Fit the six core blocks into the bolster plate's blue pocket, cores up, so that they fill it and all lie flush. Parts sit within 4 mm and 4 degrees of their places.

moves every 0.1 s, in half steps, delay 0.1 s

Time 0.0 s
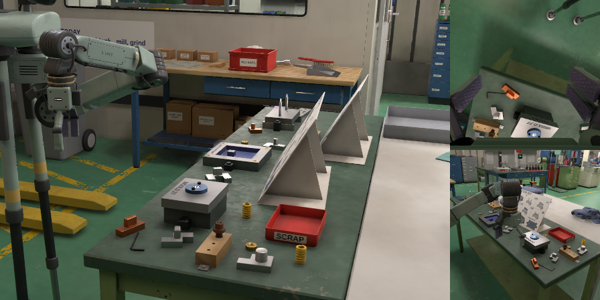C516 R402597591500600500493500600120e446560666

hold
B504499496
B514496485
B528491469
B541487456
B550484446
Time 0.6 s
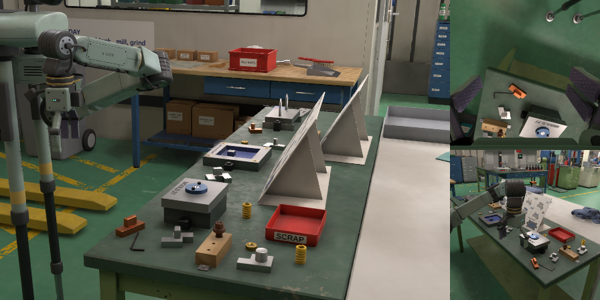C516 R403597584500600500499500600120e451560659

B556481439
B557481438
B554482441
B548484447
B539487456
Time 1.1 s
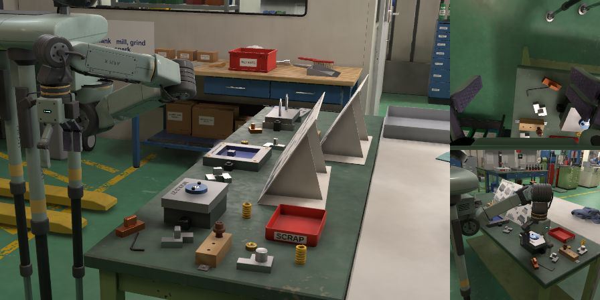C516 R408597557500600500521500598120e470560620

B527491469
B513496486
hold
hold
hold
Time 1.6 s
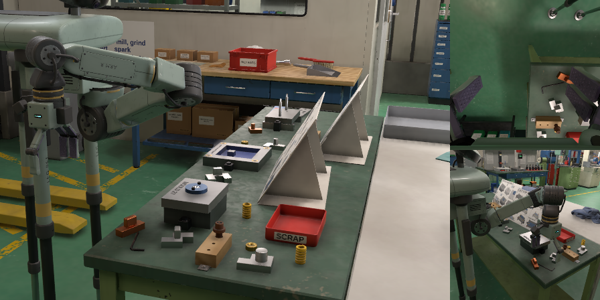C516 R407597547500600500529500596120e475560602

hold
hold
hold
R525506497500498500460
R553514495500496500460
R579520494500490500460
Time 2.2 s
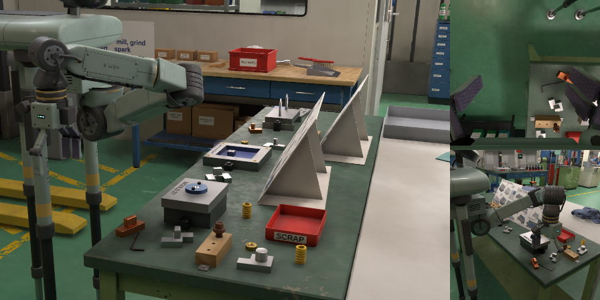C516 R411598547500600500528500596117e476561603

R595522493500486500460
R606526492500482500460
R611528491500478500460
R611528491500476500462
R611526491502474499500
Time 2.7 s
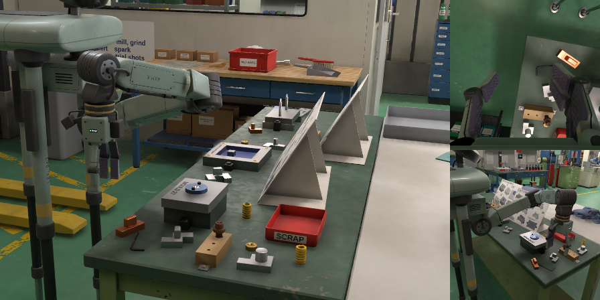C516 R438605545499600500512500599074e487567615

R611526491501472497500
R612528490499470498500
R612530490499470498500e513492540
R608526491499470498500e507486531
R612524490499470498500e509502523
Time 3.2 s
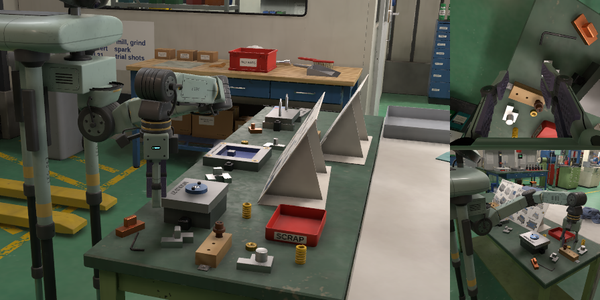C516 R468612543500600500485500599050e493571626

R610528490500470500500e509514513
R612528490499470498500
R611528491499472498500
R608526491499476498500
R609528488499478498500
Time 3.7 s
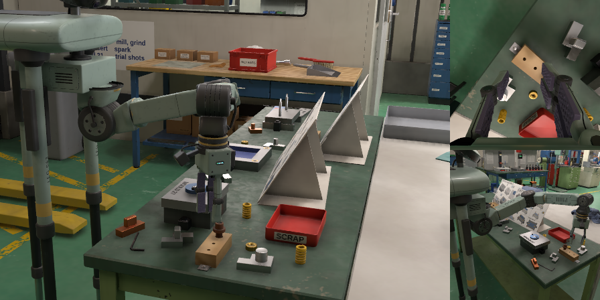C516 R498620541499600500459499591050e495573630

R607530489499480498500
R598530490501482497500
R579532491501486497500
R560532492499492498500
R537534494499496498500
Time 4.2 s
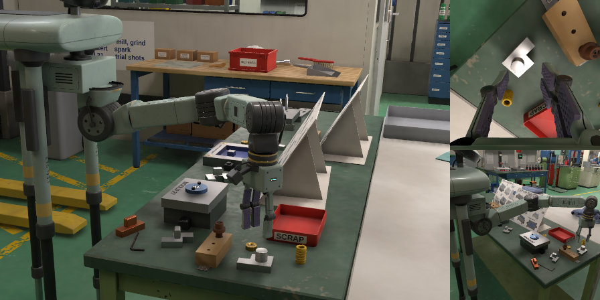C516 R524628539499600501445499583050e495579624

R517530496
R503520498
hold
hold
hold
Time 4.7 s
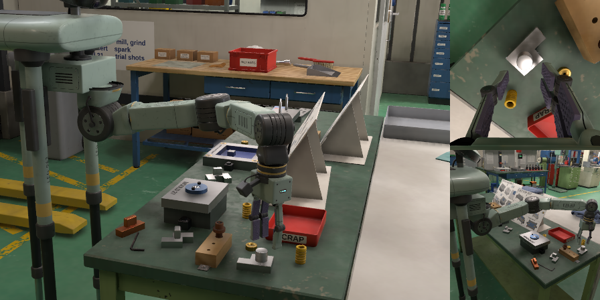C516 R527633539500600500444500583050e495582622

hold
R499500498500500500497
R498502497
R494504495
R491506494
R491506494
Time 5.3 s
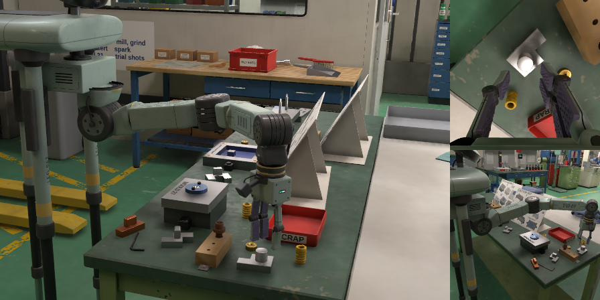C516 R527633538500600500444500583047e494582622

R494506495
R494506495
R492508496
R492508496
R496508498
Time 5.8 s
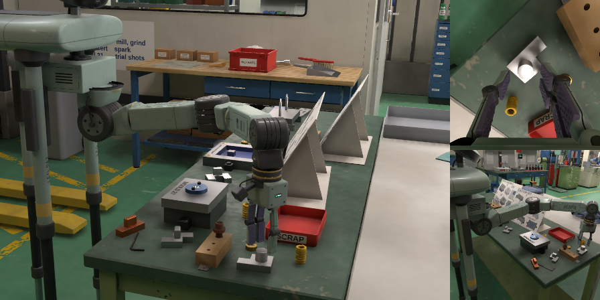C516 R524635537500600500444500583047e494583621

R499510498
R500510500
R500510500
R500510500
R500510500500500500495
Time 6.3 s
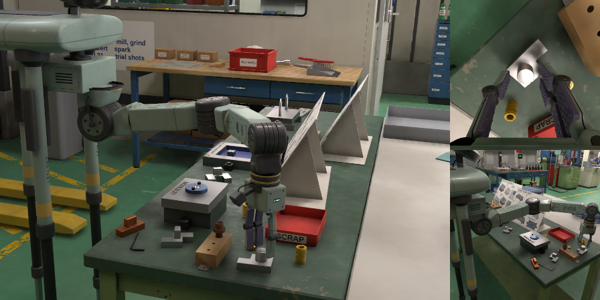C516 R524638536500600500444500583047e495584621

R500510500
R500510500499500498488
R500512500
R501510502
R500506500
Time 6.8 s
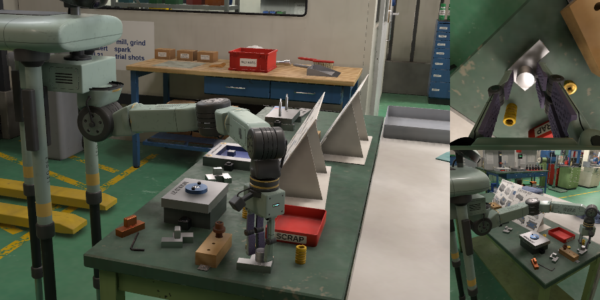C516 R524641536501600500444500583035e495585622

hold
R500500500499500503465
R500500500
R500500500500500500500
hold
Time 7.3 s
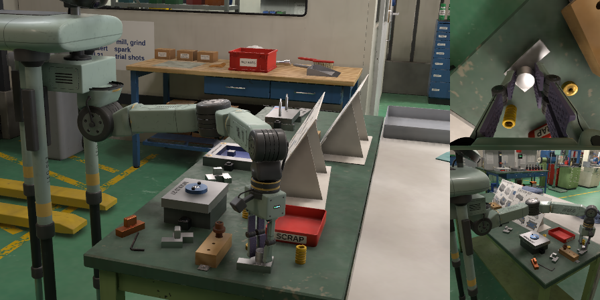C516 R524641536499600500444500583027e495586622

hold
hold
hold
hold
R500490500
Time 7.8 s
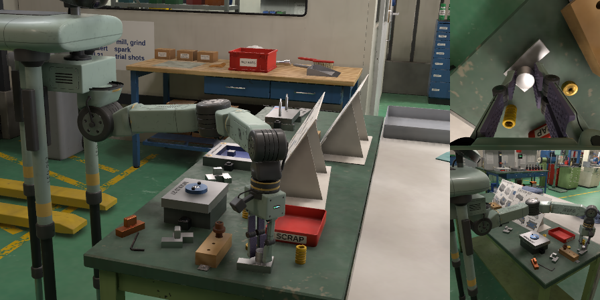C516 R524641536500600500444500583026e495586622

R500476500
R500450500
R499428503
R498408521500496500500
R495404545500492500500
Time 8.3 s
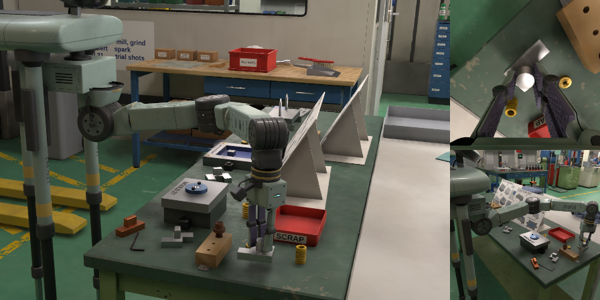C516 R524633537500600500444500583026e494582621

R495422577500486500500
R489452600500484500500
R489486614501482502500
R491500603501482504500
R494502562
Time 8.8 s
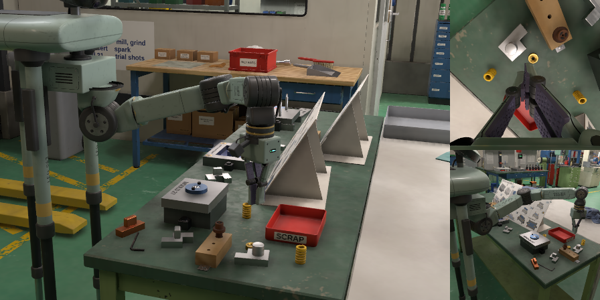C516 R522616557501600499434501575000e498572643

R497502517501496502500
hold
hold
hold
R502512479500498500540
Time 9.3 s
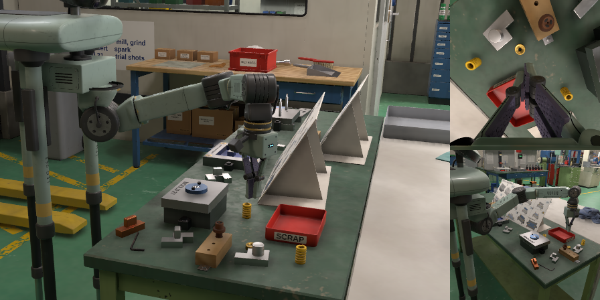C516 R521616565500600500430500572000e498572651

R505528458500494500540
R508544441500488500540
R509552433500482500540
R508552434500482500540
R507548444500486500533
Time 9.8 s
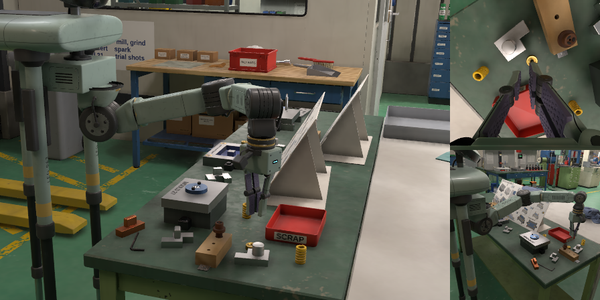C516 R523624554500600500425500566017e498576640

R505540462
R502532479499498498500
R502518492
R501506497
hold
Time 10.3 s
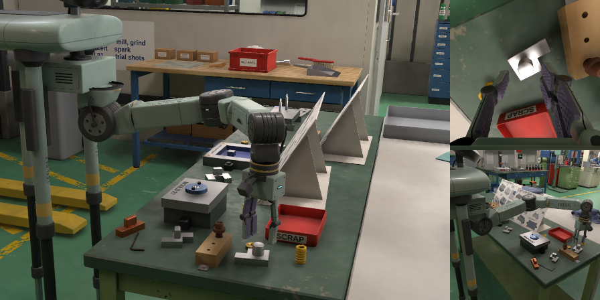C516 R524634545500600500421499561050e497581630

hold
R499502498
R496504498500500500497
R493506497
R493506497
R495508496
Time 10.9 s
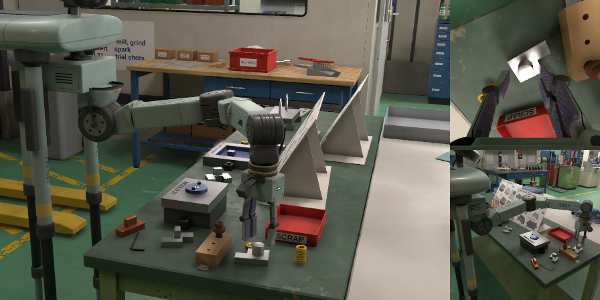C516 R523635544500600500421500561047e497581630

R497510499
R498510501
R500510500
R500510500
R500512500
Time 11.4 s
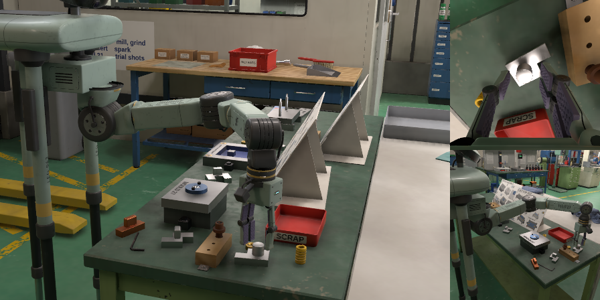C516 R522637544500600500421500561047e497582630

R500512500500500500495
R500510500
R500510500500500500488
R501510502
R500508500
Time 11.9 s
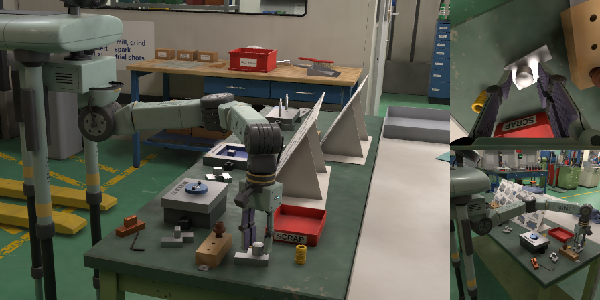C516 R522640544500600500421500561035e498584631

R500504500
hold
R500500500500500500465
hold
hold
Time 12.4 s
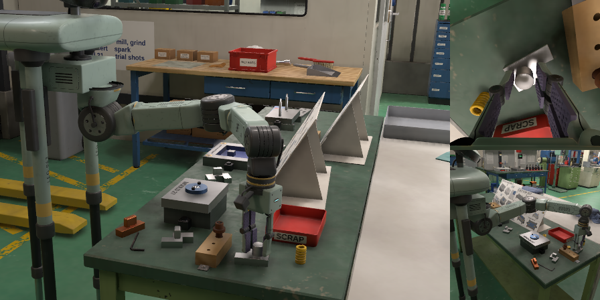C516 R522641544500600500421500561031e498584631

R500500500
hold
hold
hold
hold
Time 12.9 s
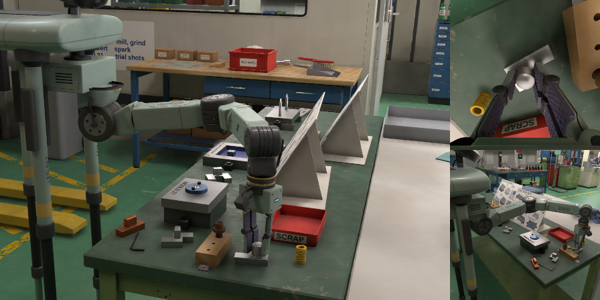C516 R522641544500600500421500561026e498584631

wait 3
R500502500
hold
hold
R500492500
R499478498
R499450498
R498426504
R497408524500496500500
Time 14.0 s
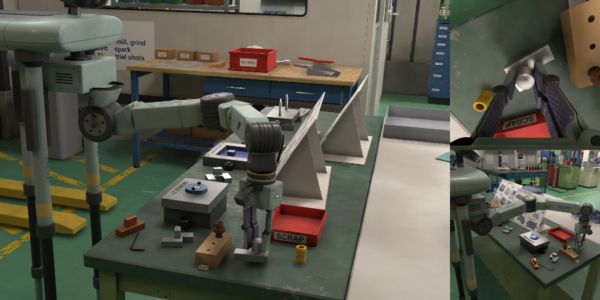C516 R522637544500600500421500561026e497582630

R494404548500490500500
R493422581500484500500
R490452604500482500500
R490478616500482500500
R489490622501480502500
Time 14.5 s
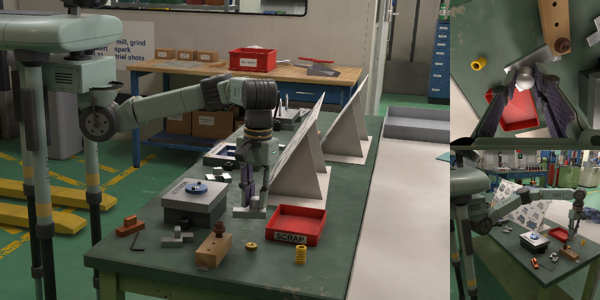C516 R520617562501600500414501551026e498570652

R486494624499476503500
R488496620499476503500
R488498623501474502500
R488498623501474502500
R488496623501472502500
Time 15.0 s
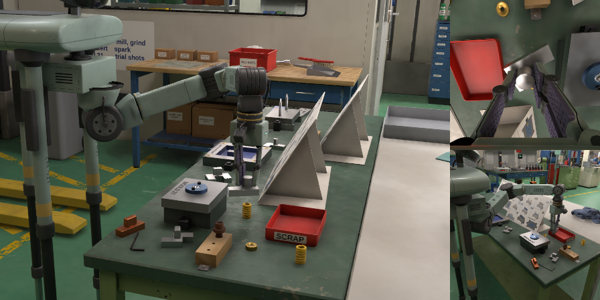C516 R517616592501600499406501534026e494569679

R488496620501472502500
R488498620501470502500
R488498623501470502500
R491498623501470502500
R495498623501470502500
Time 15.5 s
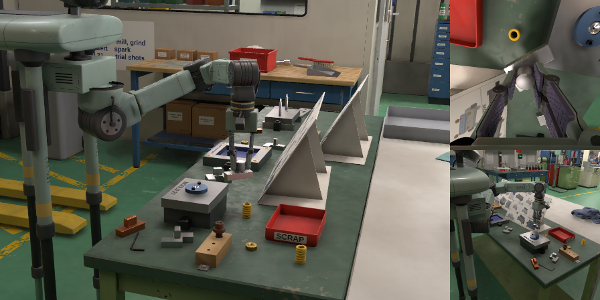C516 R513616624501600500400501508026e480569707

R499498622500468500500
R501496621500468500500
R506496625500470500500
R510496620500472500500
R513498617501470502500e426494541
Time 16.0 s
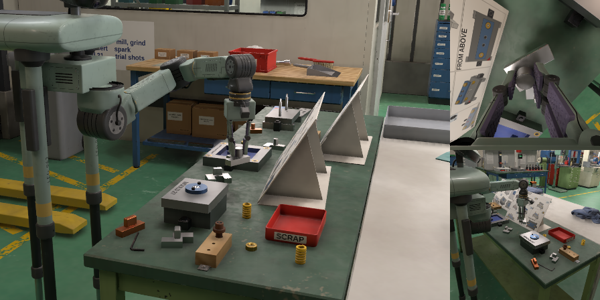C516 R513616657501600500402500480026e459573728

R516496621501470502500e427480531
R516496621500472500500e435488526
R516496618500474500500
R518498621502474499500
R519496618502476499500
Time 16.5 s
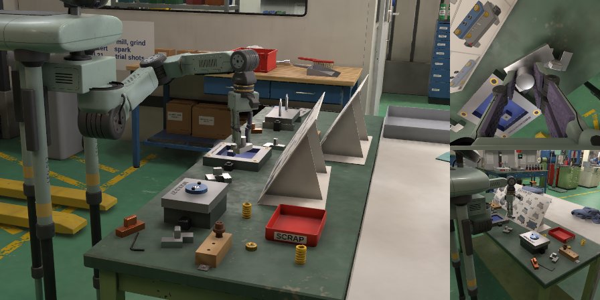C516 R517616690500600499411499454026e441572737

R517496620502478499500
R517496620500480500500
R516500618500480500500
R517504615502482499500
R515512599502486499500
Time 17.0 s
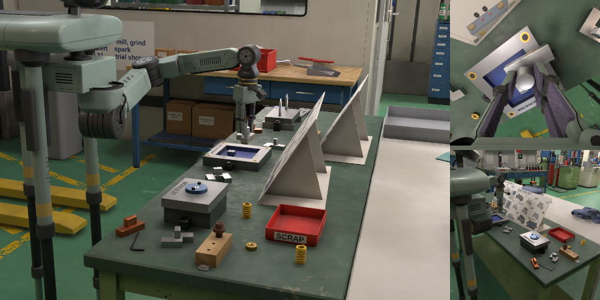C516 R521617722500600499422499437026e434574739

R513520581502490499500
R509532552
R504540524502498499500
R503538505
R502530499
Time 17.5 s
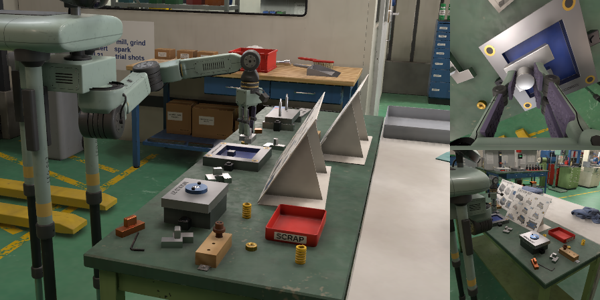C516 R523624741500600500428500431026e434578740

R501522497
R500514500
R500504500
hold
hold
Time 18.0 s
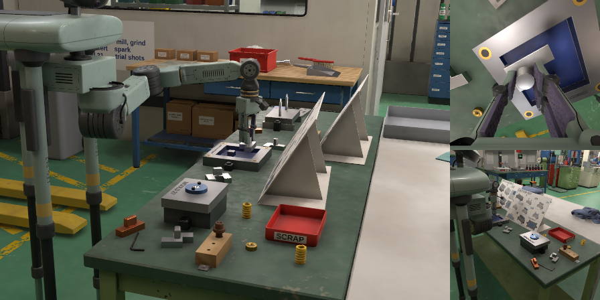C516 R523631741500600500428500431026e434582741

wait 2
R503498498500502500500
R508500497500504500500
R510500498
R509500499
R509498499
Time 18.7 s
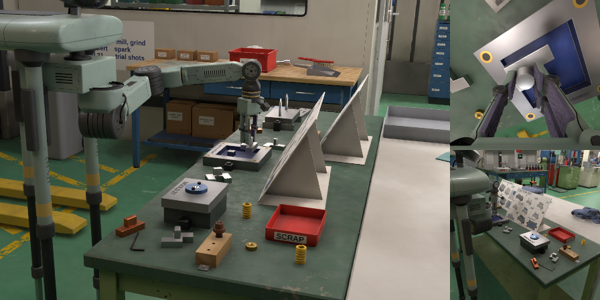C516 R525631741500600500427500432026e435582741

R509498499
R506502498
R502506499
R499508498
R498506501
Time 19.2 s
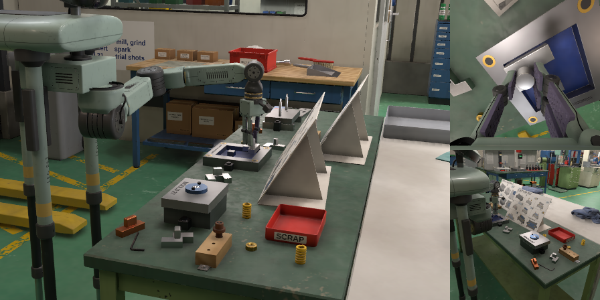C516 R527633740500600500427500432026e437583741

R501506502
R504506502
R504506502
R504506502
R503506501
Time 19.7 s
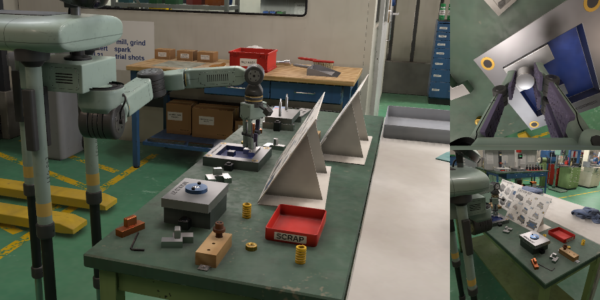C516 R527636741500600500427500432026e437584741

R502508499
hold
R500496500500500500500
hold
R502496499499500498500
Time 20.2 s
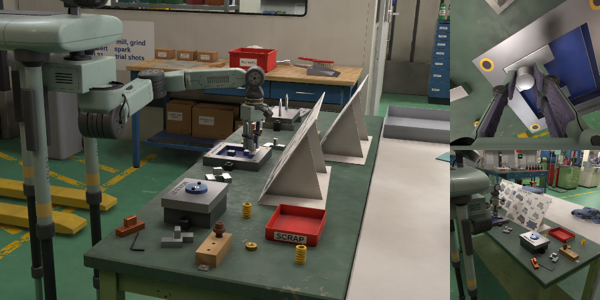C516 R528637741499600501427500432026e438585741

hold
hold
hold
R502496499499500498510
R502498499
hold
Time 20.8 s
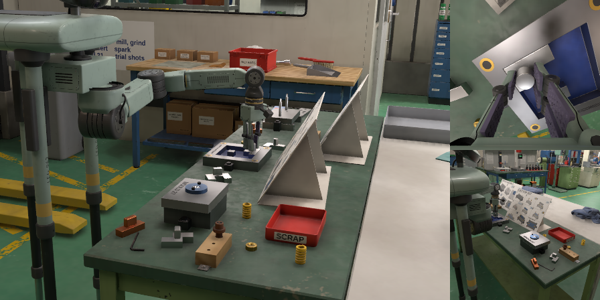C516 R528637741500600500427500432028e438585741

hold
hold
R500494500
R500486500
R500474500
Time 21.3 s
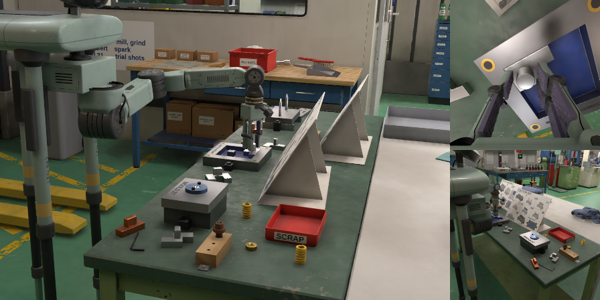C516 R528636741500600500427500432036e438585741

R499464498500500500514
R498450494500502500500
R496438488
R488440465501504502500
R477450428500506500500
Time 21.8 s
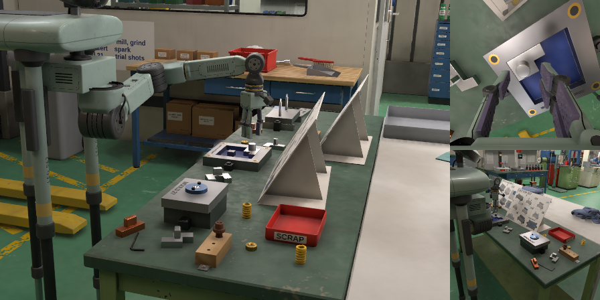C516 R527624739501600500426500433050e438579739

R470468404500508500500
R467486396500510500500
R467496389498510501500
R467498389498510501500
R465500390498510501500
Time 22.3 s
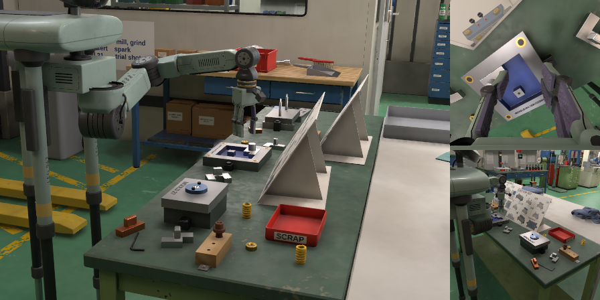C516 R519618712501600501421501439050e434574739

R465502390498512501500
R465502390498512501500
R465500390498514501500
R466500387498514501500
R466502387498514501500
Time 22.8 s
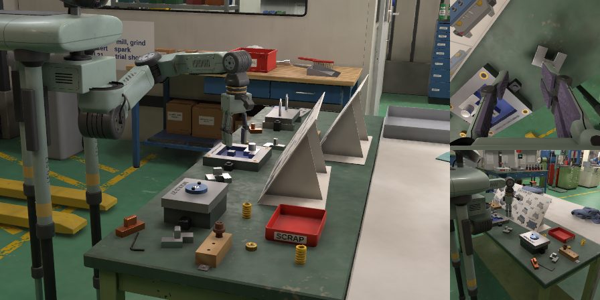C516 R510618683501600501414501449050e438570737

R466500387498514501500
R466500387497514502500
R465500390498514501500
R464502389498516501500
R467500389498516501500
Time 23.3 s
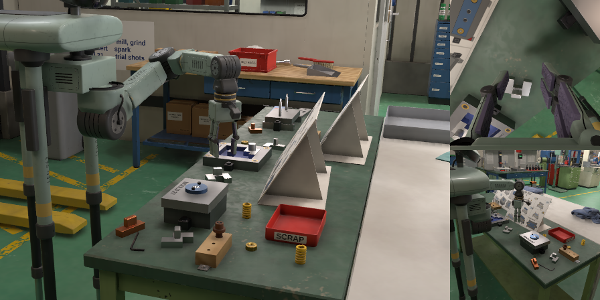C516 R501618653500600501408501460050e451565730

R466500387498514501500e579500445
R465500390497514499500e584514439
R467500389497514499500e578502429
R467500389498514501500e581508417
R464500389498514501500e580514405
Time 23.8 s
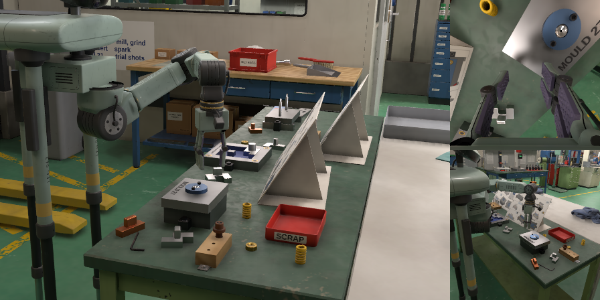C516 R492618623500600501404501473050e472563714

R467500389498512501500e568502402
R466500392500512500500
R466500392499512498500e552504393
R466500392497512499500e549520388
R465504390498510501500e537512384
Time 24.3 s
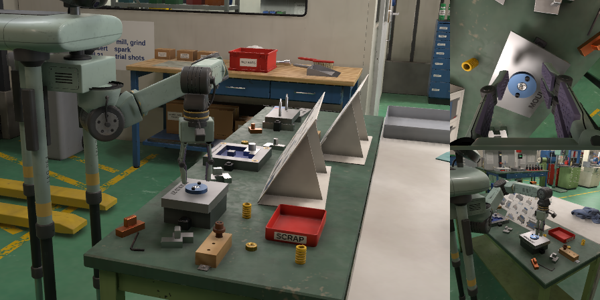C516 R483618593500600501401500484050e490564686

R468508394498510501500
R468518398497510499500
R473532412499508498500
R480548433499506498500
R488558462
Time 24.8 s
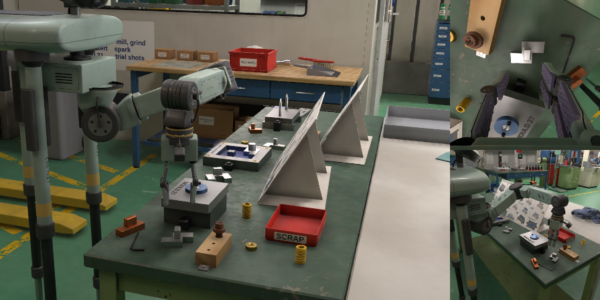C516 R475623567500600501400500493050e496565656

R497556485497502499500
R501544497
R500526500
R501510502
hold
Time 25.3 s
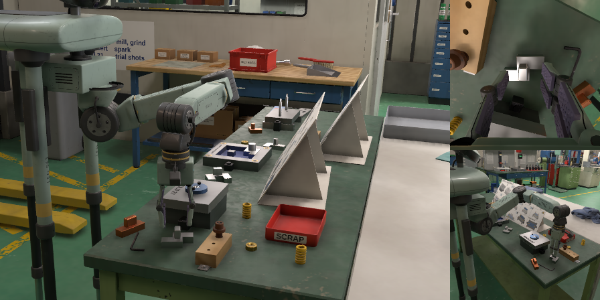C516 R474634563500600500400500494050e498570650

hold
R500500500500500500487
R501502502
R504504502
R505506504
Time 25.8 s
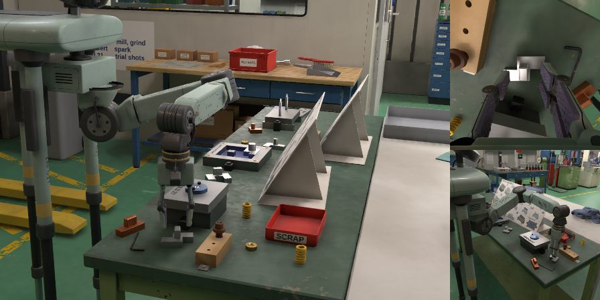C516 R474634563500600500400500494044e498571650

R504508502
R500510500
R500510500
R500510500
R500510500
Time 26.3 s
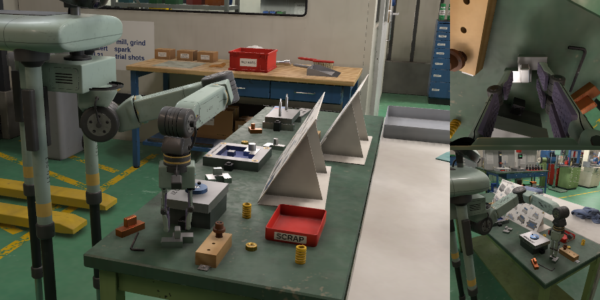C516 R475637564500600500400500494037e498572651

R500510500
R500510500498500501494
R500508500
R500508500500500500487
R500510500
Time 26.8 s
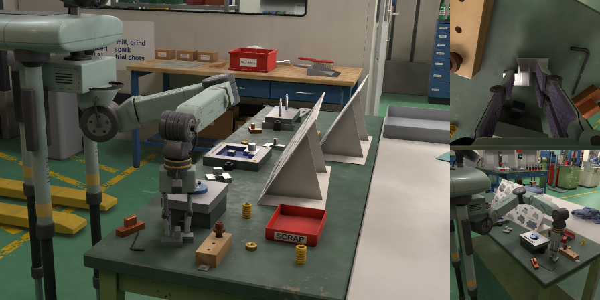C516 R475639564500600500400500494029e499573651

R500510500
R500506500
hold
R500502500500500500476
hold
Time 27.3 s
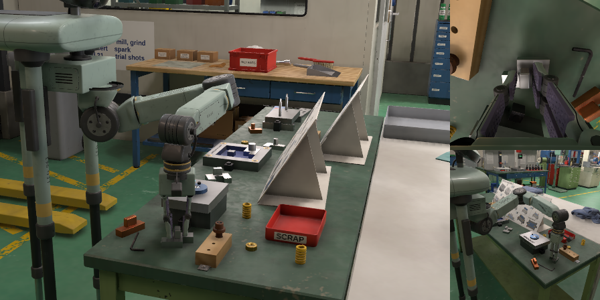C516 R475641564500600500400500494023e499574651

hold
hold
hold
hold
hold
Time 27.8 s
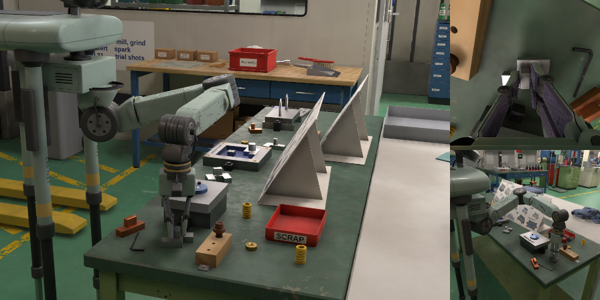C516 R475641564500600500400500494016e499574651

hold
R500490500
R499476498
R501452497
R500430500
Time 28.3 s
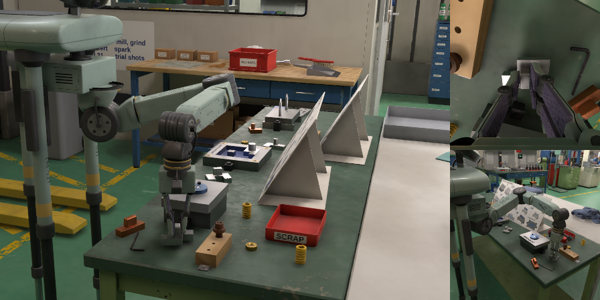C516 R475638564500600500400500494016e499573651

R504408512500496500500
R507396527500492500500
R514408556500488500500
R522428584500484500500
R529458604500482500500
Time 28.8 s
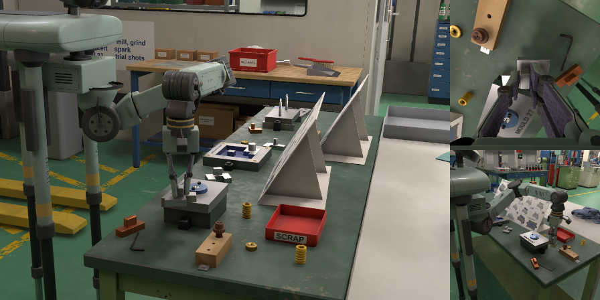C516 R477615572500600499401500487016e495563658

R530480613501480502500e482508615
R532494616503478501500
R531498615503478501500
R531498615501476502500
R532498616500476500500
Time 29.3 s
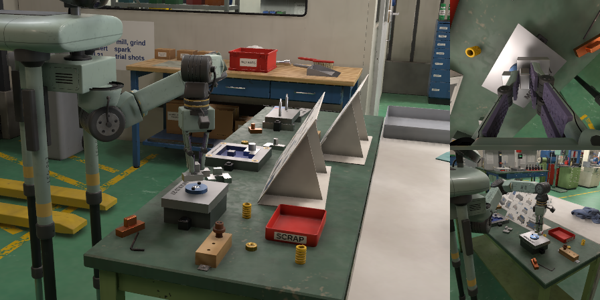C516 R485611602500600499405500468016e488563689

R532500619502474499500
R529500616503474501500
R530498613501474502500
R531498615501474502500e419508580
R532498616502472499500e408492574
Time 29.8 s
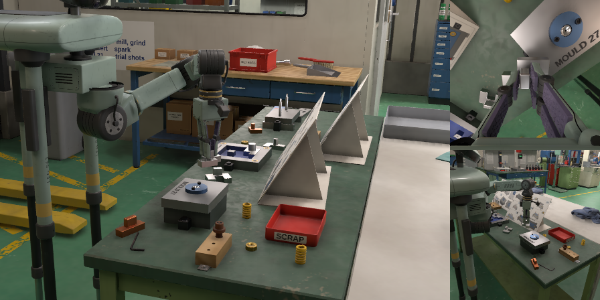C516 R493611634500600499416499447016e471570717

R531498615502472499500e412500563
R531498615500472500500e420512553
R531498612501474502500e416490541
R532498616503472501500e416482534
R530498613502474499500e433498527
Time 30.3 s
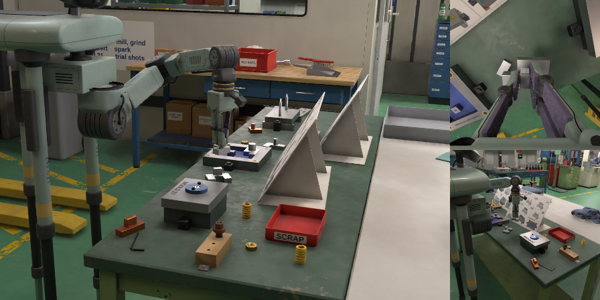C516 R502611669499600500434499425016e443569735

R531498615502474499500
R532498616502476499500
R532498616500476500500e458498512
R531498612500478500500e461476503
R531496615502478499500e471480501
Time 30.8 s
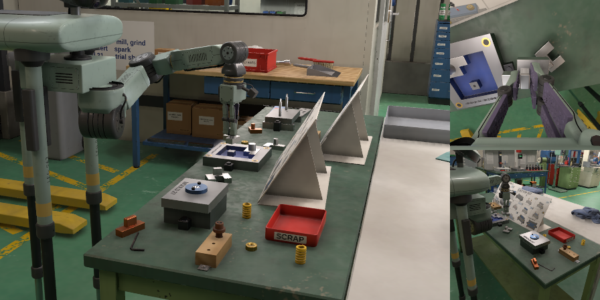C516 R509611697499600499451499413016e433571739

R530498613502480499500e487498502
R531506612502482499500
R529516609502484499500
R525532585502488499500
R518548565502490499500
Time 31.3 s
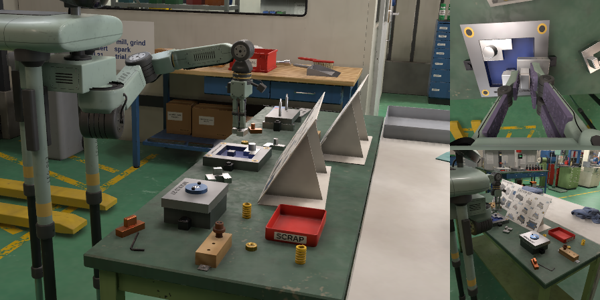C516 R516614727500600499466499406016e429571740

R511554534
R505550511502498499500
R502540499
R501532497
R499526498
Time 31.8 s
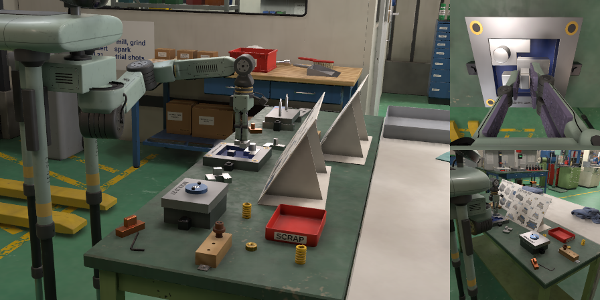C516 R518627733500600500470500405016e429577741

R501520497
R501510497
R500502500
hold
hold
hold
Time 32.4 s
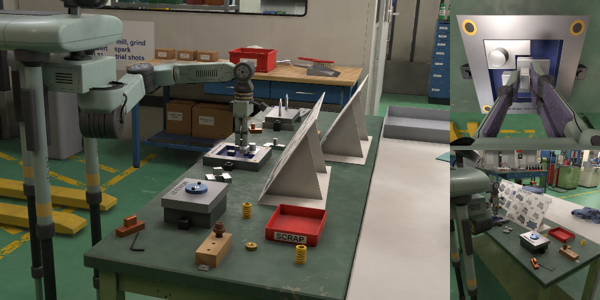C516 R518631733500600500470500405016e429580742

hold
R500498500
R500502500
R500504500
R499506498
R497506499
R498508501
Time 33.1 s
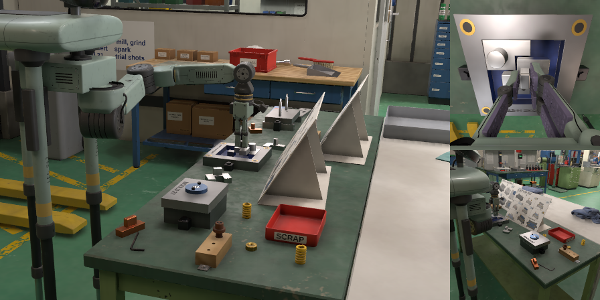C516 R518633733500600500470500405016e428581742

R501506502
R501506502
R501506502
R501508502
R501508502
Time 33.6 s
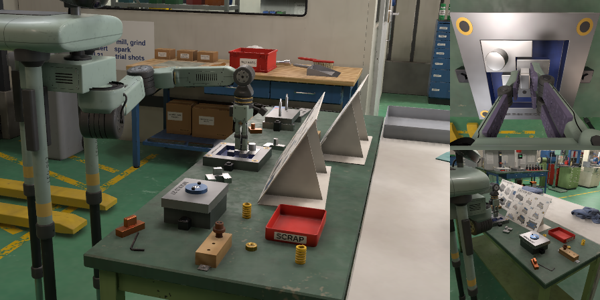C516 R518636733500600500470500405016e428582742

R501508502
R500504500
hold
hold
R498502501500500500510
hold
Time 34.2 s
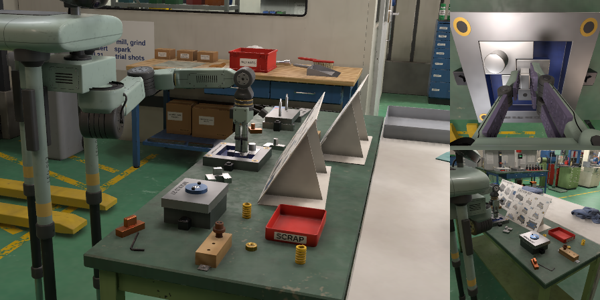C516 R518637734500600500470500405016e429583743

hold
hold
R500498500
R500490500
R500480500
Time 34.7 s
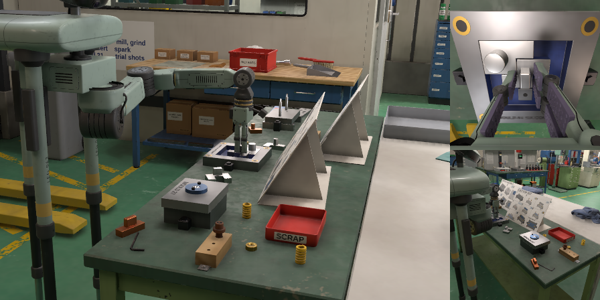C516 R518637734500600500470500405026e428583743

R500470500
R502460499500500500524
R502444499
R500430500
R500420500
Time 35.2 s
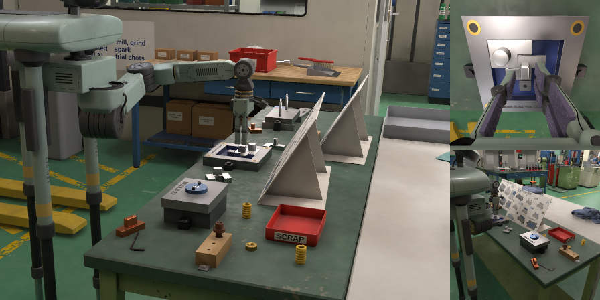C516 R518626734500600500470500405037e429576741

R500420500
R500432500
R502448499
R502472499
hold
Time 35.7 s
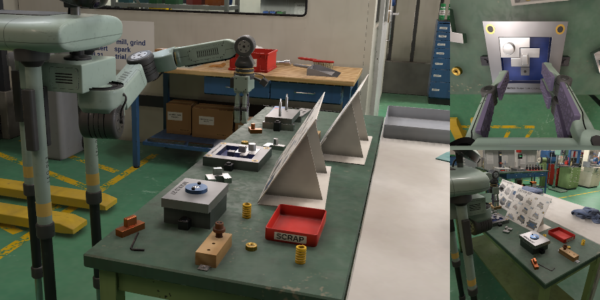C516 R518609734501600500470500405050e430569739

hold
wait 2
B500501500
B498504500
B497509500
B495515499
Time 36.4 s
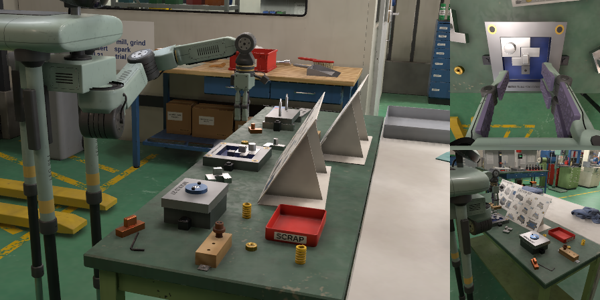C516 R519608734500600500470500405050e431568739

B494520499
B492524499
B490528499
B489532499
B488535499
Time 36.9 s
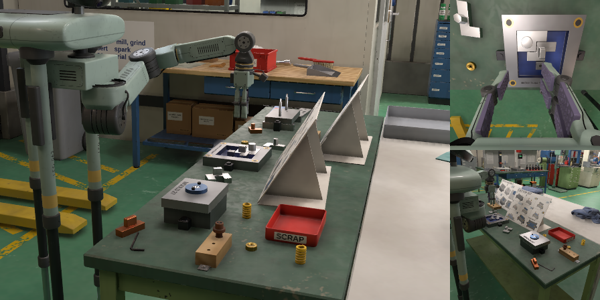C516 R518608747500600500469500405050e431568751

B488537498
B487539498
B486542498
B486543499
B486544498
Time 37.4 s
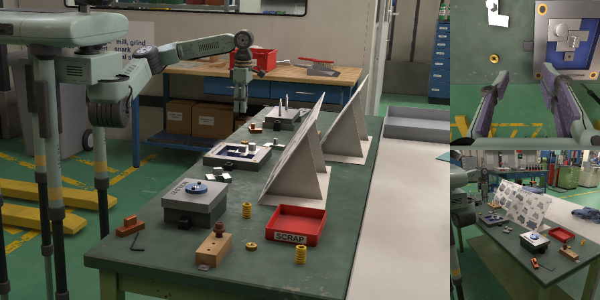C516 R518608768500600500469500405050e430568772

B486543498
B486542498
B486542499
B487539499
B487538498
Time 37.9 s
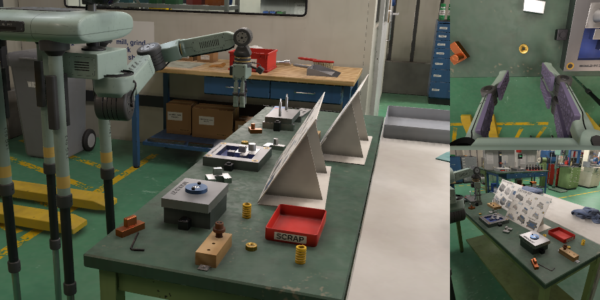C516 R518608792500600500468500405050e430568796

B488534498
B489532499
B491528499
B492524499
B494519499
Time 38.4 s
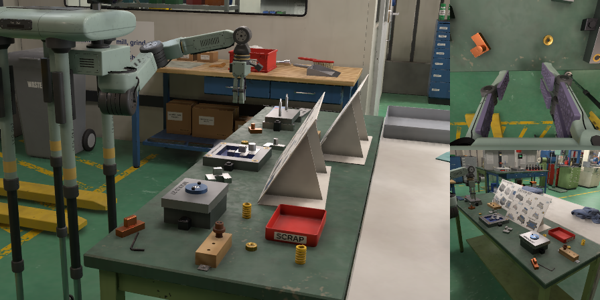C516 R518608809500600500468500405050e430568815

B495514500
B497509500
B498505500
hold
hold
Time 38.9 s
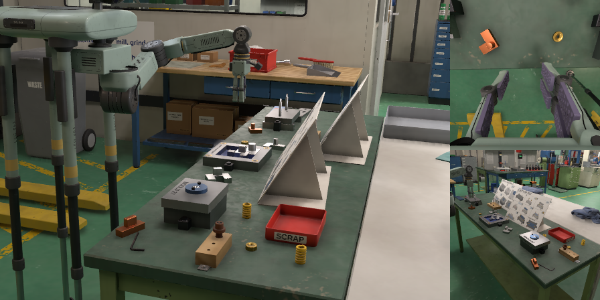C516 R518608815500600500468500405050e430568822

R511514515
R522530531
R533546545500502500500
R540556555499504498500
R541562557500504500500
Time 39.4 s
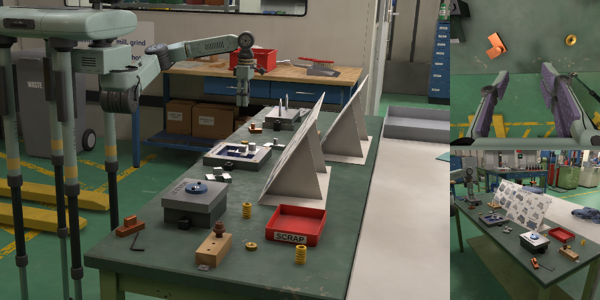C516 R523615822500600499467499406050e434572822

R540564555502504499500
R535558544502504499500
R525554534
R514544519
R507534510
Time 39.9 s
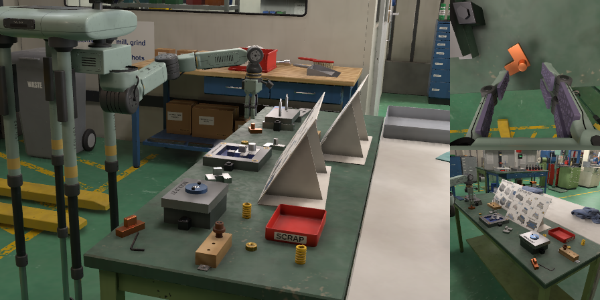C516 R532631834500600499464499407050e443580821

R502518503
hold
hold
hold
R500502497500500500488
R502506496
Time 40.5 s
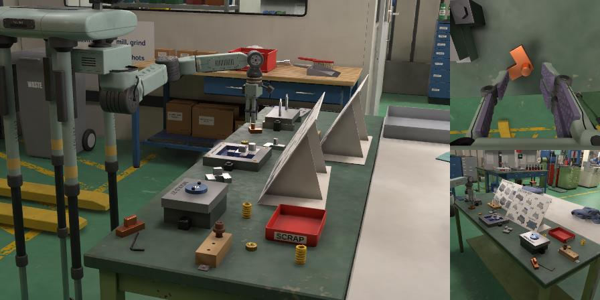C516 R532634835500600500464500407050e443583822

R502508496
R500508497
R500508497
R500510500
R500510500
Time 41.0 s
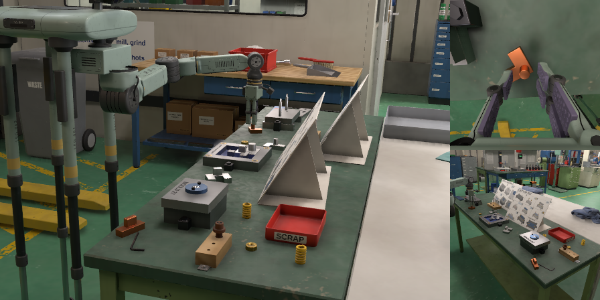C516 R532636834500600499464500407038e443584822

R500510500
R500508500502500499500
R500510500
R500510500500500500494
R500510500
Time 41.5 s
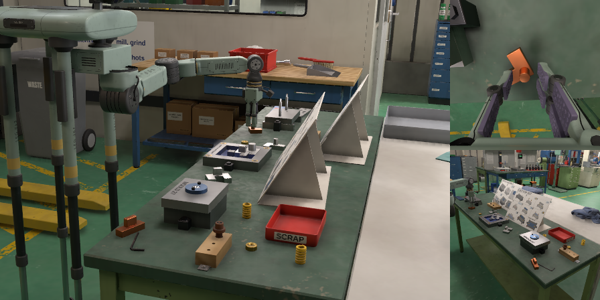C516 R532639834501600500464500407038e443585822

R500510500500500500488
R500510500
R500508500
hold
hold
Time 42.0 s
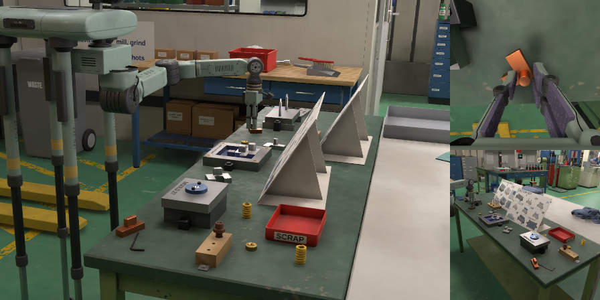C516 R533641834500600500464500407025e443586822

R500500500500500500475
hold
hold
hold
hold
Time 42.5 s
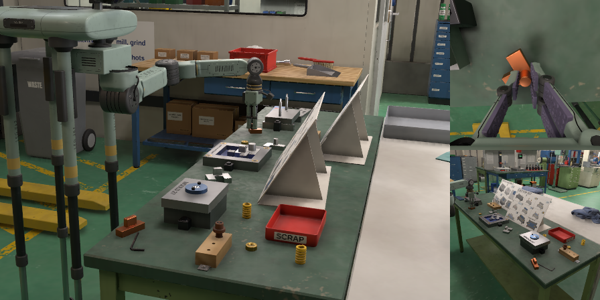C516 R533641834501600500464500407017e443586822

hold
hold
hold
R500490500
R500478500
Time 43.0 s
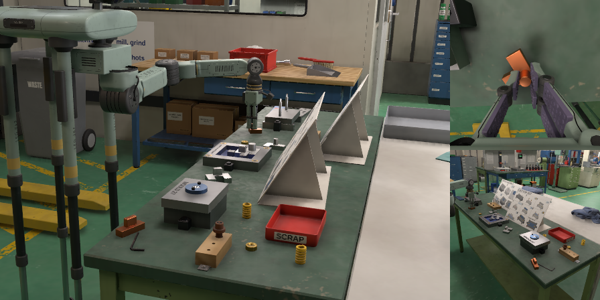C516 R533641834500600500464500407016e443586822

R500454500
R499436496
R498418474502494499500
R496416446500488500500
R493436419500482500500
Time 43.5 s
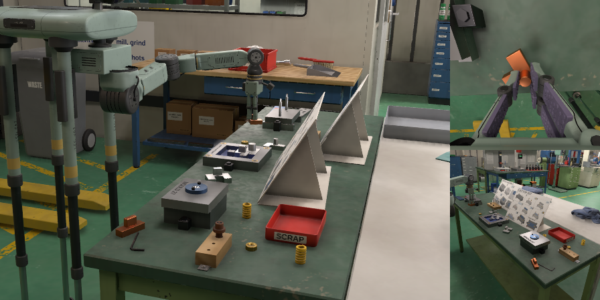C516 R532629832501600500466500406016e443580821

R493462399500476500500
R492482390500470500500
R491492385498466501500
R490498384498464501500
R492498387498464501500
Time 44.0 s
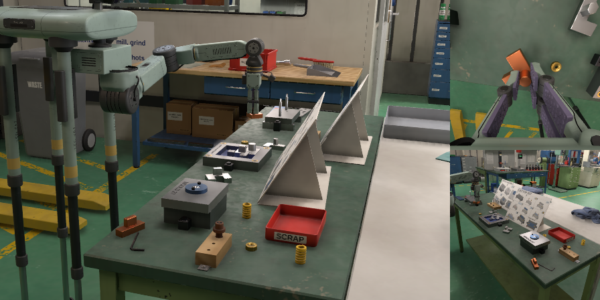C516 R531619805501600501489501401016e442572819

R491498385497462500500
R491498383499460498500
R491498383500460500500
R492498387498462501500
R491498383498462501500
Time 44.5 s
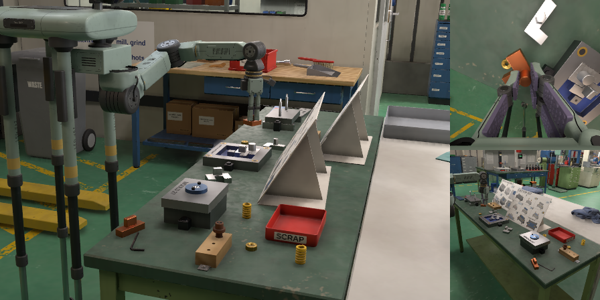C516 R528619775500600501524501403016e448566815

R490498384500462500500e549500469
R491498385500464500500e556514469
R492500387497468500500e553502461
R492500390499470498500e552490452
R490502391500474500500e559510452
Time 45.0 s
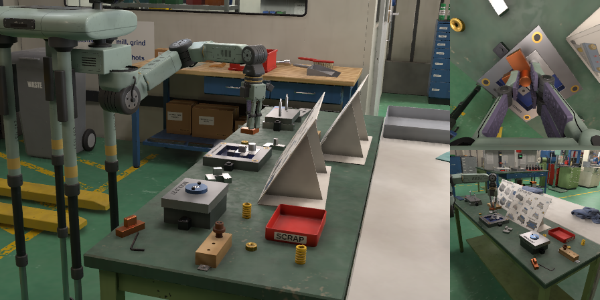C516 R526619743500600500555500417016e461565805

R492506400500478500500e558516453
R496512419500484500500
R496522446
R496528468497496500500
R499520486
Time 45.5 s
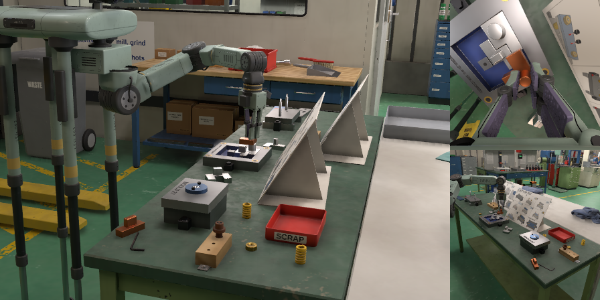C516 R525622720500600501569501427016e474566794

R500506497500500500500
hold
hold
hold
hold
R494510502500502500500
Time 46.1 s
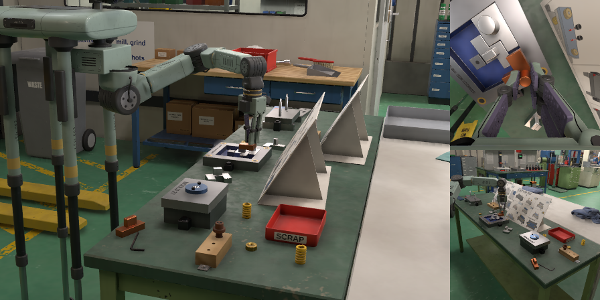C516 R525625718500600500569500428016e475567793

R491522501500504500500
R494526502
R498522501
R498512501
hold
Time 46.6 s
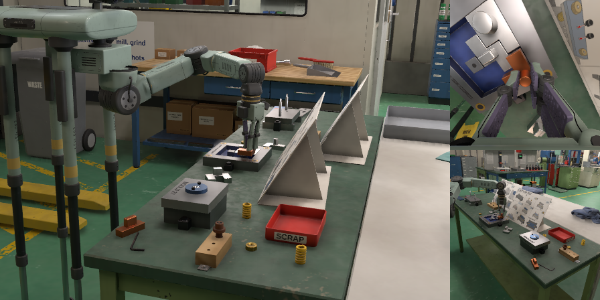C516 R524631718500600500568500427016e475570794

R500498500
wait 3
R500498500
R500502500
R500506500
R500508500
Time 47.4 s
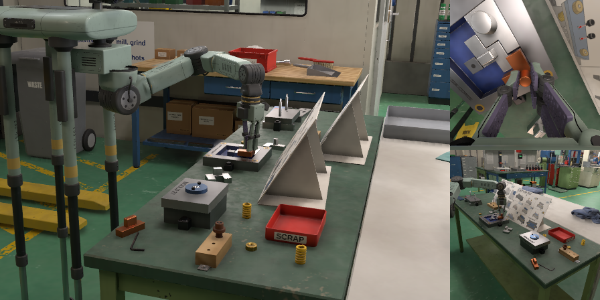C516 R524632718500600500568500427016e475570795

R500508500
R498508501
R500508500
R500508500
R500508500
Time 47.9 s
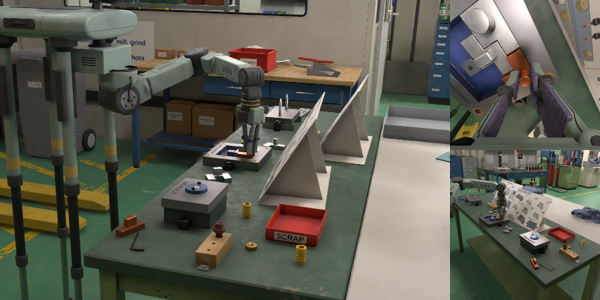C516 R524634718500600500568500427016e476571795

R500508500
R500508500
R500506500
R500504500
hold
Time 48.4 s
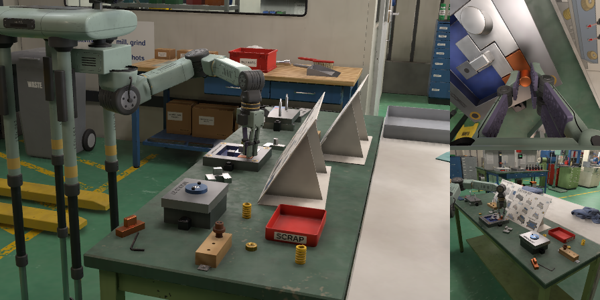C516 R524637718500600500568500427016e476573795

R500500500
hold
hold
R500502500500500500511
hold
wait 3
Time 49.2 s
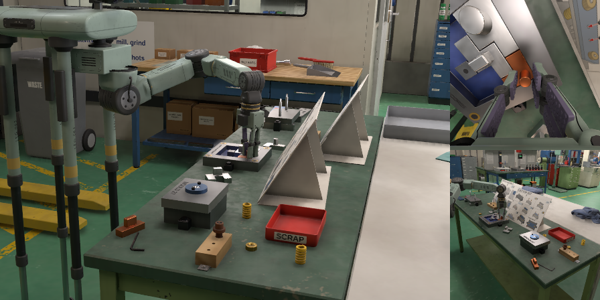C516 R524638718500600500568500427027e476573795

hold
R500494500
R500486500
R500474500
R500466500
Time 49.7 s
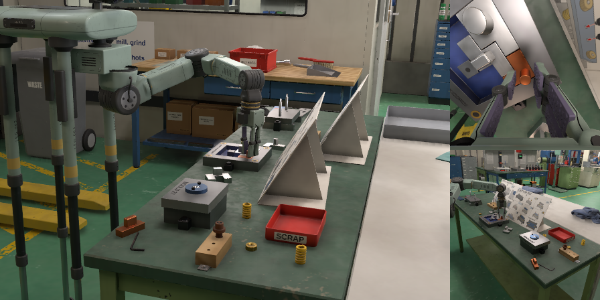C516 R524636718500600500568500427027e476572795

R507464513500502500523
R519470536
R534480564500504500500
R545490589500506500500
R549496598500506500500
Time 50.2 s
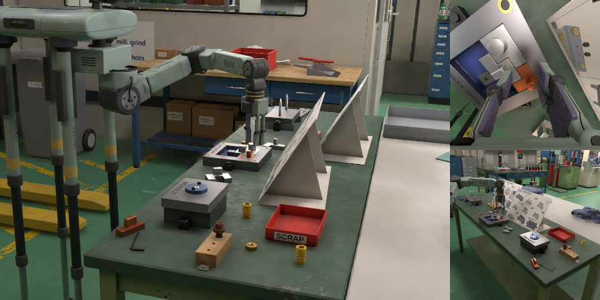C516 R529628728500600500566500425043e472569797

R552500603500508500500e480522530
R551502601500510500500
R552502603500510500500
R551502597502508499500
R551504597502508499500
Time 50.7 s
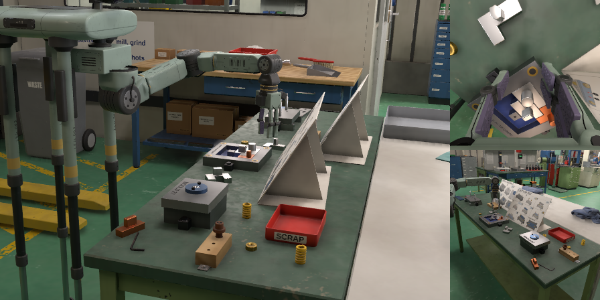C516 R542628756499600499560500420050e467574805

R545508586502506499500
R537514572502504499500
R525522548
R515530524
R506526508
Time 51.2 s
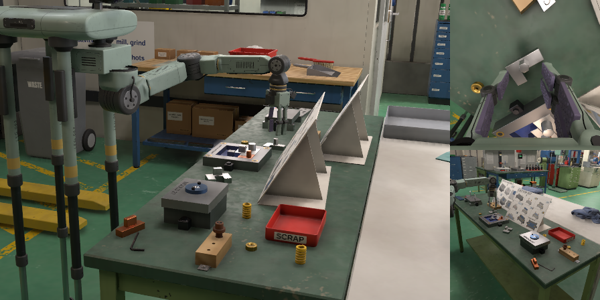C516 R552633775500600500557500418050e467579806

hold
R500502500
hold
hold
R500502500500502500489
R499506498
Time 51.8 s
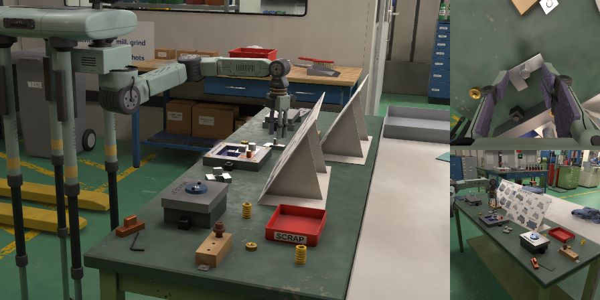C516 R552634775500600500556500417050e467579806

R499510498
R499512498
R500510500
R500510500
R500510500
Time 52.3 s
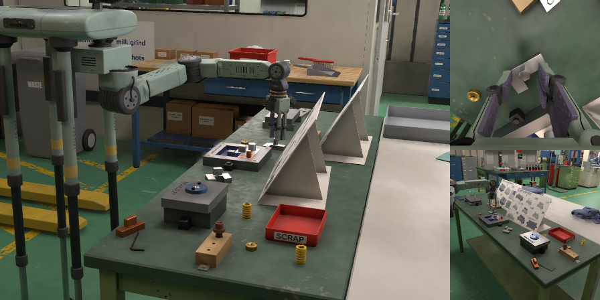C516 R552637775500600500556500417039e467580806

R500512500
R500512500500500500494
R500510500
R500510500500500500488
R500512500
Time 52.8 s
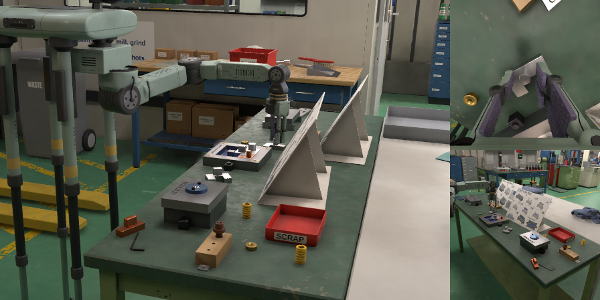C516 R552640775500600500556500417032e467582807

R500510500
hold
hold
R500500500500500500474
hold
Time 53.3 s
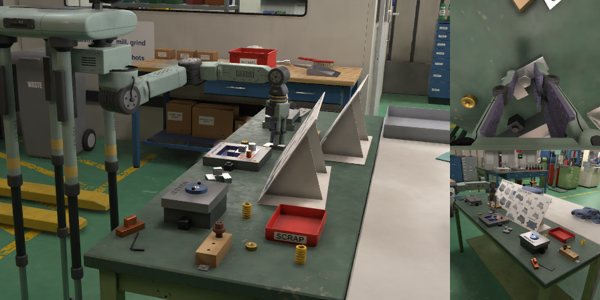C516 R552641775500600500556500417025e467583807

hold
hold
hold
hold
hold
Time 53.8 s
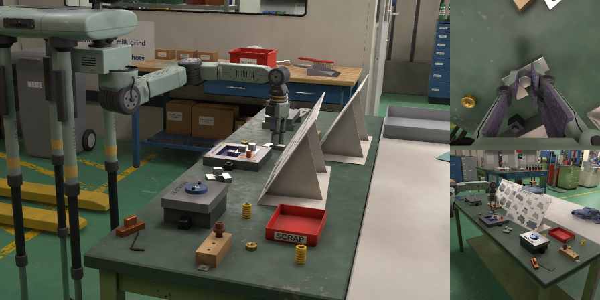C516 R552641775500600500556500417018e467583807

hold
R500490500
R500478500
R500454500
R496434498500504500500
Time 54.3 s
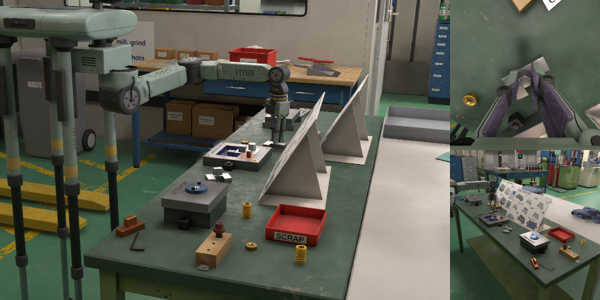C516 R552639775500600500556500417018e467582807

R487422485500524500500
R476422473500544500500
R465440461500560500500
R457462457501572502500
R458480456500576503500
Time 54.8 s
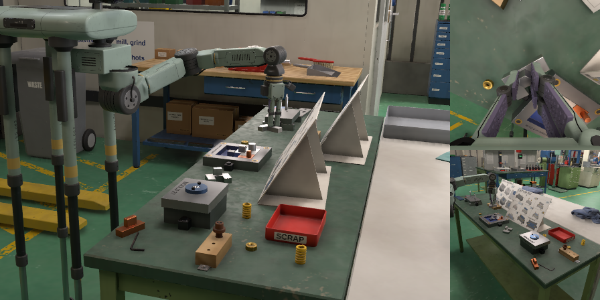C516 R546621769501600500523500403018e465573806

R462488458498574501500
R461492459498574501500e494514509
R462496461500574500500
R466498463500576500500
R466498463501576502500
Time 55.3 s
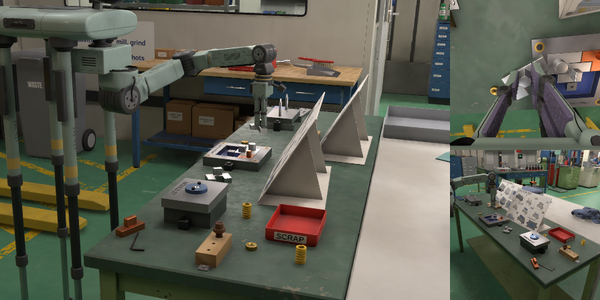C516 R536619758501600500454501411018e463575808

R466496463500574503500e494484499
R466496463498576501500e493484500
R465496466500576500500e497500502
R464498464500574500500e503510500
R466498463501574502500e506508498
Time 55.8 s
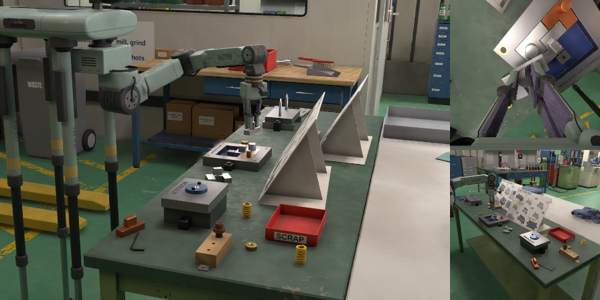C516 R526619748501600500407501463018e462574809

R466498463501574502500e499484496
R463498460500576500500e498478494
R461498459500574500500
R458498456498574501500
R456500453498572501500
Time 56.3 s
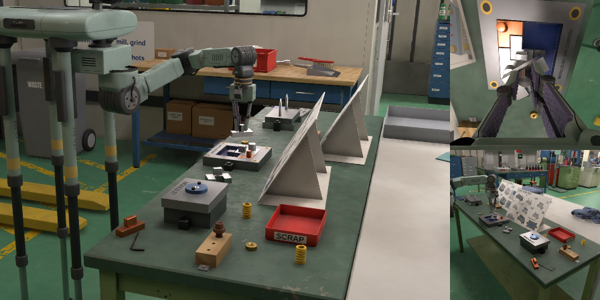C516 R516619737501600500405500532018e462573808

R452506451500568500500
R454512450500562500500e509482486
R465522461501538502500e505476489
R476530478501514502500e507496493
R490534490e504514502
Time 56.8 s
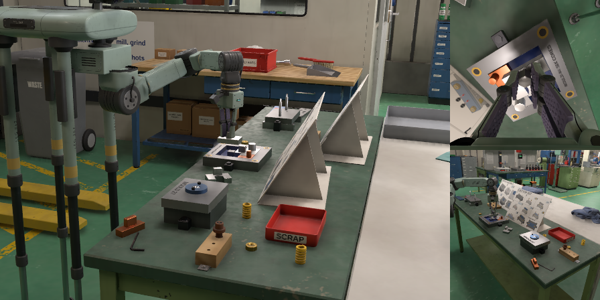C516 R505623725500600500433500574018e466573805

R499530498e501514504
R500524500e501512504
R500518500e501510504
R500510500e500504503
hold
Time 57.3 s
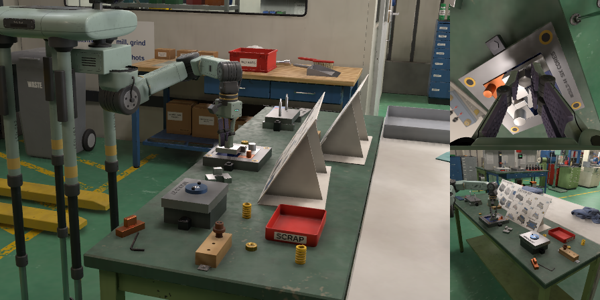C516 R505631724500600500433500574018e467577806

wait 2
R500498500
hold
R500500500
R500504500
R500506500
R500506500
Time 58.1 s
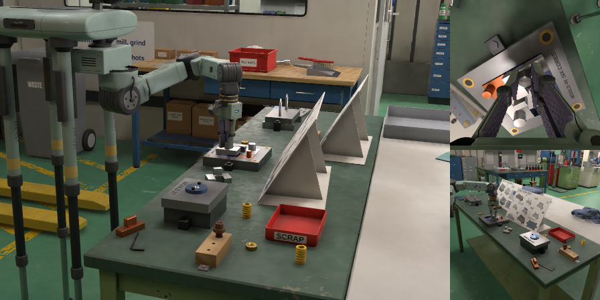C516 R505632724500600500433499574018e467577806

R500506500499500498500
R499508498
R499508498
R500508500
R500508500
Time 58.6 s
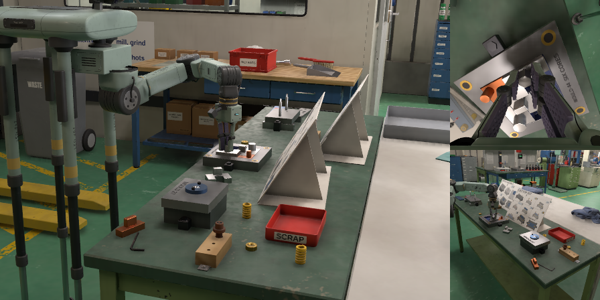C516 R505635724500600500433500574018e467579806

R500506500
R499506498
R499506498
hold
hold
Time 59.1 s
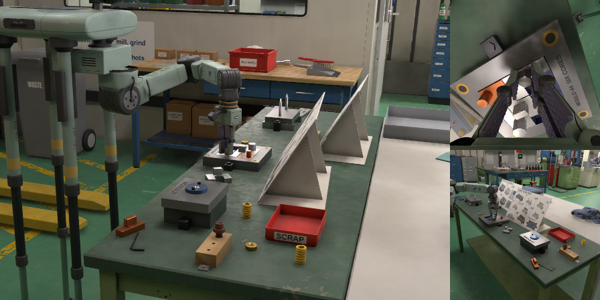C516 R505637724500600500433500574018e467580806

hold
R500502500500500500510
hold
hold
R500500500
R500494500
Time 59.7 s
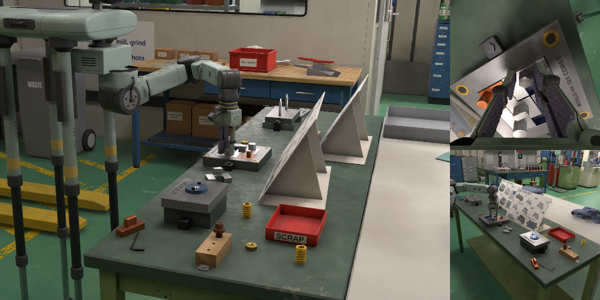C516 R505638724500600500433500574028e467580806

R500484500
R500474500
R500466500
R498466484500504500522
R494470458500510500500
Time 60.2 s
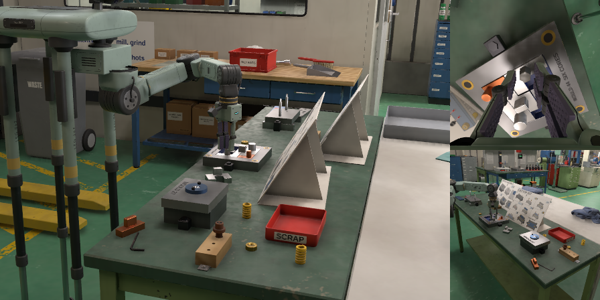C516 R505633724500600500433500574028e467578806

R493480429500520500500
R489490404500534500500
R487498391500544500500
R486502389500546500500
R487508401500538500500
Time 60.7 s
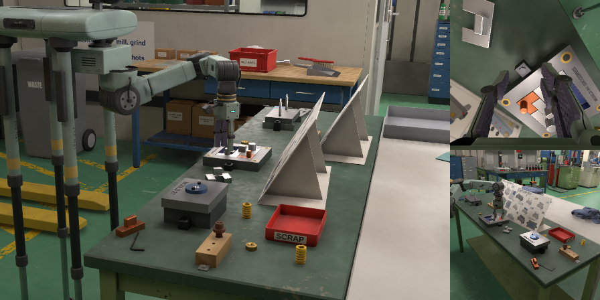C516 R503628704500600500452500588050e480575791

R489514417500528500500
R493522443497516500500
R496530468
R499526488
hold
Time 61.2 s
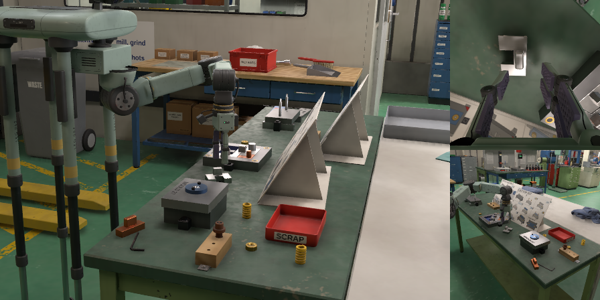C516 R501633684500600500473500596050e490576774

R500502500500500500500
hold
hold
R499500498500500500487
R495502496500502500500
R492502496
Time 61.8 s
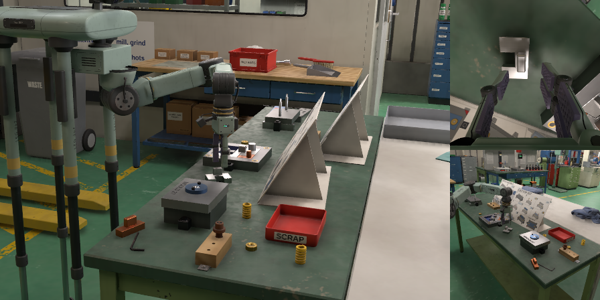C516 R500634684500600500473500596050e490577774

R492502496500502500500
R493502493
R493504493500502500500
R491504494
R491504494500502500500
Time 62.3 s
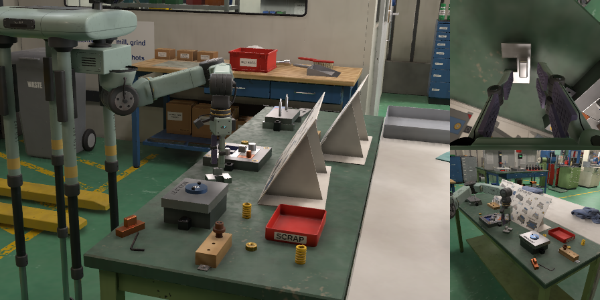C516 R498635682500600500475500597037e491577772

R494504495500502500500
R498508497
R500510500
R500510500
R500510500
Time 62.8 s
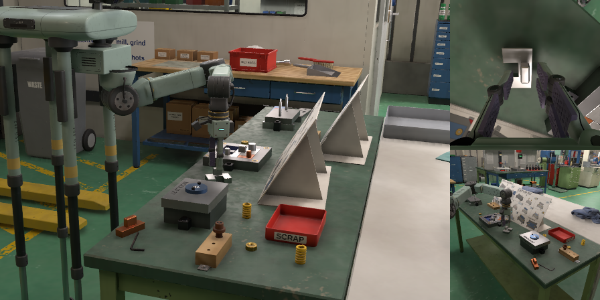C516 R497637681500600500476500597037e491578772

R500510500
R500510500500500500494
R500512500
R500512500500500500487
R500510500
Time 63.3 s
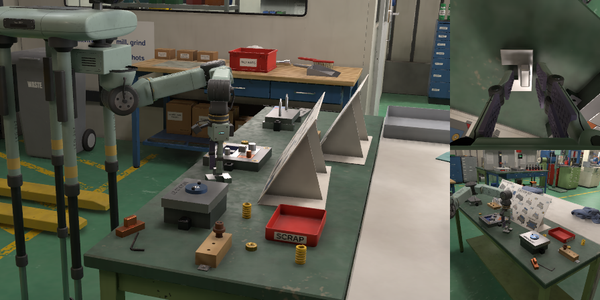C516 R497640681500600500476500597032e492579772

R500508500
hold
hold
R500500500500500500477
hold
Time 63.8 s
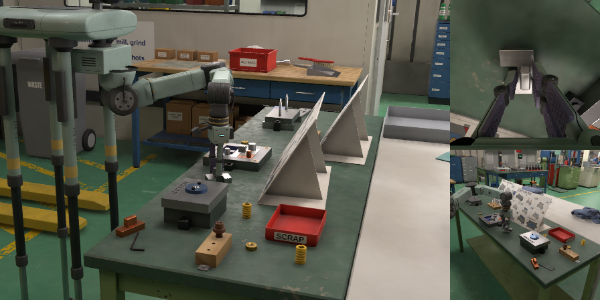C516 R497641681500600500476500597024e492580772

hold
hold
hold
hold
hold
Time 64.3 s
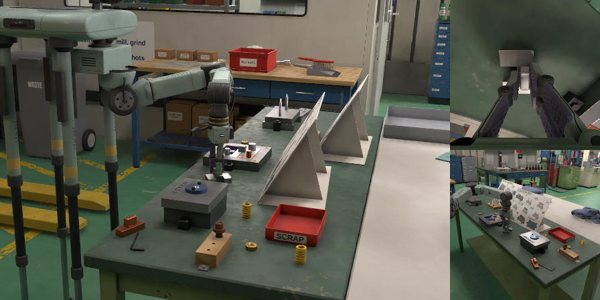C516 R497641681500600500476500597015e492580772

hold
R500490500
R500476500
R500452500
R501432504499498498500
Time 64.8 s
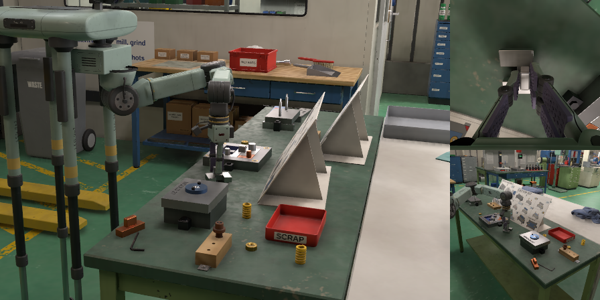C516 R497640681500600500476500597015e492579771

R503416528499486498500
R507414557500470500500
R509436587500454500500
R510464606500442500500
R514482618500432500500
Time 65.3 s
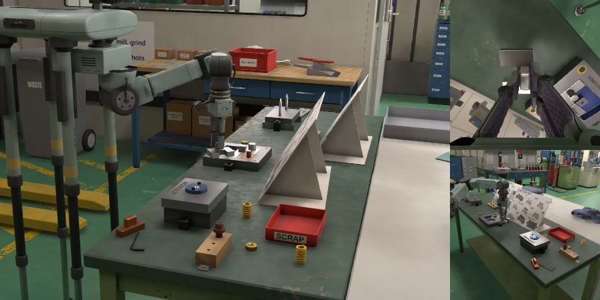C516 R498620695501600500452500588015e481569787

R514492621501428502500
R512498615501432502500
R513502614500436500500
R511506603500448500500
R509510587500462500500
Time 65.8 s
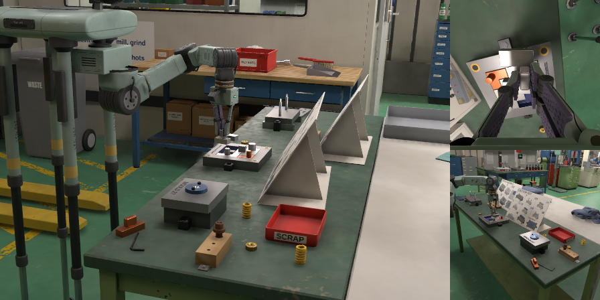C516 R501619724500600499412500548015e463569806

R507522561503480500500
R504532536503492500500
R502534513
R500530503
R500524500
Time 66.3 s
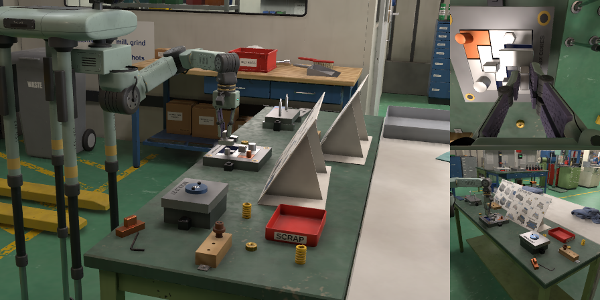C516 R503627739500600500405500530015e454573814

R500518500
R500510500
hold
hold
hold
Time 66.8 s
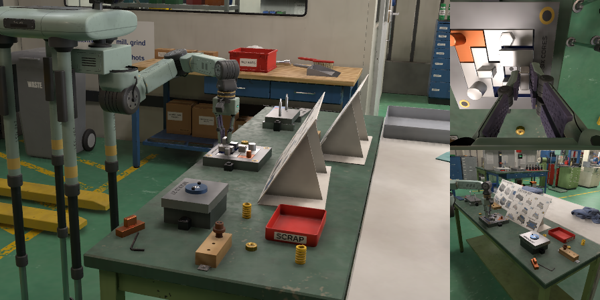C516 R503631739500600500405500531015e454575814

R499498498
R499502498
R499504498
R498506501
R498506501
R500506500
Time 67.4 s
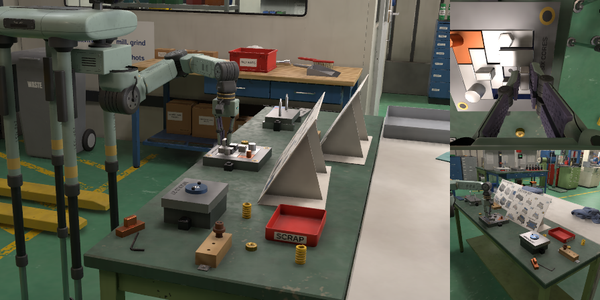C516 R503633739500600501405500531015e454576814

R500506500
R499506498
R499506498
R499506498
R500506500
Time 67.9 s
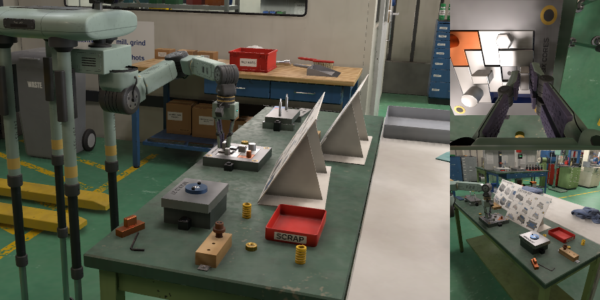C516 R503636738500600501405500530015e455577815

R500506500
R500504500
R500500500499502498500
hold
R499498498500500500500
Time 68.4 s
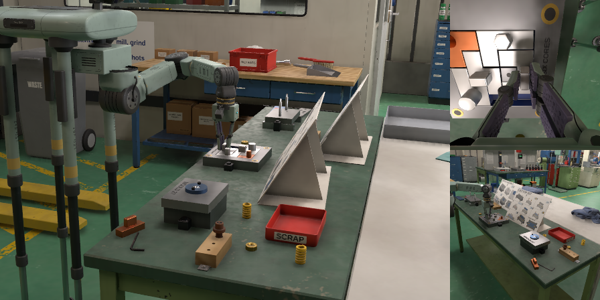C516 R503637738500600500405500531015e454578815

hold
hold
R500502500500500500510
hold
hold
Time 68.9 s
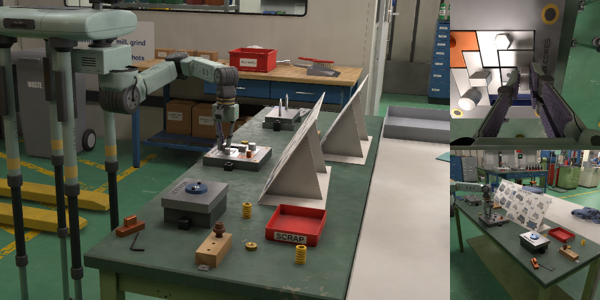C516 R503638738500600500405500531017e455578815

R500500500
hold
hold
R500494500
R500486500
R500474500
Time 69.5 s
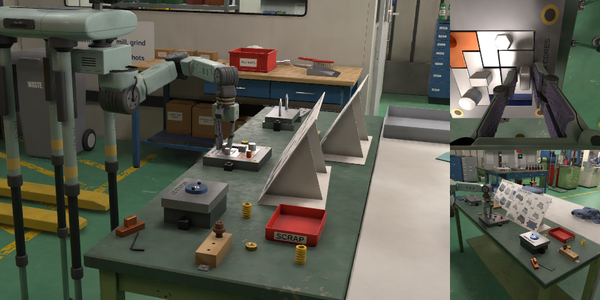C516 R503637738500600500405500531025e455578815

R500464500
R492464486500502500525
R481472460
R467482430500502500500
R455490407500504500500
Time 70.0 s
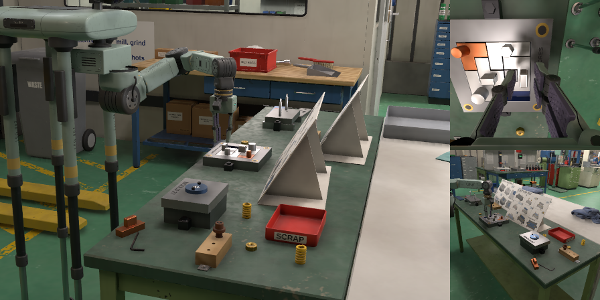C516 R500629732500600500405500532031e456573813

R448496397500506500500e558468440
R446500396498506501500e561470431
R445500394498508501500e568484423
R444500390498508501500e580510412
R444500390498508501500e576508400
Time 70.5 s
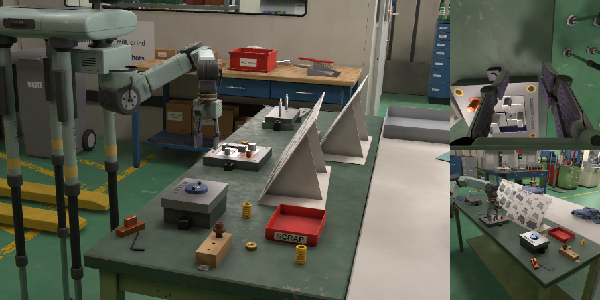C516 R486628704500600501407500537050e472566796

R447500393498508501500
R446500391498510501500e561504384
R447500393499510498500e557518377
R447502393497508500500e540508375
R446500391498508501500
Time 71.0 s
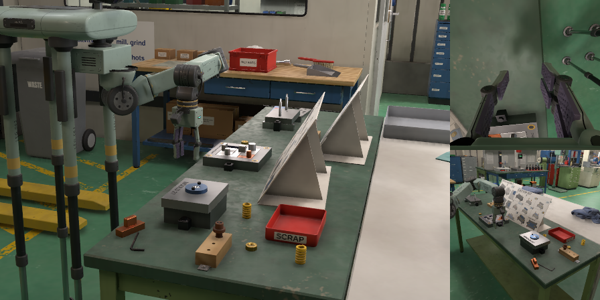C516 R472628675500600501410500545050e490568766

R447498393498510501500
R446500391497510500500
R448500394497510500500
R447500390497510500500
R453500391500510500500
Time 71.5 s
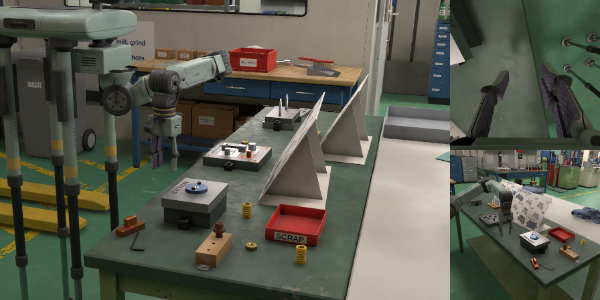C516 R457628645500600500415500552050e494565731

R457500390500508500500
R462500389497508500500
R465500384497508500500
R475500384497508500500
R483500381497508500500
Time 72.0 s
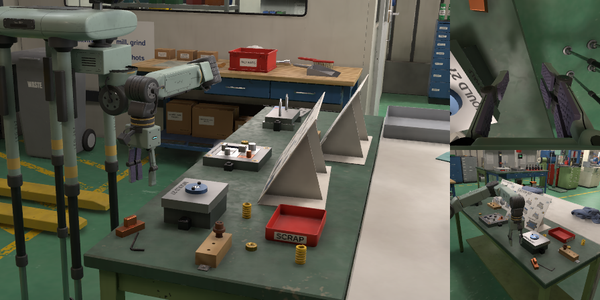C516 R446628615500600501419499559050e485567699

R489502382497506500500
R491504385497506500500
R496508399
R499514414497504500500
R501524440
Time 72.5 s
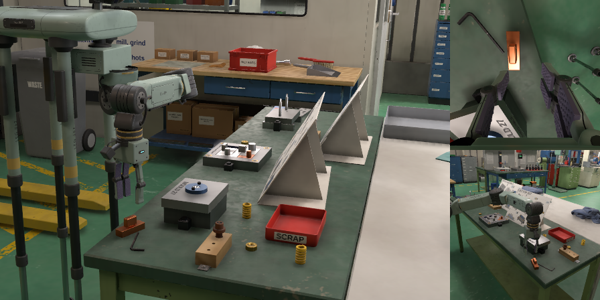C516 R443629585499600501422499563050e467573674

R503530466
R505526486
hold
hold
hold
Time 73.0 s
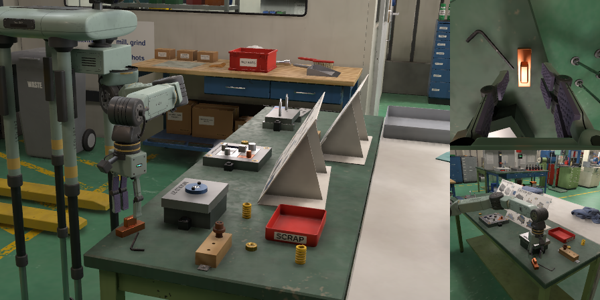C516 R443634579500600500423500564050e461578667

hold
hold
hold
R501500502
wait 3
R500502500500500500485
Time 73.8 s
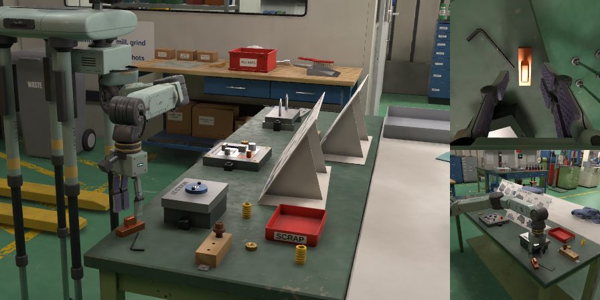C516 R443634579500600500423500564050e461578668

R501506502
R502510503
R501512502
R500512500
R500512500
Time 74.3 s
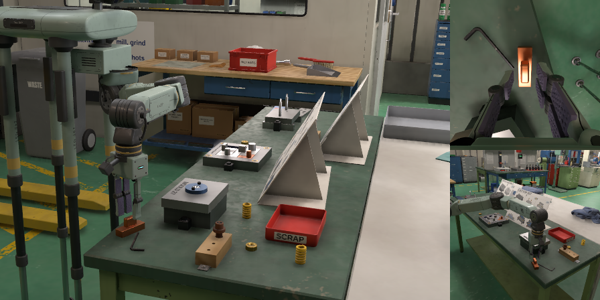C516 R444637579500600500423500564035e462579668

R500510500
R500510500
R500510500500500500494
R500510500
R500510500500500500487
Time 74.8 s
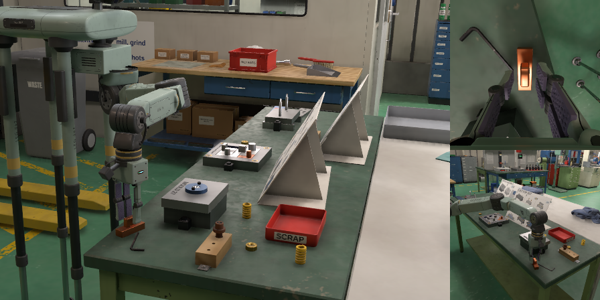C516 R444639579500600500423500564033e462580668

R500512500
R500508500
R500504500
R500500500500500500478
hold
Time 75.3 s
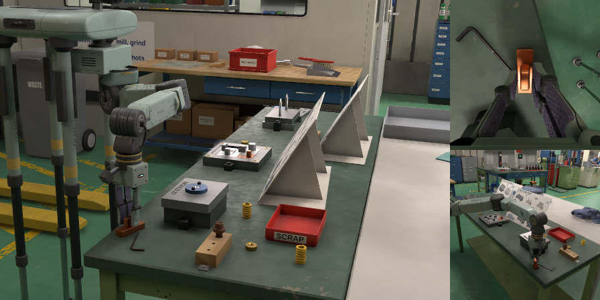C516 R444641579500600500423500564021e463581668

hold
R500500500
hold
hold
hold
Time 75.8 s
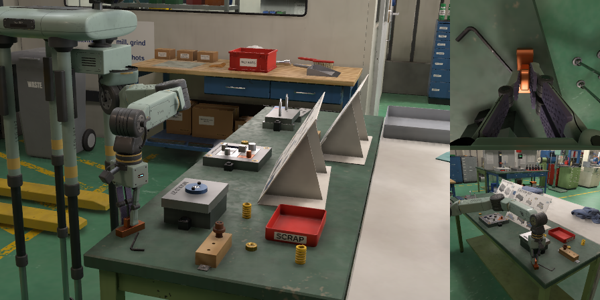C516 R444641579500600500423500564014e463581668

hold
R500490500
R501476502
R501452502
R502432506
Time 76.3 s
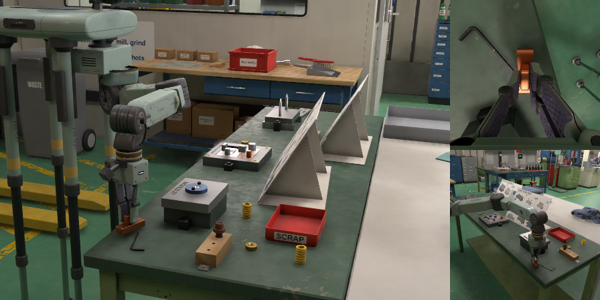C516 R444638580500600500423500564014e463580668

R507418527500504500500
R516416555500508500500
R524436584500512500500
R528464603500516500500
R529484612501518502500
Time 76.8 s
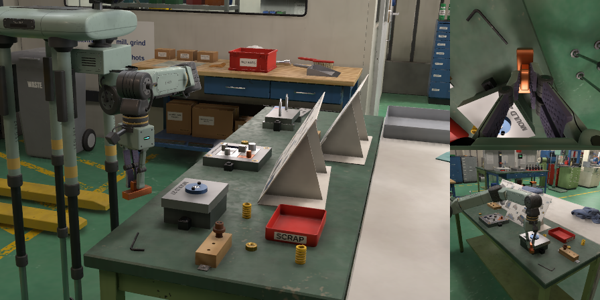C516 R447620593501600499427501569014e470569678

R531492614503520500500
R531498618503522500500
R530500616503522500500
R531498614503522500500
R531498614501524502500
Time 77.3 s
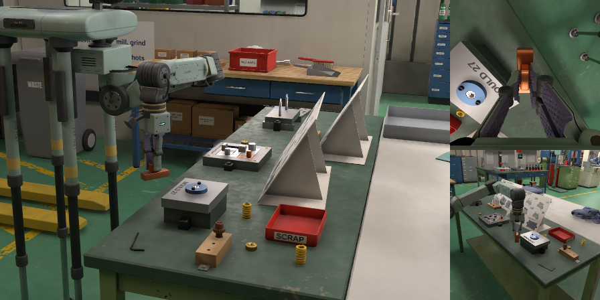C516 R455619624501600499442501582014e487565706

R531500614501524502500
R532500615503526500500
R533498614503528500500
R535498613503526500500
R539500612501526502500
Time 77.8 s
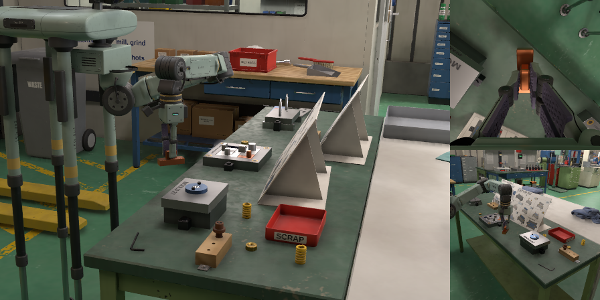C516 R464619655501600499463501593014e495568736

R545500613501528502500
R548498606503528500500e485528619
R552498606503526500500e468508620
R554498604503526500500e457500621
R557498602500526500500e446498613
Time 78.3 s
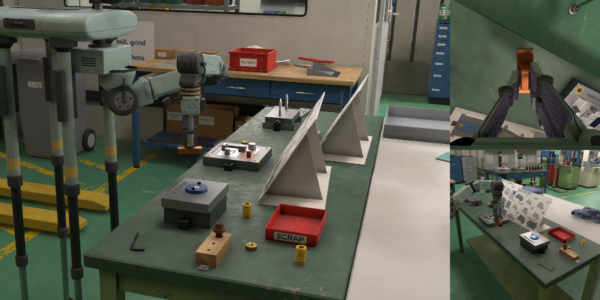C516 R476619685500600499487501599014e491574769

R560498603500526500500e440502608
R561498604502524499500e433496598
R560498603502524499500e432496587
R560498600500522500500e431494575
R561498601500520500500e431492565
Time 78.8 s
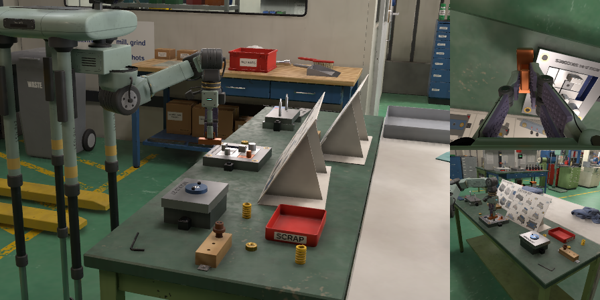C516 R492619712500600499511501599014e474575797

R560498603502518499500e433488554
R558498601502518499500e444502546
R558500596502516499500e457514536
R553506587502514499500e458498528
R543514573500510500500e464488519
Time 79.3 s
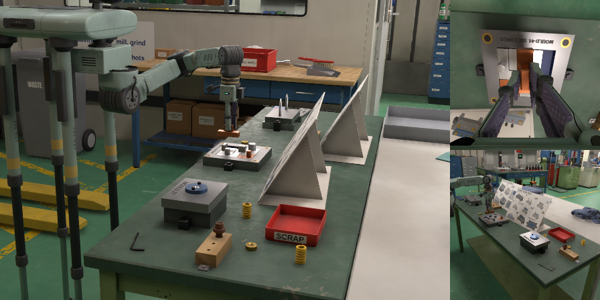C516 R507619740500600499527501596014e458576812

R529522550
R518532529
R508536511502500499500
R502530503
R499524498
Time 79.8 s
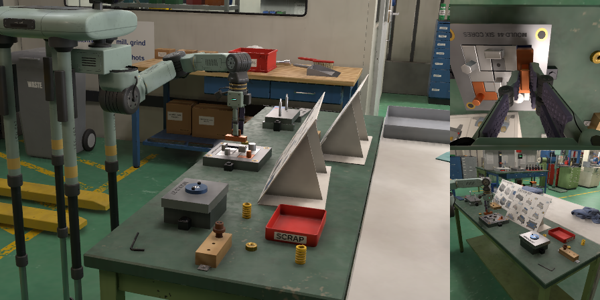C516 R513627749500600500530500595014e453577816

R499520498
R500512500
R500502500
hold
hold
hold
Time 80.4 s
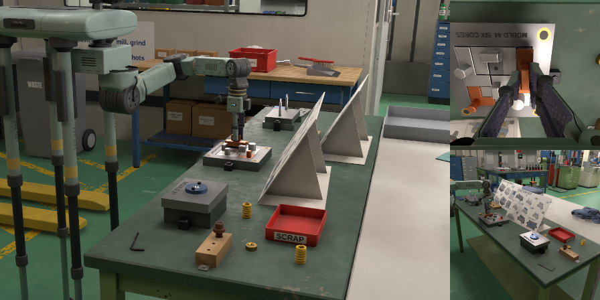C516 R513631749500600500530500595014e453580816

hold
R500500500
R500504500
R499506498
R499508498
R500508500
R500508500
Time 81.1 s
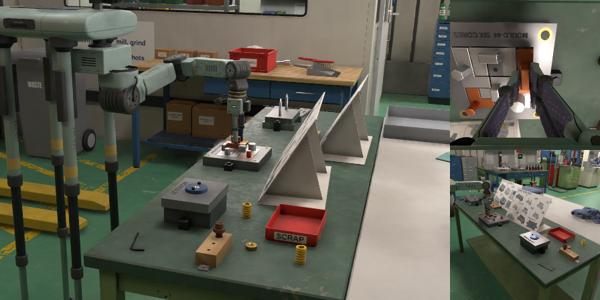C516 R513633749500600500530500595014e453580816

R500508500
R500508500
R500506500
R500506500
R500508500
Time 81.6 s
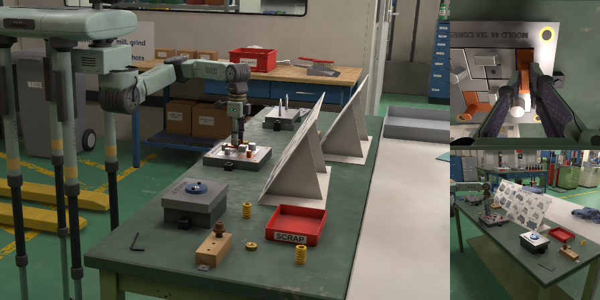C516 R513636749500600500530500595014e453582817

R500506500
R498502501
R498500501
hold
R500500500
R500502500500500500510
hold
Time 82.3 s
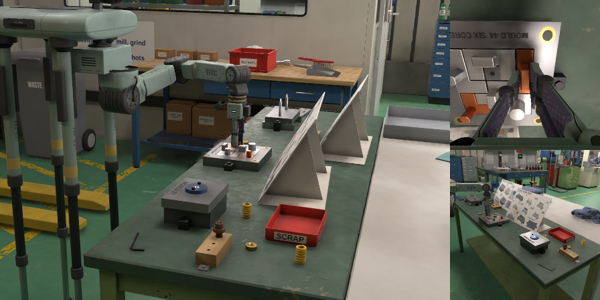C516 R513637749500600500530500595014e453583817

hold
hold
R500498500
R500490500
R500480500
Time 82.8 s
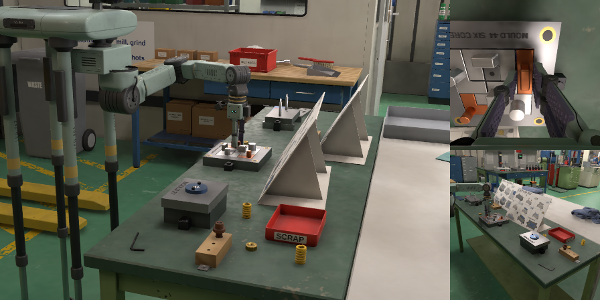C516 R513637749500600500530500595024e453583817

R500470500
R500460500500500500536
R500450500
R498440501
R488430504
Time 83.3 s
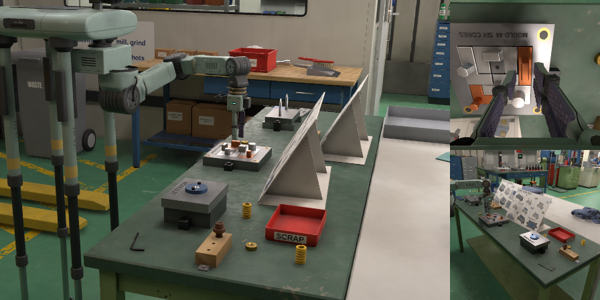C516 R513628749500600500530500595030e453578816

R476426508
R464436511
R459452515
R461468514
R465478510
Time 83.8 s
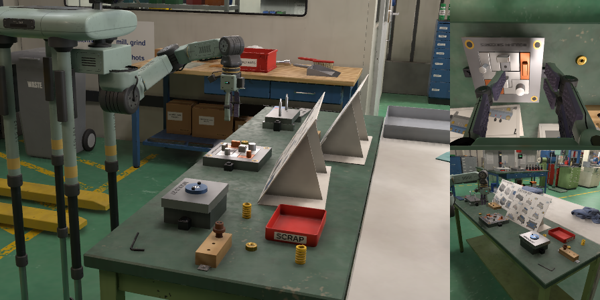C516 R506611751501600500530500595060e447571817

R479488508
R492496503
R500500500
hold
hold
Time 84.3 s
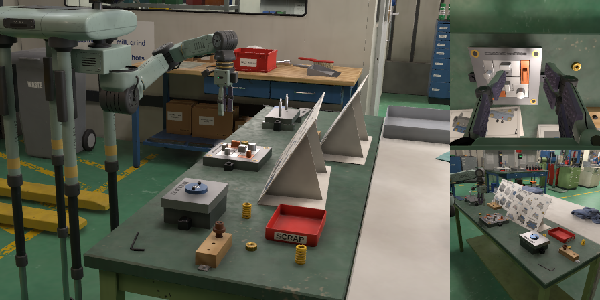C516 R501608753500600500530500595060e443570818

hold
hold
hold
hold
hold
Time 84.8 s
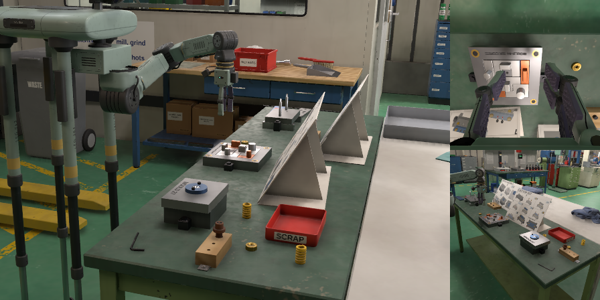C516 R501608753500600500530500595060e443570818

hold
hold
hold
hold
hold
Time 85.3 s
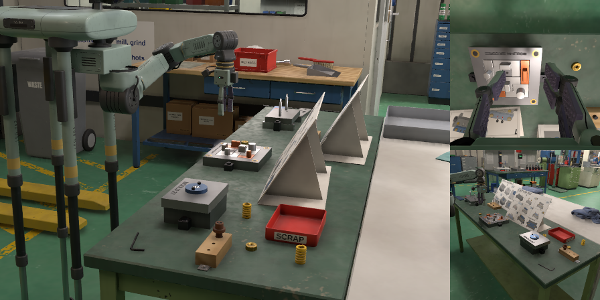C516 R501608753500600500530500595060e443570818

done
